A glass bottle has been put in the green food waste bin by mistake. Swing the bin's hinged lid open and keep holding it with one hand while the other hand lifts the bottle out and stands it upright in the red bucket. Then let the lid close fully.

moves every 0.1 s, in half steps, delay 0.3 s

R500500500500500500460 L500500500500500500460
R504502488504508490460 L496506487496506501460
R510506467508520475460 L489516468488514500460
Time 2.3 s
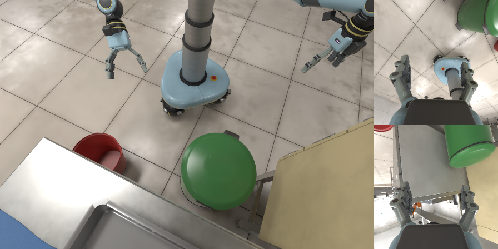C566 R451634356521561423598489518104e394556450 L621619360500600500406500465104e595588431

R517514436514538456460 L479530442478524500460
R525520411521552437460 L469544418469536501460
R532524396525560423460 L464552403464542500460
R535526388528560419460 L463552396460544499460
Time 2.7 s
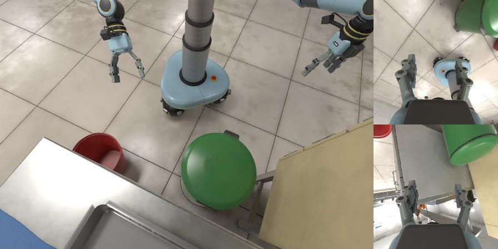C566 R452635352521561424597478509076e396559449 L620621356500600495404499471078e594588430

R537528387532558420460 L460550398456544499460
R539528387534556420500 L458550400454546496472
R541528387534554420500 L454550399452546494500
R543526388536552421500 L452546399450544494500
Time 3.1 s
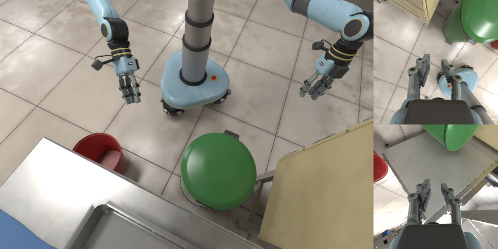C566 R459640330522563426568436466018e408576441 L613632336495596472400495501020e590588428

R547522388538550419500 L450538398447542491500
R549520389538550419500 L446532398443540486500
R549516389540550420500 L452522409448532481500
R549514391540550420500 L465512429459522479500
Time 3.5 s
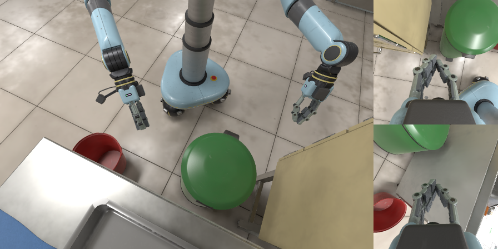C566 R469646308532566432509426433000e424588423 L604642316485583447405504532000e589585423

R542508406536546429500 L481502456474512484500
R532506430529538446500
R519502459520524467500 L500498498496500497500
hold
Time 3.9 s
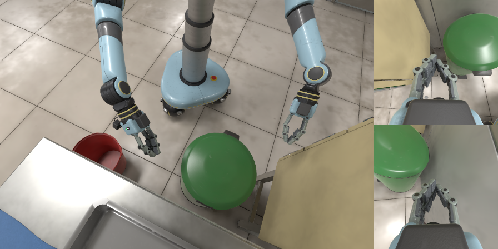C566 R479649285547562437450459424000e440590400 L595646299481565427416527546000e590577413

R498500498
hold
hold
L500500500
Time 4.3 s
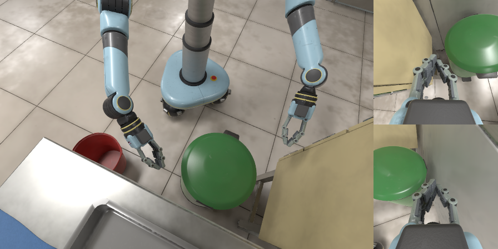C566 R483650278550559437433480428000e448587388 L595646298482564425417530546000e590575411

R500504502 L500504500e500502498
R500512502e500512502 L500510500e500512500
R500520502e500520502 L500518502e500522502
R500526500e498526500 L500526502e499532504
R500530500e498534502 L500532500e497540504
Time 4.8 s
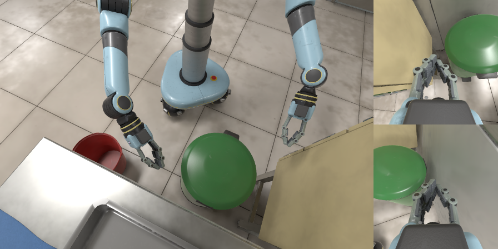C566 R483650278550559437433479428000e448587388 L595646298482564425416530546000e590574411

R500538500e498544502 L500540500e497550504
R498544502e498548502 L500544500e497554504
R498550502e500548500 L500550502e500552500
R500556500e503546496 L500556502e503544494
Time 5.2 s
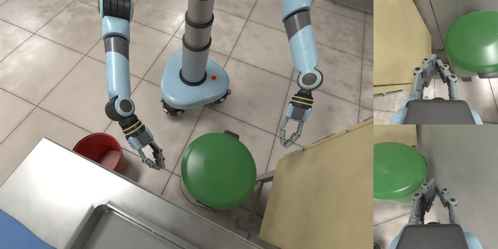C566 R483655278550559437433480428000e448592388 L595651298482564425417530546000e590580411

R500552500e502546498 L500552502e500548498
R500544500e498548502 L500544500e497554504
R500542502e495548503 L500542500e497556504
R500546502e498548502 L498546502e497556504
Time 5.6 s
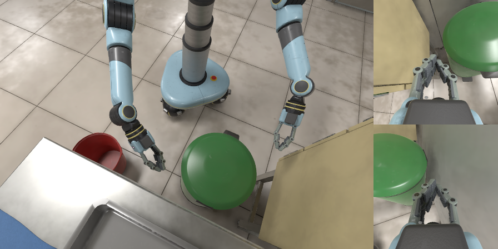C566 R483665278550559437433480428000e448601388 L595662298482564425417530546000e590590411

R500544500e496548501 L500544502e497558506
R500540500e496548501 L500542502e497556506
R500540502e495546503 L500540500500500500500e497554504
R500544502e498548502 L500544500e498552502
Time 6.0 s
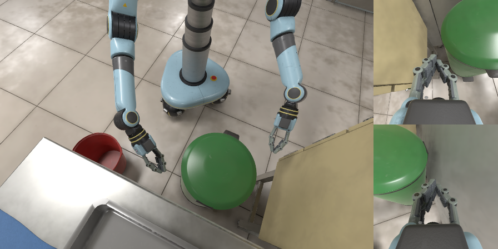C566 R483675278550560437433480428000e448611388 L595671298482564425417530546000e589601412

R500544500e496548501 L500544500e497554504
R500542500e496548501 L500542502e497558506
R500544500502500500500e496548501 L500544502e497556504
R500544502e496548501 L500544502e497554504
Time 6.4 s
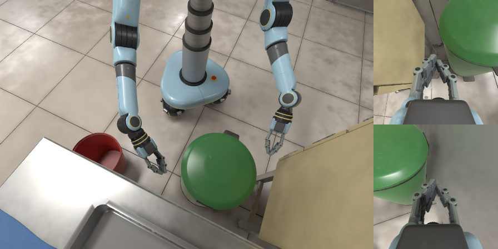C566 R483684278550560437433480428000e447620388 L595680298482564425417530546000e588612413

R500544502e496548501 L500544500e498554502
R500542502e495548503 L500542500e497554504
R500542500e496548501 L500542500e497556504
R500542500e496548501 L500544502e497556504
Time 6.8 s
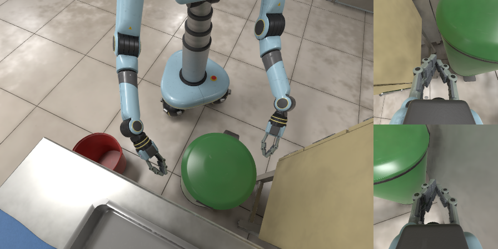C566 R483693278550560437433480428000e446630388 L595689298482564425417530546000e588623414

R500542500e496548501 L500542502e497556504
R500542502e495548503 L498542500e497554504
R500546502e496548501 L500544500500500500500e498554500
R500546500e496548501 L500544500e498554502
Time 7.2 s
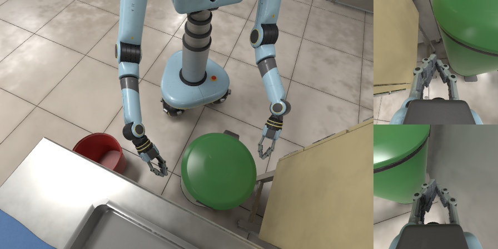C566 R483702279550560437433480428000e445639388 L595698298482564425417530546000e587635414

R500542500e496548501 L500542500e497556504
R500542500e496548501 L500544500e498556502
R500542502e494548501 L500544502e497556504
R500544500e496548501 L500544500e498554502
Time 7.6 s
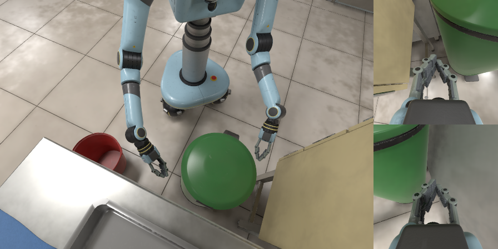C566 R483711279550560437433480428000e445649388 L595707299482564426417530546000e587646415

R500544500e496548501 L498542500e498554502
R500544500e496548499 L500544500e498554502
R500542500e496546501 L500542500e498554502
R500542500e494546501 L500542500e498554502
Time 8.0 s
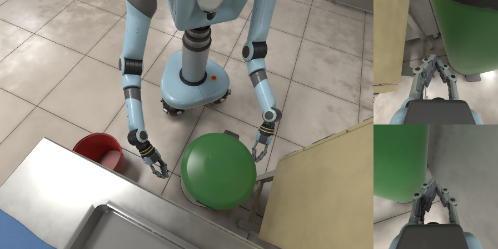C566 R482720279549560437433480428000e443658389 L595716299482564426417530546000e586657416

R502542500e496546501 L500542500e498554502
R500540500e494546501 L500542502e498554502
R500540498e494544499 L500542500e498552502
R500540500e494544499 L500540500e498552502
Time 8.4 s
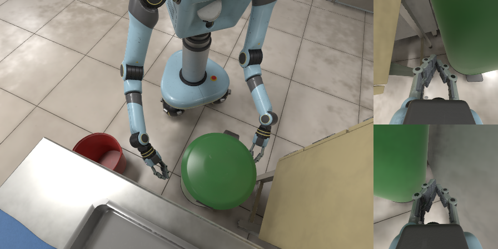C566 R483729279549560437433480428000e442667389 L595725298482564426417530546000e585667416

R502542500e496544499 L500542500e498552500
R500540500e494544501 L500538498e498552502
R500540498e492544501 L500538498e498552502
R500534498498500500500e490544500 L502532498e496554501
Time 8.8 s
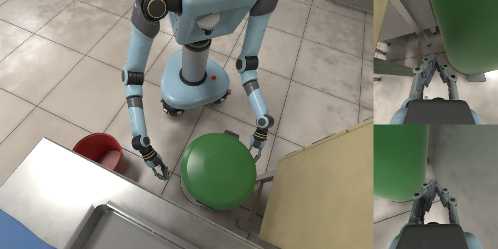C566 R483737279549560437433480428000e441677388 L595734299482564426417530547000e585678416

R502526498e488540502 L500526500e495552503
R500520500e489530502 L500520498498500500500e496538501
R500512500e496518499 L500512498e498522500
R500504498e500508500 Le500508500
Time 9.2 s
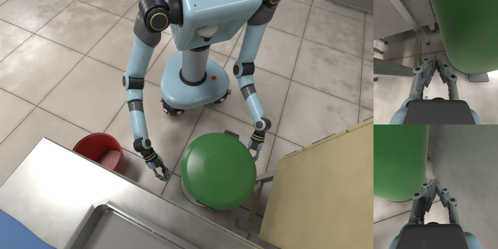C566 R483745278549560437433480428000e440685388 L595741298482564426417530546000e584689416

hold
hold
hold
R514500498498500498500 L492504488499504504500
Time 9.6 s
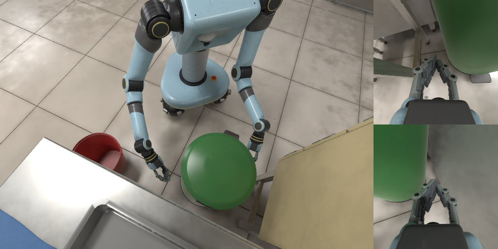C566 R483748278549560437433480428000e438690388 L595744298482564425417531546000e583694417

R529500497498502498500 L482506473498508510500
R546500493497502495500 L473506455499510516500
R552500491497502495500 L466508448501512520500
R552500491 L464504447501512520500
R546500493498502498500 L468502458501512518500
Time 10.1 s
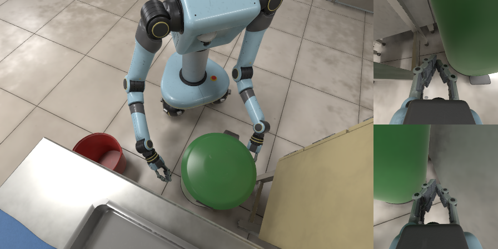C566 R486748277550559436433480429000e440691388 L593745295478563425417528548000e585693414

R535500498 L472498475500508512500
R526500500 L475498490
R520500503 L478498498
R516498503 L484498499
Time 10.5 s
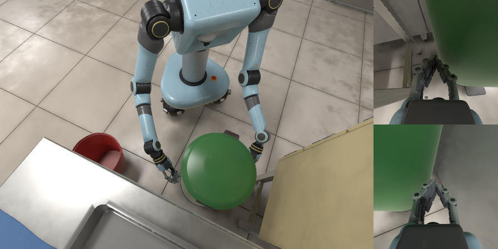C566 R496748276550556435431480430000e448694387 L587746285464559428418517555000e590686400

R514498502500500500500 L482498499
hold
hold
hold
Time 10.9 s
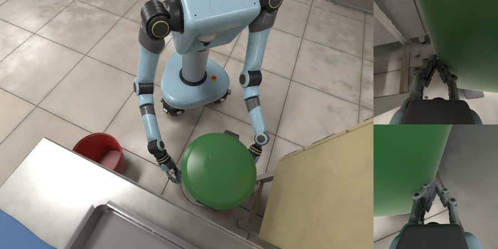C566 R499748276550556434431480431000e451695388 L584746284463558428418516555000e590685399

R518498503 L478498498
R522498502 L476498500
R526498502500494498500 L479498505499500504500
R532498503500492498500 L484498511499498504500
R542498503500488498500 L494498525499494504500
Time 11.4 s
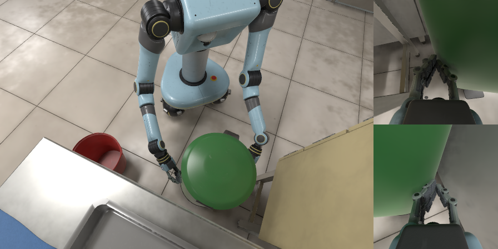C566 R499748276549557434430479431000e451695388 L584746284463559428418517555000e590685399

R558498504500484498500 L507498542501492504500
R576498509500478498500 L521500558501488504500
R583498512500474498500 L528500565499484504500
R585498514500472498500 L528500565499482504500
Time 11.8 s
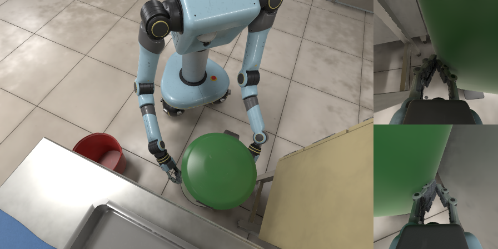C566 R500748275550557434431479430000e452695387 L585746285467558426416517552000e588687402

R581500514502472498500 L522502563499482504500
R583500516502470498500 L522502561501482504500
R586500517502470498500 L524502563501482504500
R584500518502472498500 L523502559501482504500
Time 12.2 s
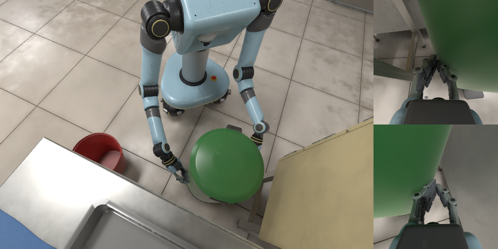C566 R511748276558556441441479422000e458696384 L594745298476558422410517540000e585695417

R578500519502476498500 L518502548500486502500
R562500519503482496500 L509502532500490502500
R548500518503486496500 L501502518
R536500516 L493502507
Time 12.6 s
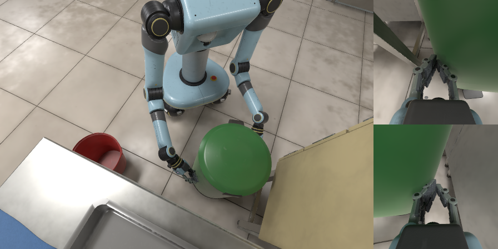C566 R523748277566556450453478414000e465695379 L601745310487558420405516527000e583698431

R530500515502490498500
hold
hold
R503498505500496498540 L503502505500500502526
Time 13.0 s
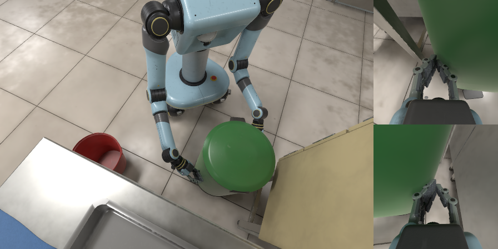C566 R528748277568556454458478412000e468695378 L604745315492558419404517521000e583699436

R481496495500500498540 L516498513498502498500
R466480494509508495540 L518478523492512488500
R459462501518514489540 L509454532483526479500
R451438512532524479533 L496426548473542467500
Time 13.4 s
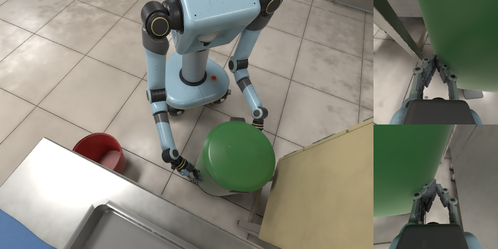C566 R528748277569556454459479412000e468695377 L604745315492558419404516521000e583699437

R444420519543532473500 L491408563463556457500
R449406524548538469500 L484396572455562452500
R461402528550538470500 L476396573453562454500
R470400533550538470500 L464398571451560455500
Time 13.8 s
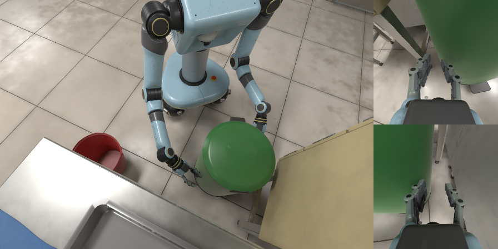C566 R521741277568557454449493414052e461694379 L606738322486551415411532533026e586700445

R478398537549536472500 L454402567448560457500
R483398540547538471500 L443406563446560458500
R487396540547538471500 L433410558444558462500
R491396541547538473500 L422414552441556464500
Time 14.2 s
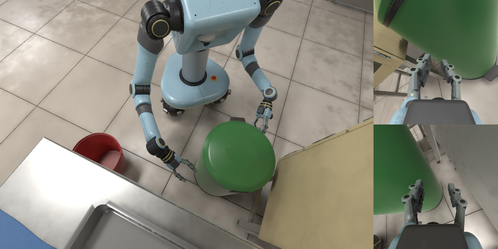C566 R511722282568559456431531435057e445691382 L601717336464532413446569548026e597698462

R495398544547538473500 L417422547441554466500
R496398546547540473500 L427436536448544471500
R498402546545538475500 L443454525461534479500
R500418538536532480500 L467476513479520490500
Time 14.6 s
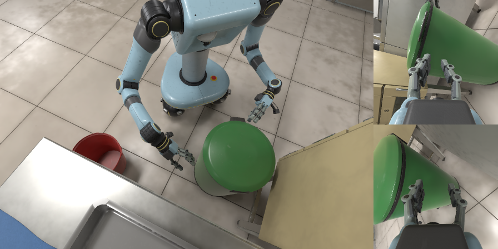C566 R508702290567561458426560470057e431684382 L588700348438515423486594531026e603696469

R499440528527524484500 L487492504492508497500
R501468516516514490500
R501486506
hold
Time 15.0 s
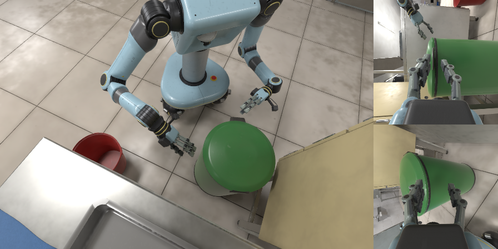C566 R508683299565563459434574509057e419673378 L577690353423507437505600505026e599698465

hold
hold
hold
L487500484
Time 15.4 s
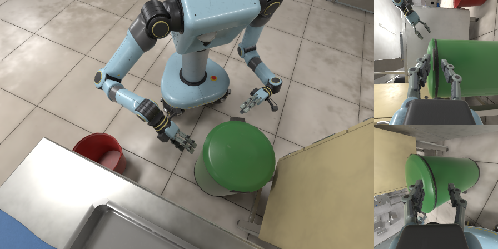C566 R508679301565564459438576519057e416669376 L576690353422507437506600504026e599698465

L475500465500498500500
L469500456500496500500
L474500463500496500500
L479500470
L484498477500498500500
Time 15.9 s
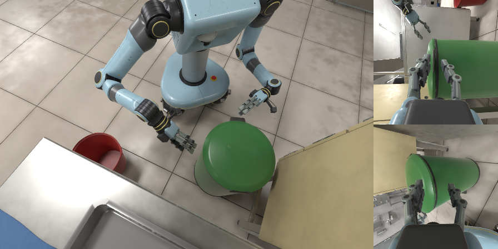C566 R507679301565564459438576518057e416669376 L574690350423507437505600504026e594699461

L490490486502498498500
L497482495506498499500
L502466500510500502500
L500452498514500502500
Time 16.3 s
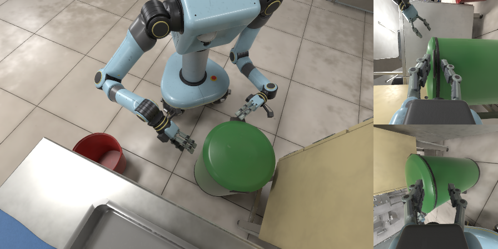C566 R508679301565564459438576518057e416669376 L569690343424507436505600504026e586700454

L499428492517500505500
L500406486521498510500
L501396480524498512500
L500398476524498512500
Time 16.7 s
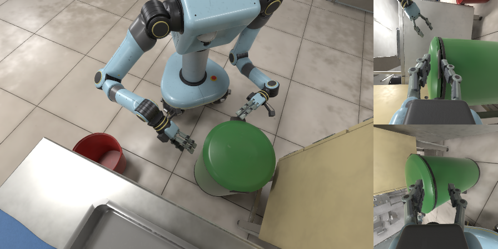C566 R508679301565564459438576518057e416669376 L569685342424511436505599511026e585700451

L499400467524496512500
L498402461522496512500
L497404455523494510500
L496408451523494510500
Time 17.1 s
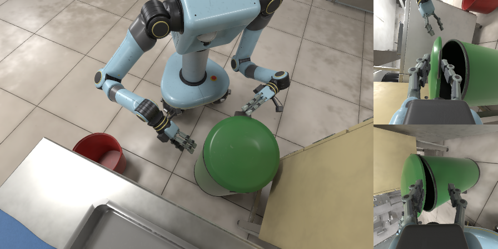C566 R508679301565564459438576518057e416669376 L569666339424516437498596527026e587700437

L497412445525492510500
R502498500502500500500 L498416439525492510500
R517494497506504501500 L497420435523492508500
R536488492512508500500 L496424430523492508500
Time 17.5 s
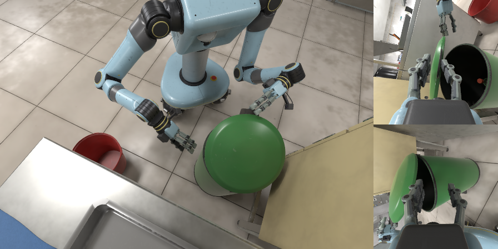C566 R508679301565564459438576518057e416669376 L569646330425521437490590542026e587694414

R561484488522512502500 L496428424523490506500
R578482485528514501500 L497432420526490504500
R590486485532516501500 L496438418528494503500
R594494485534518502500 L494446416530496501500
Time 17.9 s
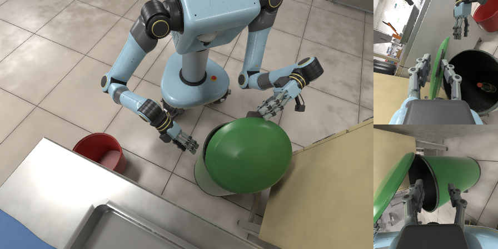C566 R511678300564565460438575523057e424676374 L568630317427527437482581556026e587681393

R596502486534518504500 L495452412533498497500
R591508487532516503500 L495458412533498497500
R575510490528512503500 L496468426527498498500
R554510493520510501500 L499478445518498499500
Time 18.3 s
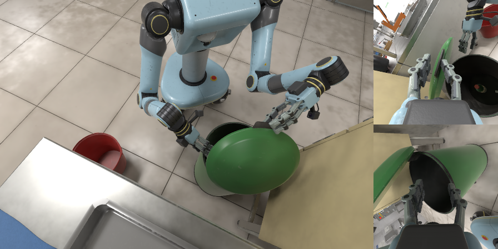C566 R528676297560573469441567544057e464689365 L567618300429538441478568570026e590662376

R527504496510506502500 L501490470
L502496488502498500500
R500498500
hold
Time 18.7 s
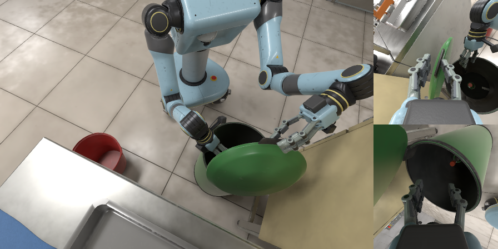C566 R543678295556580479444556561057e491686362 L566611286430550449478553582026e594642366

hold
R508516499501500504500 L498502500498500500474
R518536501502498511500 L498504498
R532560501505496519500 L498504498
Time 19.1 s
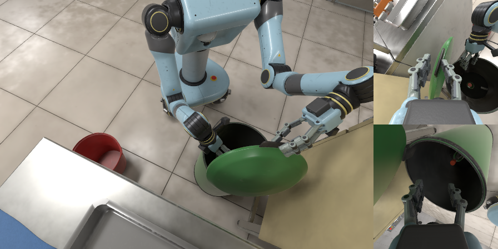C566 R545678295555581479444555563057e493686362 L566611284430551450478552583026e594640366

R540574503506496523500
R544584501508496526500
R544588501508496526500
R542588503510496524500
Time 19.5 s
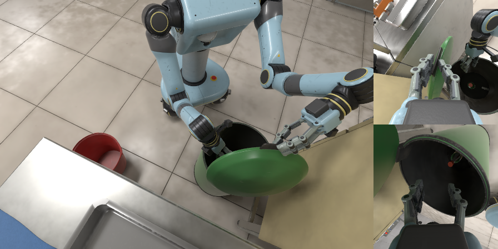C566 R548685295550584481440550563057e499686364 L566611284430550449478552582011e594641366

R540586503512498522500
R536586502515498521500 L500500500500496500500
R536586502517496521500
R532582501518496523500
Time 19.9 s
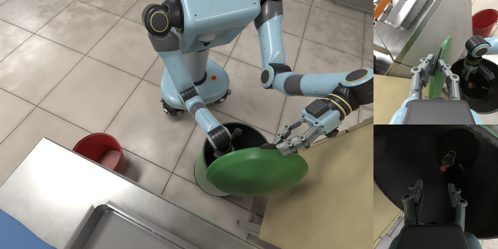C566 R557702295536593489431534564057e511683369 L566611284429551450479553583009e594640366

R528580503518496525500
R522578502512498524500
R520578499504500523500
R516570499497500518500
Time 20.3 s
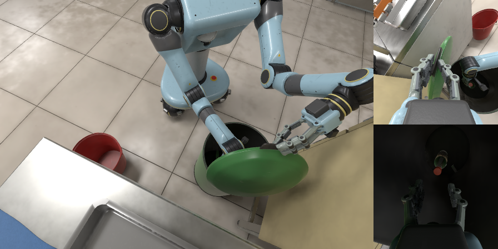C566 R564720296521598501425515565057e516678365 L566611284430551450480553583009e594641366

R512556500496500513500
R506532499
R504512499498500502500
hold
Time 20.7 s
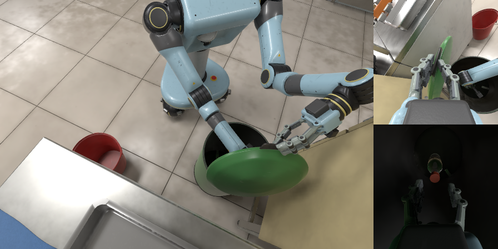C566 R569736296504600507423499564057e521668357 L566611284430551450480553583009e594640366

hold
hold
R502520498496498499500
R505540497492498501500
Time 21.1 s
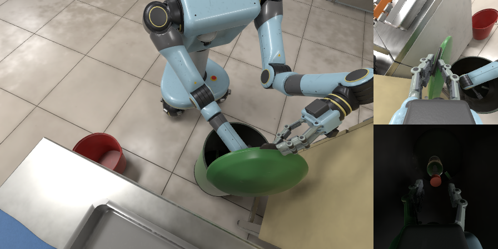C566 R569740296501600505423497564057e522666356 L566611284430551450480553583009e594640366

R504552499492498501500
R504548501492498501500
R500540502494498499500
R499530504494498499500
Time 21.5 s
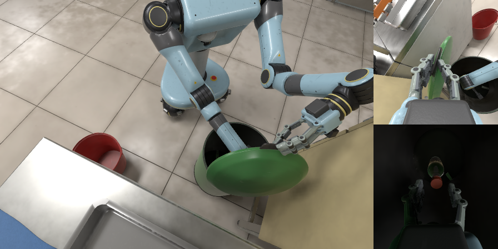C566 R570744296501600503423499564057e523665355 L566611284430551450480553583009e594640366

R500516500
hold
hold
hold
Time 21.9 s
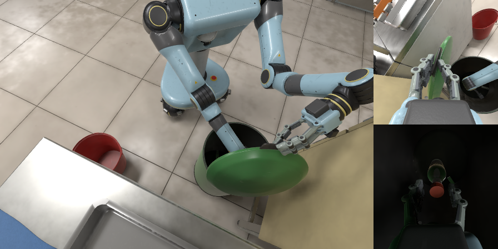C566 R570752297501600499422501563057e523663353 L566611284430551450480553583009e594640366

R500500502500500500460
R500500502500500500460
R500498500500500500460
R500498500500500500460
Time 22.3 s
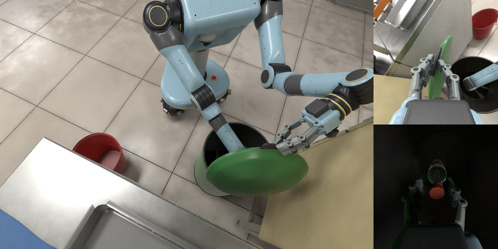C566 R570753297501600498422502562057e523663353 L566611284430551450480553583009e594640366

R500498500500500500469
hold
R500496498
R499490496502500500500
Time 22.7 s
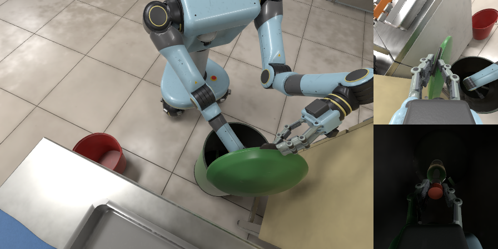C566 R570753297501600498422502563028e523663353 L566611284430551450480553583009e594640366

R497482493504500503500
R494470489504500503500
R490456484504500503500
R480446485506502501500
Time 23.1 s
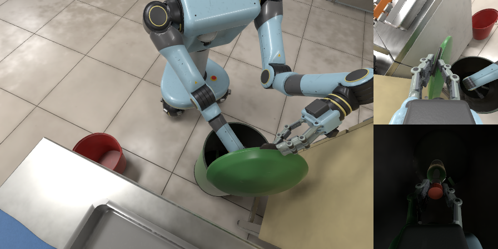C566 R570753297501600499422501563028e523662353 L566611284430551450480553583009e594640366

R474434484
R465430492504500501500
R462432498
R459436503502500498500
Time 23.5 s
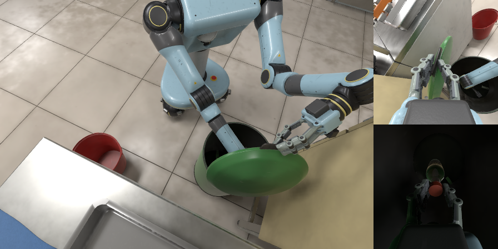C566 R567745294499600502422498563031e522663352 L566611284430551450480553583009e594640366

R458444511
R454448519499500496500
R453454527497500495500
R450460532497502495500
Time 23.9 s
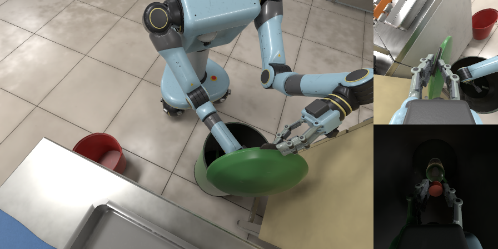C566 R559732293500600504422498563031e518672358 L566611284430551450480553583009e594640366

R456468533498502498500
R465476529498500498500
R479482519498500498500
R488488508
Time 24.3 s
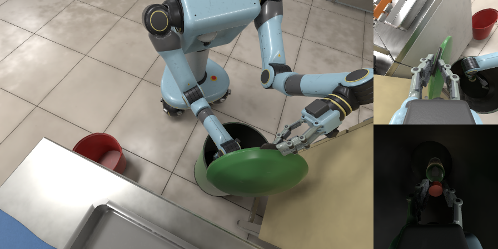C566 R550724298504600501422502563031e514680367 L566611284430551450480553583009e594640366

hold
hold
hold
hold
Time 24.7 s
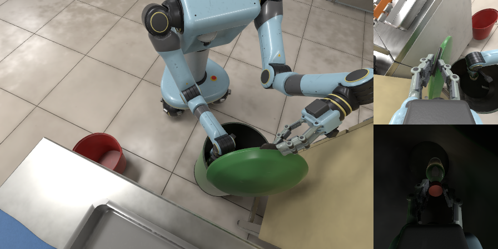C566 R546722302505600501422503563031e512684372 L566611284430551450480553583009e594640366

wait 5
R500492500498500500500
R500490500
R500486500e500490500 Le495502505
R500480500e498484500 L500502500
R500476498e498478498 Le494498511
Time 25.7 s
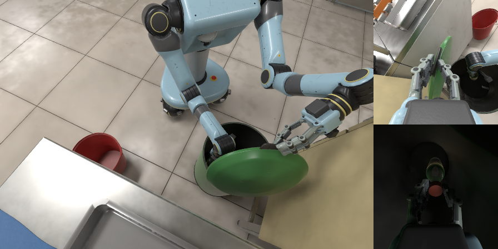C566 R546722301505600500422504563031e512684372 L566611284430551450480553583009e594640366

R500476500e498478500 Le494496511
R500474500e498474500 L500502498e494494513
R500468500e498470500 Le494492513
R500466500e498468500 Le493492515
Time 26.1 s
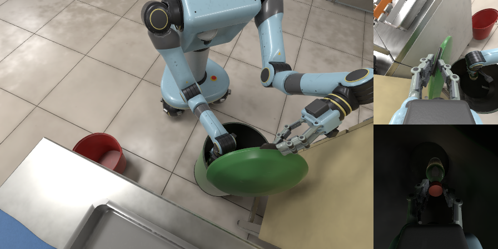C566 R546719301505600500422504563031e512682372 L566611284430551450480553582009e594639367

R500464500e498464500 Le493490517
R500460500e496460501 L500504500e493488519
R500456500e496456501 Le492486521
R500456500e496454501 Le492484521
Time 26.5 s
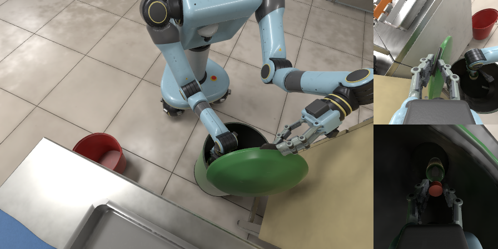C566 R546714301505600500422504563031e511676371 L566611284430551450480553583009e593637369

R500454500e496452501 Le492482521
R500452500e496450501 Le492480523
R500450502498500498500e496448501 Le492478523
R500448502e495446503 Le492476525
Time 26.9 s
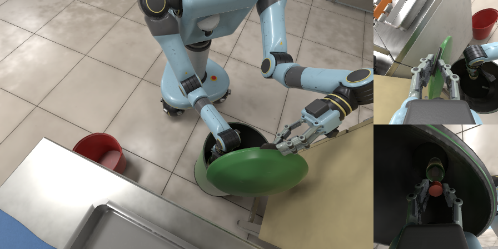C566 R546707301505600500422504563031e510667371 L566611284429551450480553582009e593633373

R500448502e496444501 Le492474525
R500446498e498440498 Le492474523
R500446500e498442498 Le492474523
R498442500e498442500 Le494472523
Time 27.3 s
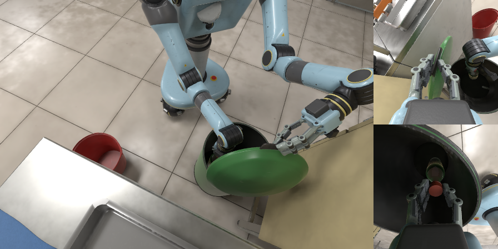C566 R546698301506600500422505563031e509657372 L566611284429551450480553582009e592627377

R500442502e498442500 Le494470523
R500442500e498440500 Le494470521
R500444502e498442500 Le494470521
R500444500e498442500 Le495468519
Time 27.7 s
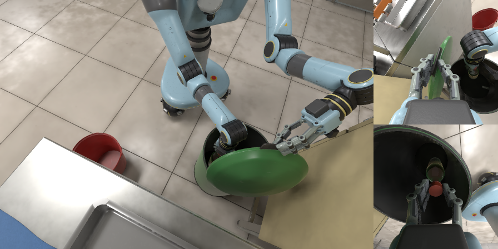C566 R546688301505600500423504563031e508646372 L566611284429551450480553582009e591620381

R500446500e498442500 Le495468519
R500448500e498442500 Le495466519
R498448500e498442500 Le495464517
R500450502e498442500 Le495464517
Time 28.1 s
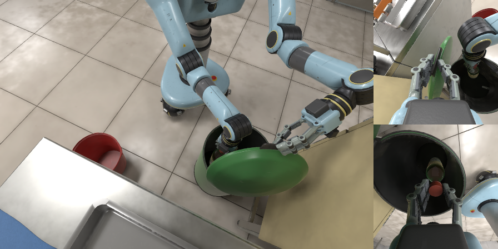C566 R546678301505600500422504563031e508634372 L566611284429551450480553582009e591612384

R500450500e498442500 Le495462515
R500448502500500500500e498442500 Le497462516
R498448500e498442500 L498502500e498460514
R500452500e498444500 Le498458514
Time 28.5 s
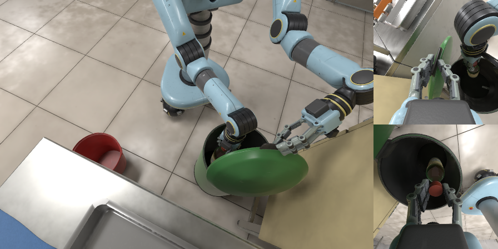C566 R546669301505600500422504563031e507623372 L566611284429551450480553582009e591604387

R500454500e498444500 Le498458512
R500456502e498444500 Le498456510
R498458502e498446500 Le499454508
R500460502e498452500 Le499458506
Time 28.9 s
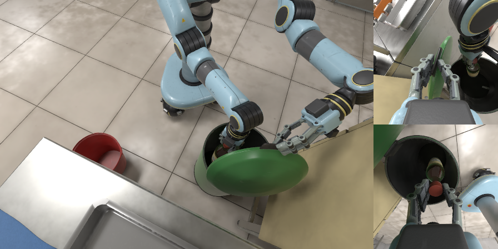C566 R546660301505600500422504563031e506611372 L566611284429551450480553582009e591594390

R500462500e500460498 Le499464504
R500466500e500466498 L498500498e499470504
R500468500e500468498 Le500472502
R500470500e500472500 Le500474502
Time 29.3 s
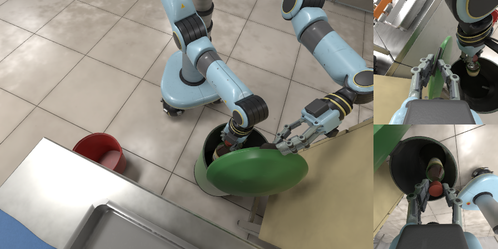C566 R546653301505600500423504563031e506601372 L566611284429551450480553582009e591584391

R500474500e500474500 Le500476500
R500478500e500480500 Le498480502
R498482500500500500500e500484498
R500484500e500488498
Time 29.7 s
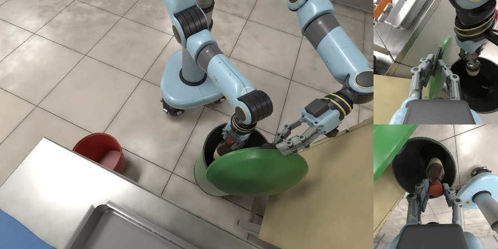C566 R546648301505600500423504563031e506594372 L566611284429551450480553582009e592576391

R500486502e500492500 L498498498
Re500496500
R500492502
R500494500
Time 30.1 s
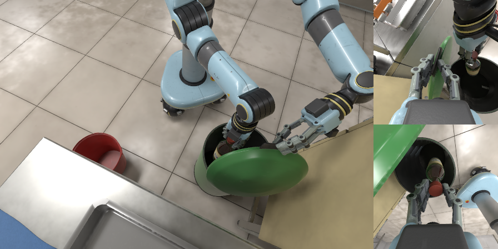C566 R546646301505600500423504563031e505591371 L566611284429551450480553582009e592572390

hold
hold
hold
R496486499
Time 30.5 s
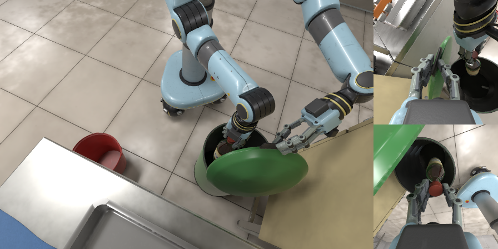C566 R546646301505600500422504563031e505590372 L566611284430551450480553583009e593571390

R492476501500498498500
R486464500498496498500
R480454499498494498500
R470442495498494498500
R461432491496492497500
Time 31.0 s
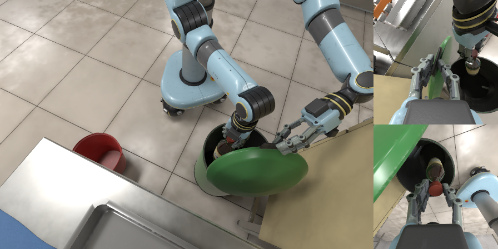C566 R545644301505600500422504562031e505591371 L566611284430551450480553583009e593571390

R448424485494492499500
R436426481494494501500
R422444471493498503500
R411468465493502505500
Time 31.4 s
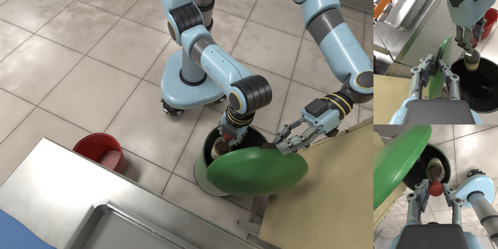C566 R538633300507600499419506558031e502592371 L566611284430551450480553583009e593571390

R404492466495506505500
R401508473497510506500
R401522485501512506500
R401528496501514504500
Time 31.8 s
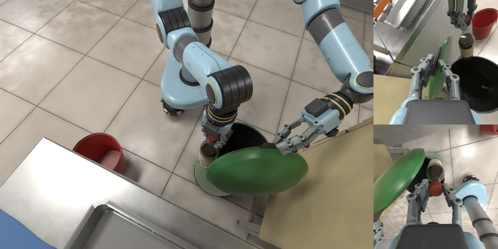C566 R523625294505600495418507557031e494593368 L566611284430551450480553583009e593571390

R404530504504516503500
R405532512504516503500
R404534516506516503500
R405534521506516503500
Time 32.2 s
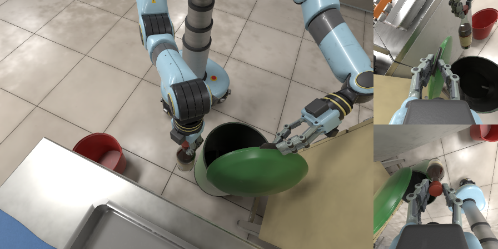C566 R503630291502600495423505564031e481596366 L566611284430551450480553583009e593571390

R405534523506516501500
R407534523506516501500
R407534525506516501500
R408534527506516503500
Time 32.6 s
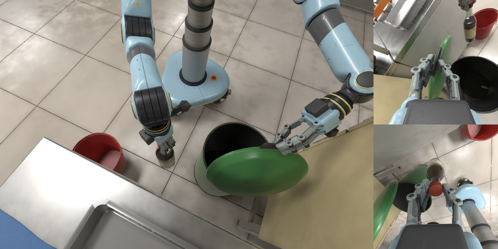C566 R484638294501600499431502573031e466600369 L566611284430551450480553583009e593571390

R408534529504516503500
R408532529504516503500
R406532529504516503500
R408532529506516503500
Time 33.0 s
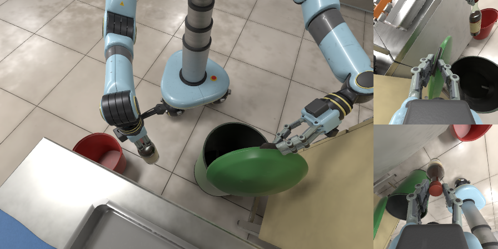C566 R465647299501600502440499580031e450601374 L566611284430551450480553583009e593571390

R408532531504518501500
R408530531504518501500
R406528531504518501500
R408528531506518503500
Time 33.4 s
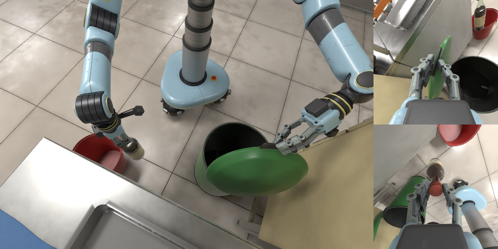C566 R447655304501600504449497586031e436600380 L566611284430551450480553583009e593571390

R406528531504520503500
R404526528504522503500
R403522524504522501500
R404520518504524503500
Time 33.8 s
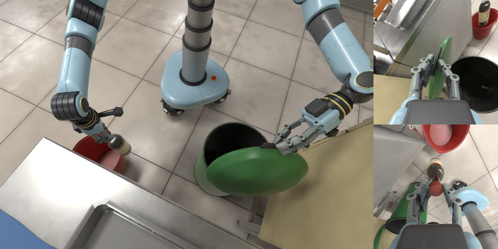C566 R428662310502600506461495592031e423597385 L566611284430551450480553583009e593571390

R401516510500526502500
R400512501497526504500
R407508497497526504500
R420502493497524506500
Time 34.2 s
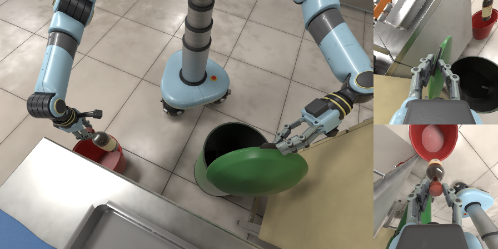C566 R408668314503600507477494597031e416592387 L566611284430551450480553583009e593571390

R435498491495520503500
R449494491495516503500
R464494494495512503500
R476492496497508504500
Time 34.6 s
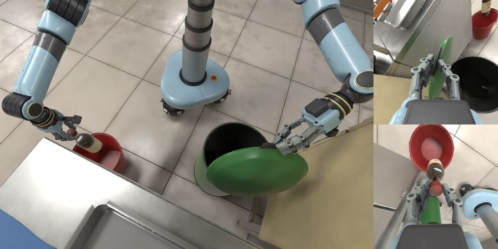C566 R391671313503600504495496600031e416587381 L566611284430551450480553583009e593571390

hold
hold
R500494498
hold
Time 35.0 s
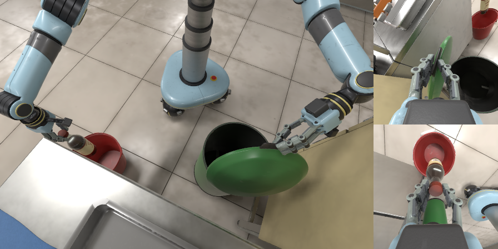C566 R384672312501600501502499600031e416584377 L566611284430551450480553583009e593571390

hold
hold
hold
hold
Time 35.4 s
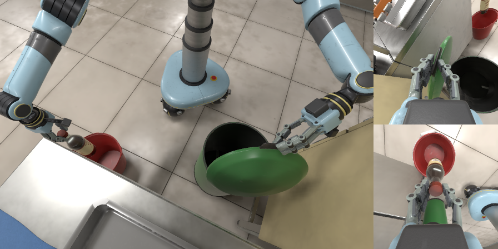C566 R384672312501600502502498600031e417584376 L566611284430551450480553583009e593571390

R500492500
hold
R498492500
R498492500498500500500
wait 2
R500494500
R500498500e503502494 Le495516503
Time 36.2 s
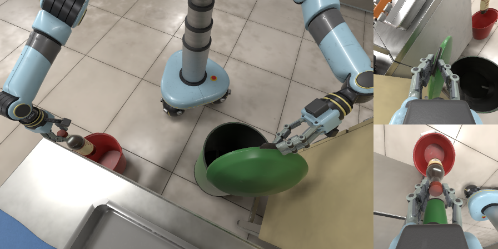C566 R384671312502600501502499600031e417584376 L566611284430551450480553583009e593571390

R500500500e501506494 Le495522503
R500504500e495512503 Le493528505
R500504500e493514505 Le495534503
R500510500500500500500e493518505 L498496498e493536505
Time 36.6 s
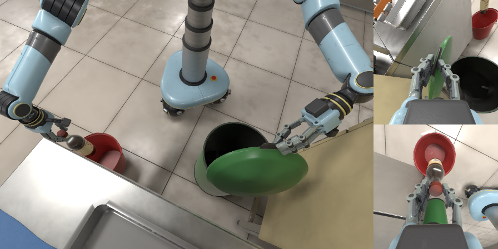C566 R384671312502600501502499600031e417584377 L566611284430551450480553583009e593571390

R500512502e496520501 Le493538505
R500516502e495524503 Le493542505
R500518502e493526503 L498496498e493544503
R500522500e493530503 Le494546501
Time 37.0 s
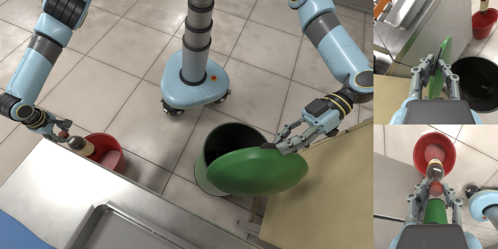C566 R384674312502600501502499600031e416587377 L566611284430551450480552583009e592576391

R500524498e493532503 Le494548501
R500526500e493536505 Le494550501
R500530500e493538505 L498494498e494552499
R500532500e493540505 Le494552497
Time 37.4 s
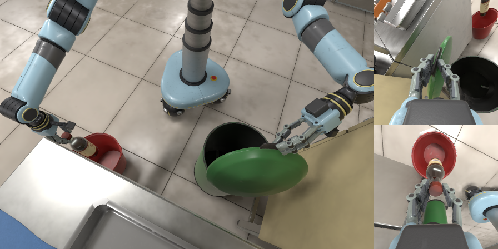C566 R384679312502600501502499600031e416592377 L566611284430551451480552583009e591583391

R500534500e491542505 Le495552495
R500536502e491542505 Le495552495
R500536502e493542503 Le495550493
R500538500e494542501 Le495548493
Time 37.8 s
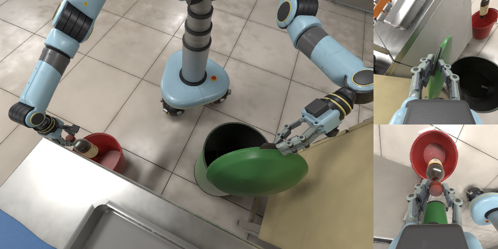C566 R384686312502600501502499600031e415600378 L566611284430551451480552583009e591592390

R500540500e496542499 Le495548491
R500542500e496544499 Le495548491
R500542500e496544499 Le496546489
R498538500e494542501 Le496546489
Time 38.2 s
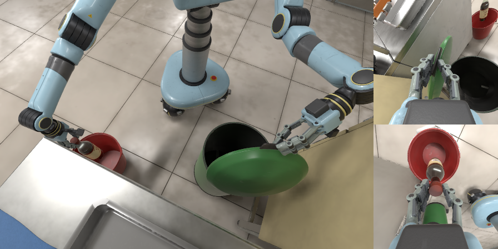C566 R384695312502600501502499600031e414609378 L566611284430551451480552583009e591601388

R500538500e491542503 Le496544487
R500536500e491542505 Le498544488
R500538500e491542503 Le498544486
R498536500e491540503 Le498542486
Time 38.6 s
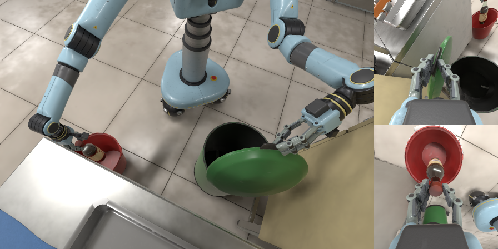C566 R384705312502600501502499600031e413618378 L566611284430551451480552583009e591609386

R500536500e489540502 Le498540486
R500536500e491538503 Le498540486
R500534502502500500500e489538502 Le499538484
R500536502e489538502 Le499540484
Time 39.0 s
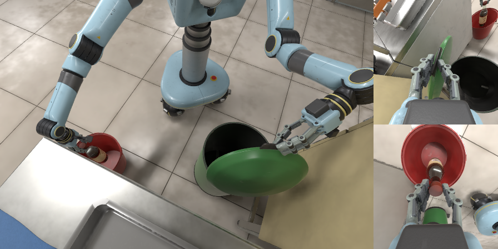C566 R383714312502600501503499600031e412626379 L566611284430551451480552583009e591617382

R500538500e489540502 Le499540482
R500540498e489540504 Le499538482
R500538500e487538504 Le499538480
R500536500e487534504 Le501538480
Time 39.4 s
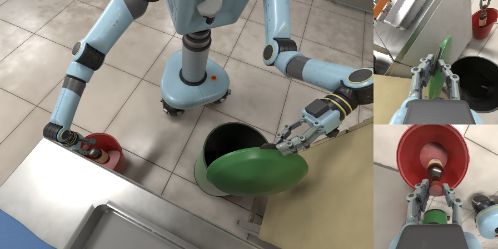C566 R383722312502600502503498600031e410634379 L566611284430551451480552583009e591623379

R500534500e485532504 Le501536480
R500532498e485530504 L500496500e501534480
R500530500e487526504 Le501532482
R498526500e490524500 Le501528484
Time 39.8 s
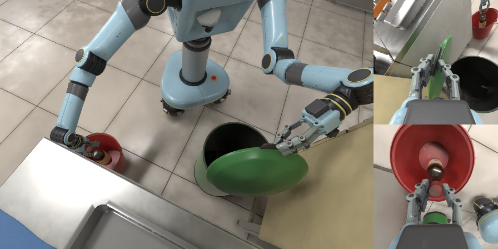C566 R383732312502600502503498600031e408643379 L566611284430552451480552583009e592630374

R500522498e492520501 Le500524486
R500522500e494518501 Le500522488
R500520500e494516501 L500498500e500520490
R500516500e494514501 Le499518492
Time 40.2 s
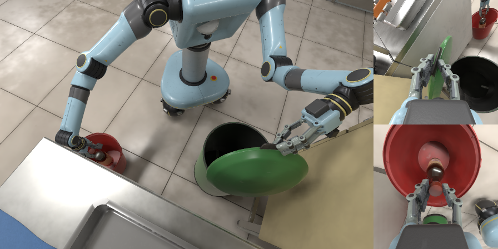C566 R383739312502600502503498600031e406649380 L566611284430551451480552583009e593635370

R500514500e498516500
R500510500498500500500e496508501 Le499516494
R500506500e496510501
R500502500e494502501 Le498514498
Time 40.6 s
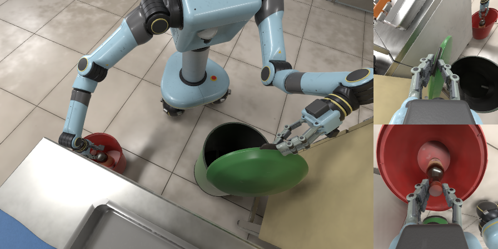C566 R384744312502600502503498600031e405653379 L566611284430552451480552583009e594638367

R500500500e498508498 L500500500
Re498504500
hold
hold
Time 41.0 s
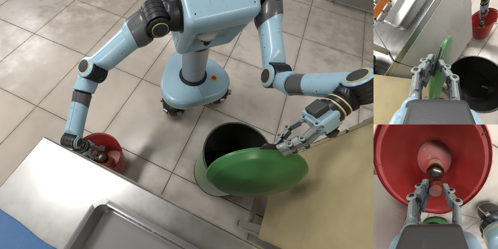C566 R383747312502600501503499600031e405655379 L566611283430551451480552583009e594640366

R500502500
R500514500
R500524500
R500524500
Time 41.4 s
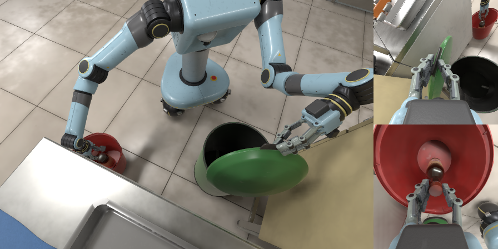C566 R384747312502600501503499600031e405655379 L566611283430551451480552583009e594640366

R500520500
R498514500
R498510500
R500506500
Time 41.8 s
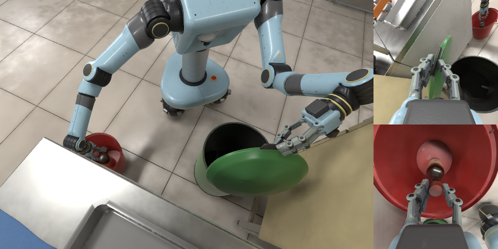C566 R384752312502600501503499600031e408660377 L566611284430551451480553583009e594640366

R500506502
R500504500
R500504500
hold
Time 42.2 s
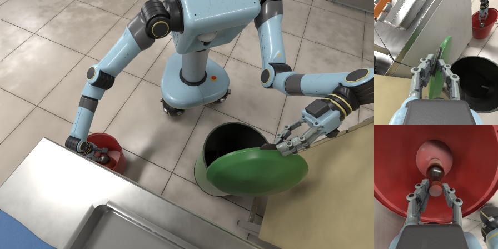C566 R384756311502600501503499600031e411662376 L566611284430551451480553583009e594640366

hold
R500494500500500500500
hold
hold
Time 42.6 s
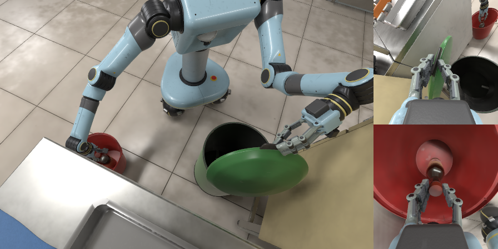C566 R384756311502600501503499600031e412663375 L566611284430551450480553583009e594640366

hold
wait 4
R500492500500500500521
R500498500
hold
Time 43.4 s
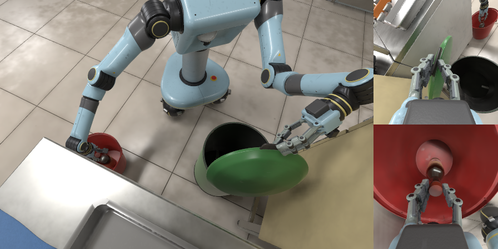C566 R384756311502600501503498600031e412663375 L566611284430551451480553583009e594640366

hold
hold
R500490502
R500476502
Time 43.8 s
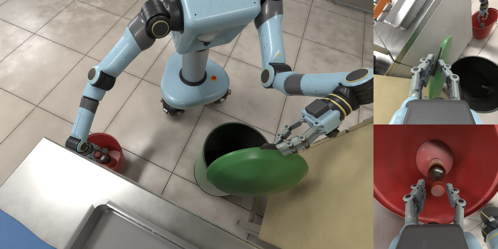C566 R384756311502600501503499600052e412663375 L566611284430551450480553583009e594640366

R500452502498500500500
R500432500
R502438500
R502466500
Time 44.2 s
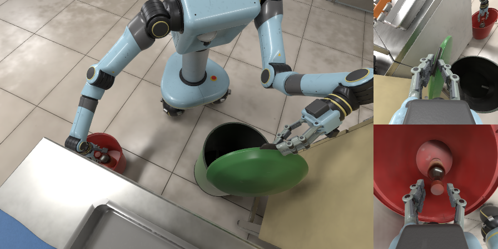C566 R383754311502600501503498600052e410661376 L566611284430551451480553583009e594640366

hold
hold
hold
R523492496498482500460 L501504518493494505512
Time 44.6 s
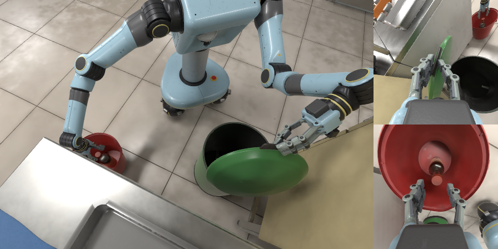C566 R384744311501600500502499600052e403652380 L566611284430551450480553583009e594640366

R551484488496462499460 L503512543485492506500
R586482484492440497460 L504524572475492506500
R612488484489426494460 L503534588467496505500
R626498487483418491500 L502546596465498504500
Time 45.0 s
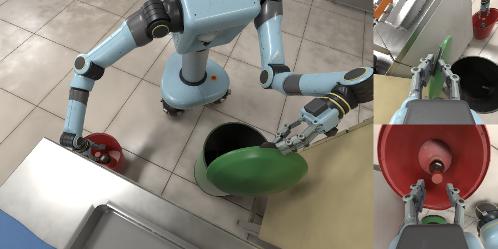C566 R386743311502600500495500600046e402652380 L566612286430549448479555581013e594642366

R630504485480418488500 L502554596465502502500
R629510479474418487500 L501560591468506499500
R629512471468420486500 L502568587470510495500
R626512462464424488500 L502572584473510491500
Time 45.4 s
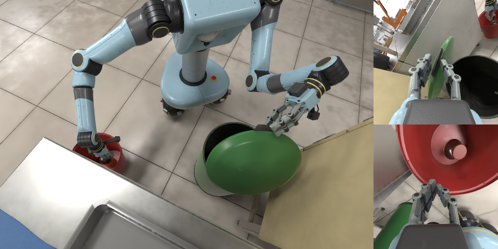C566 R408741308507599493447510585000e400649383 L567620303431535437474570566022e588663377

R623512454459426491500 L501578579475512490500
R621508445454430494500 L500582571475510490500
R617508441452434496500 L501588567475510490500
R616506438452440498500 L500592561473508489500
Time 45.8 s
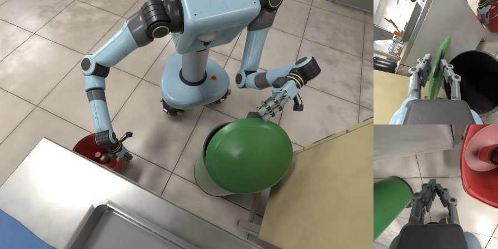C566 R434744302523595479414530541000e404658386 L567634320429524434480583552022e583682395

R616506438451444502500 L499596555473508489500
R617506441453448504500 L498598548475506490500
R619504443454450507500 L499602540476506488500
R620502449456452509500 L500604535476504488500
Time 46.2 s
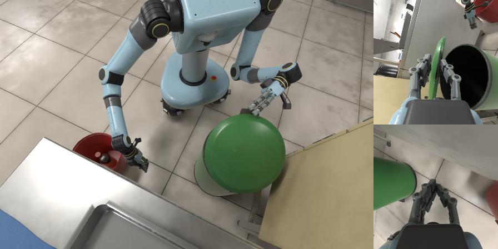C566 R457746290538585463408537489000e417674386 L567652332427518435490592537022e583695419

R621502453456454509500 L500602526476504488500
R622502462458454509500 L499586520479502490500
R625502468460456509500 L500566512485502491500
R626502477460456509500 L501544506489500494500
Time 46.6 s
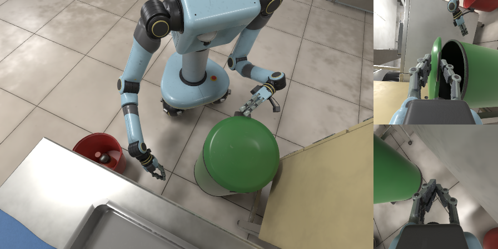C566 R481747280549574454418523448000e434686383 L567672340425513435498598521022e582699442

R623502482462458510500 L499530504492500497500
R609502492466462508500 L500518502
R591502499472468508500 L500512502496500499500
R570504506479474507500 L500510500
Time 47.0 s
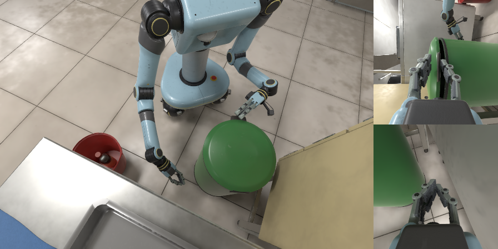C566 R506747274560563451438500422000e453692378 L567685342425510434504599511022e581699452

R552504505483480505500 L500510502498500500500
R528502503 L500508502496500499500
R510500502 L500508502
R500498502500500500500 L500510500496500499500
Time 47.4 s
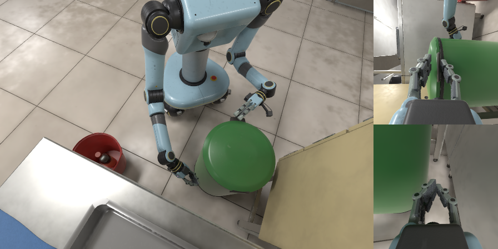C566 R524748274568557454456481412000e466693375 L567688342426509434504600508022e581699453

R500498502 L500510500
L500506500498500500500
hold
hold
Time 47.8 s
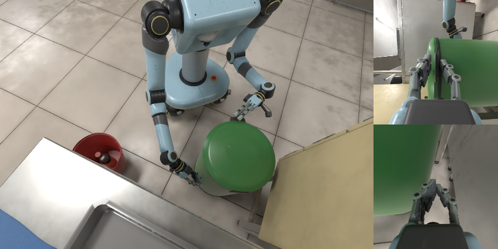C566 R526748274568557454459478412000e468693374 L567690343426507434504600506022e581699454

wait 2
L515500517
L535502532
L562516539509494506500
L581534528522484514500
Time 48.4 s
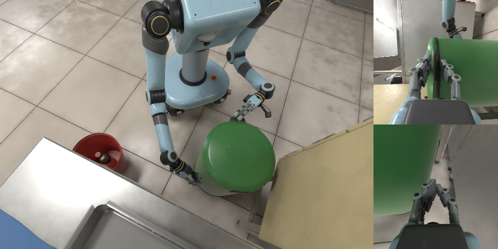C566 R526748274568557454458479412000e468693374 L567690343426507434504600505022e581699454

L586556496538470525500
L581574465552456531500
L576584446557448536500
L572588443556446540500
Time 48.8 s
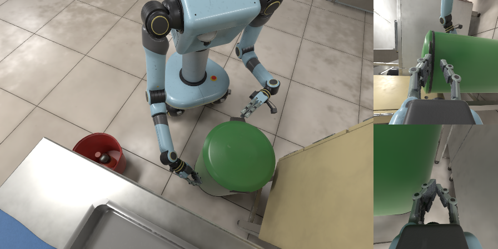C566 R526748274569557454459479412000e468693374 L580695349430509430498599515022e595698464

L567590440554444542500
L559592437554442543500
L552594434551440545500
L544596432549438547500
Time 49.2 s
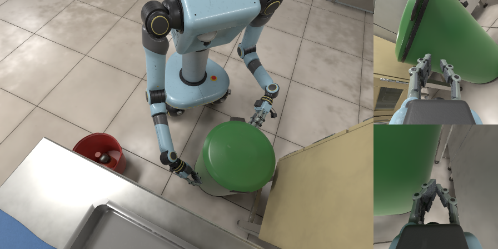C566 R526748274568557454459479412000e468693374 L595711339452523416463582544022e598698464

L532596432545438546500
L521590435541440545500
L507578444536450540500
L501562456527460531500
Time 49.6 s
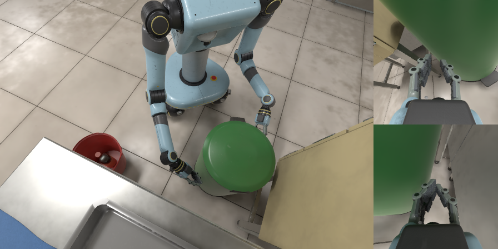C566 R526748274568557454458479412000e468693374 L606730326476542412424548543022e592700453

L496536475515476517500
L498514489
hold
hold
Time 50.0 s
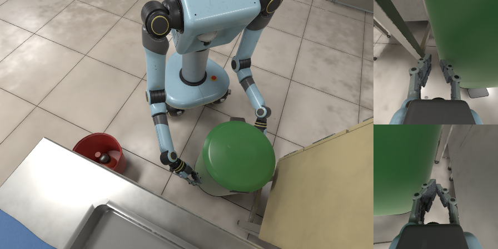C566 R526748274568557454458479412000e468693374 L608745315491556418404518523022e587699438

hold
L498498500502500500478
hold
L500498500500500500500
hold
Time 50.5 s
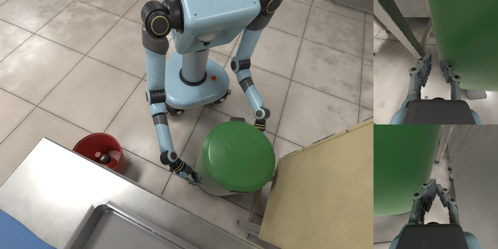C566 R526748274568557454458479412000e468693374 L607746315492557418404517521022e586699436

hold
hold
R504500503 L494498497
R511500506 L487498494
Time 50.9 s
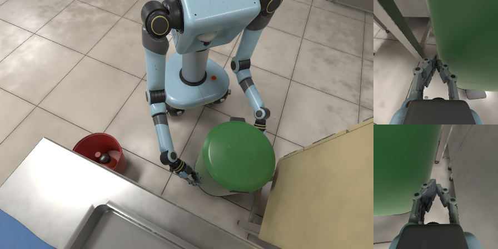C566 R526748274568557454458479412000e468693374 L607746315492557419404517521000e586699436

R519500509498500500500 L480498488
R523500510 L476498488502498500500
R515500509 L476498486502500500500
R505500507500502500500 L475498482
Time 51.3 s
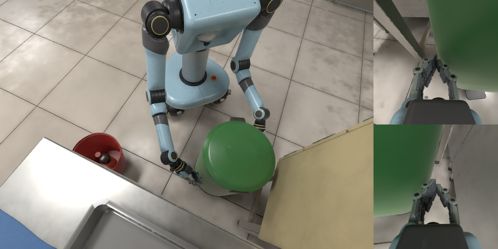C566 R527748274568557454459479412000e468694375 L606746314492557419404517521000e585699435

R493500505500504500500 L468498470499508504500
R475500504500508498500 L455498454499514504500
R457498503500514498500 L443500442499520504500
R447498503500518498500 L432500436499524506500
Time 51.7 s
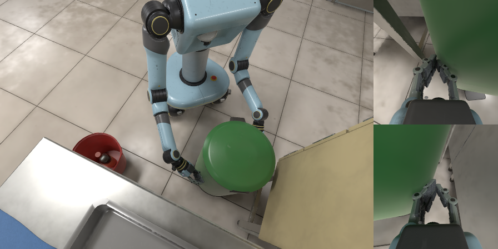C566 R529748275567557453458477412000e470694376 L605746313494559419404518521000e583698434

R449498502500518498500 L432500436499526506500
R451498500500518498500 L432500436499526506500
R455498501500518498500 L432500436501524506500
R453498500500520500500 L428500435501526506500
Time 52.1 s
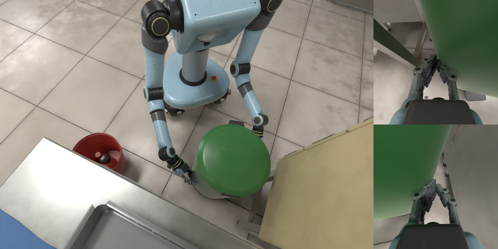C566 R519748275562557445448477418000e463695380 L599746303486559420406519530000e584696424

R458498499500518500500 L427500441501524504500
R464498498500514498500 L431502450501522504500
R476498498498510498500 L441502466501518506500
R488498498498506498500 L449502477501514506500
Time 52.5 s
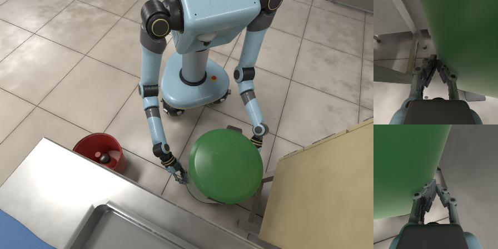C566 R507748275554557437437478426000e457695385 L591745291475558423412519543000e586691410

R498498500500504500500 L458502487501510506500
R504498499
hold
L467500501
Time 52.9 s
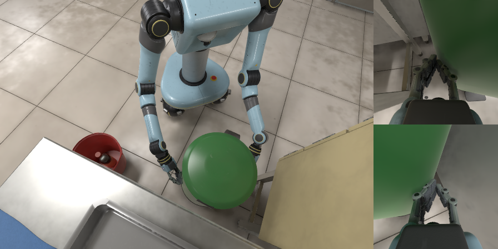C566 R500748275548556433430478432000e453695387 L585745283468558426416519551000e588685400

hold
hold
R492498497 L496500501502502502500
R478496498498500500500 L520498503502500500500
R468486511 L530488517500500500500
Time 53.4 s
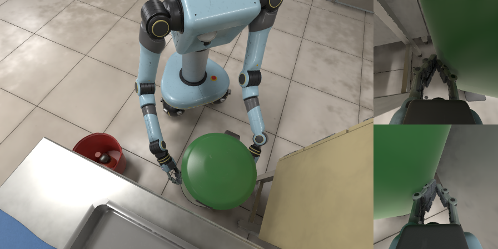C566 R499748275547557432430478433000e453695388 L585745282467558426417519552000e589684398

R472478524 L529478531500502502500
R486482520500500500500 L517484531
L510492514500500502500
R502498500
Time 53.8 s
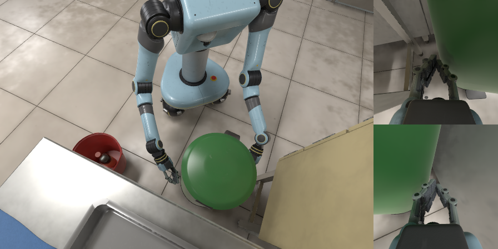C566 R494747276547556432429477433000e449694388 L588744284467559426417518552000e590685399

hold
hold
R496500501
hold
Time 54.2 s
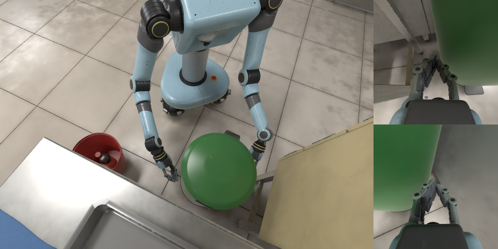C566 R494745277547556432429477433000e446693391 L590743287466558426417517552000e590688404

L496498499
hold
hold
hold
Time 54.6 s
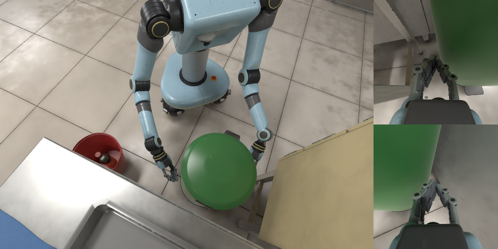C566 R493745278547556432429477433000e446693391 L589743287466558426417517552000e590688404

R481474527500502500540 L512476537498500502540
R462450555500504500540 L524452573498502502540
R451434573498504500540 L529436594500502502540
R454436571498502500540 L526434587502500502540
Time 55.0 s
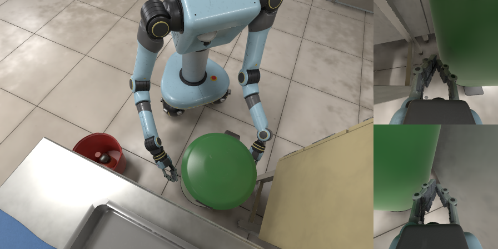C566 R493745278547556432429477433000e446693391 L589742287466558426417517552000e590688404

R456438572500500500539 L524436589502500502540
R460438570500498500500 L520438587502500500531
R470448560500496498500 L514450571502500500500
R478462545500494498500 L509460552
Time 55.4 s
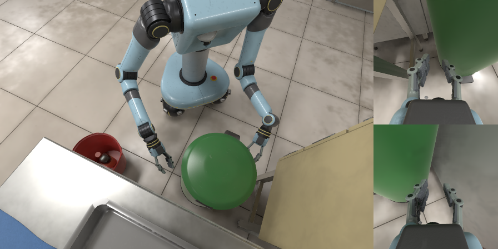C566 R483733291544556430427477435044e429686402 L594730305465558426416516552038e588695421

R490480525 L505478529
hold
L500500500502500500500
hold
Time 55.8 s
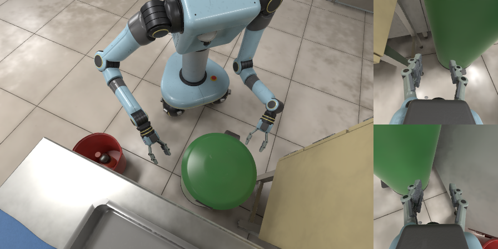C566 R477724302546556432429477433062e410669405 L597721318466559427416516552062e589699434

L500498500500500500500
hold
hold
hold
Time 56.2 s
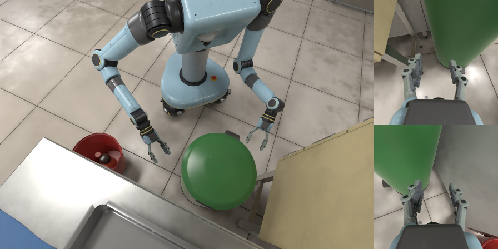C566 R477723303546556432429477433062e408667405 L597720318466559427416515552062e589699434

hold
hold
hold
hold
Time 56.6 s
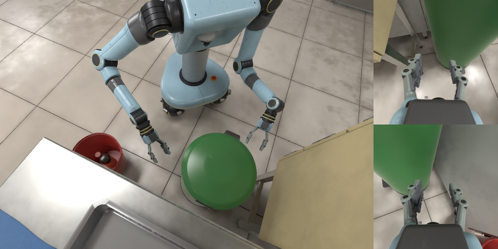C566 R477723303546556432429477433062e408667405 L597720318465559427416516552062e589699434

hold
hold
hold
hold
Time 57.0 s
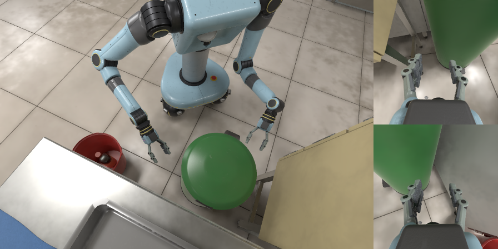C566 R477723303546556432429477433062e408667405 L597720318465559427416516552062e589699434

done
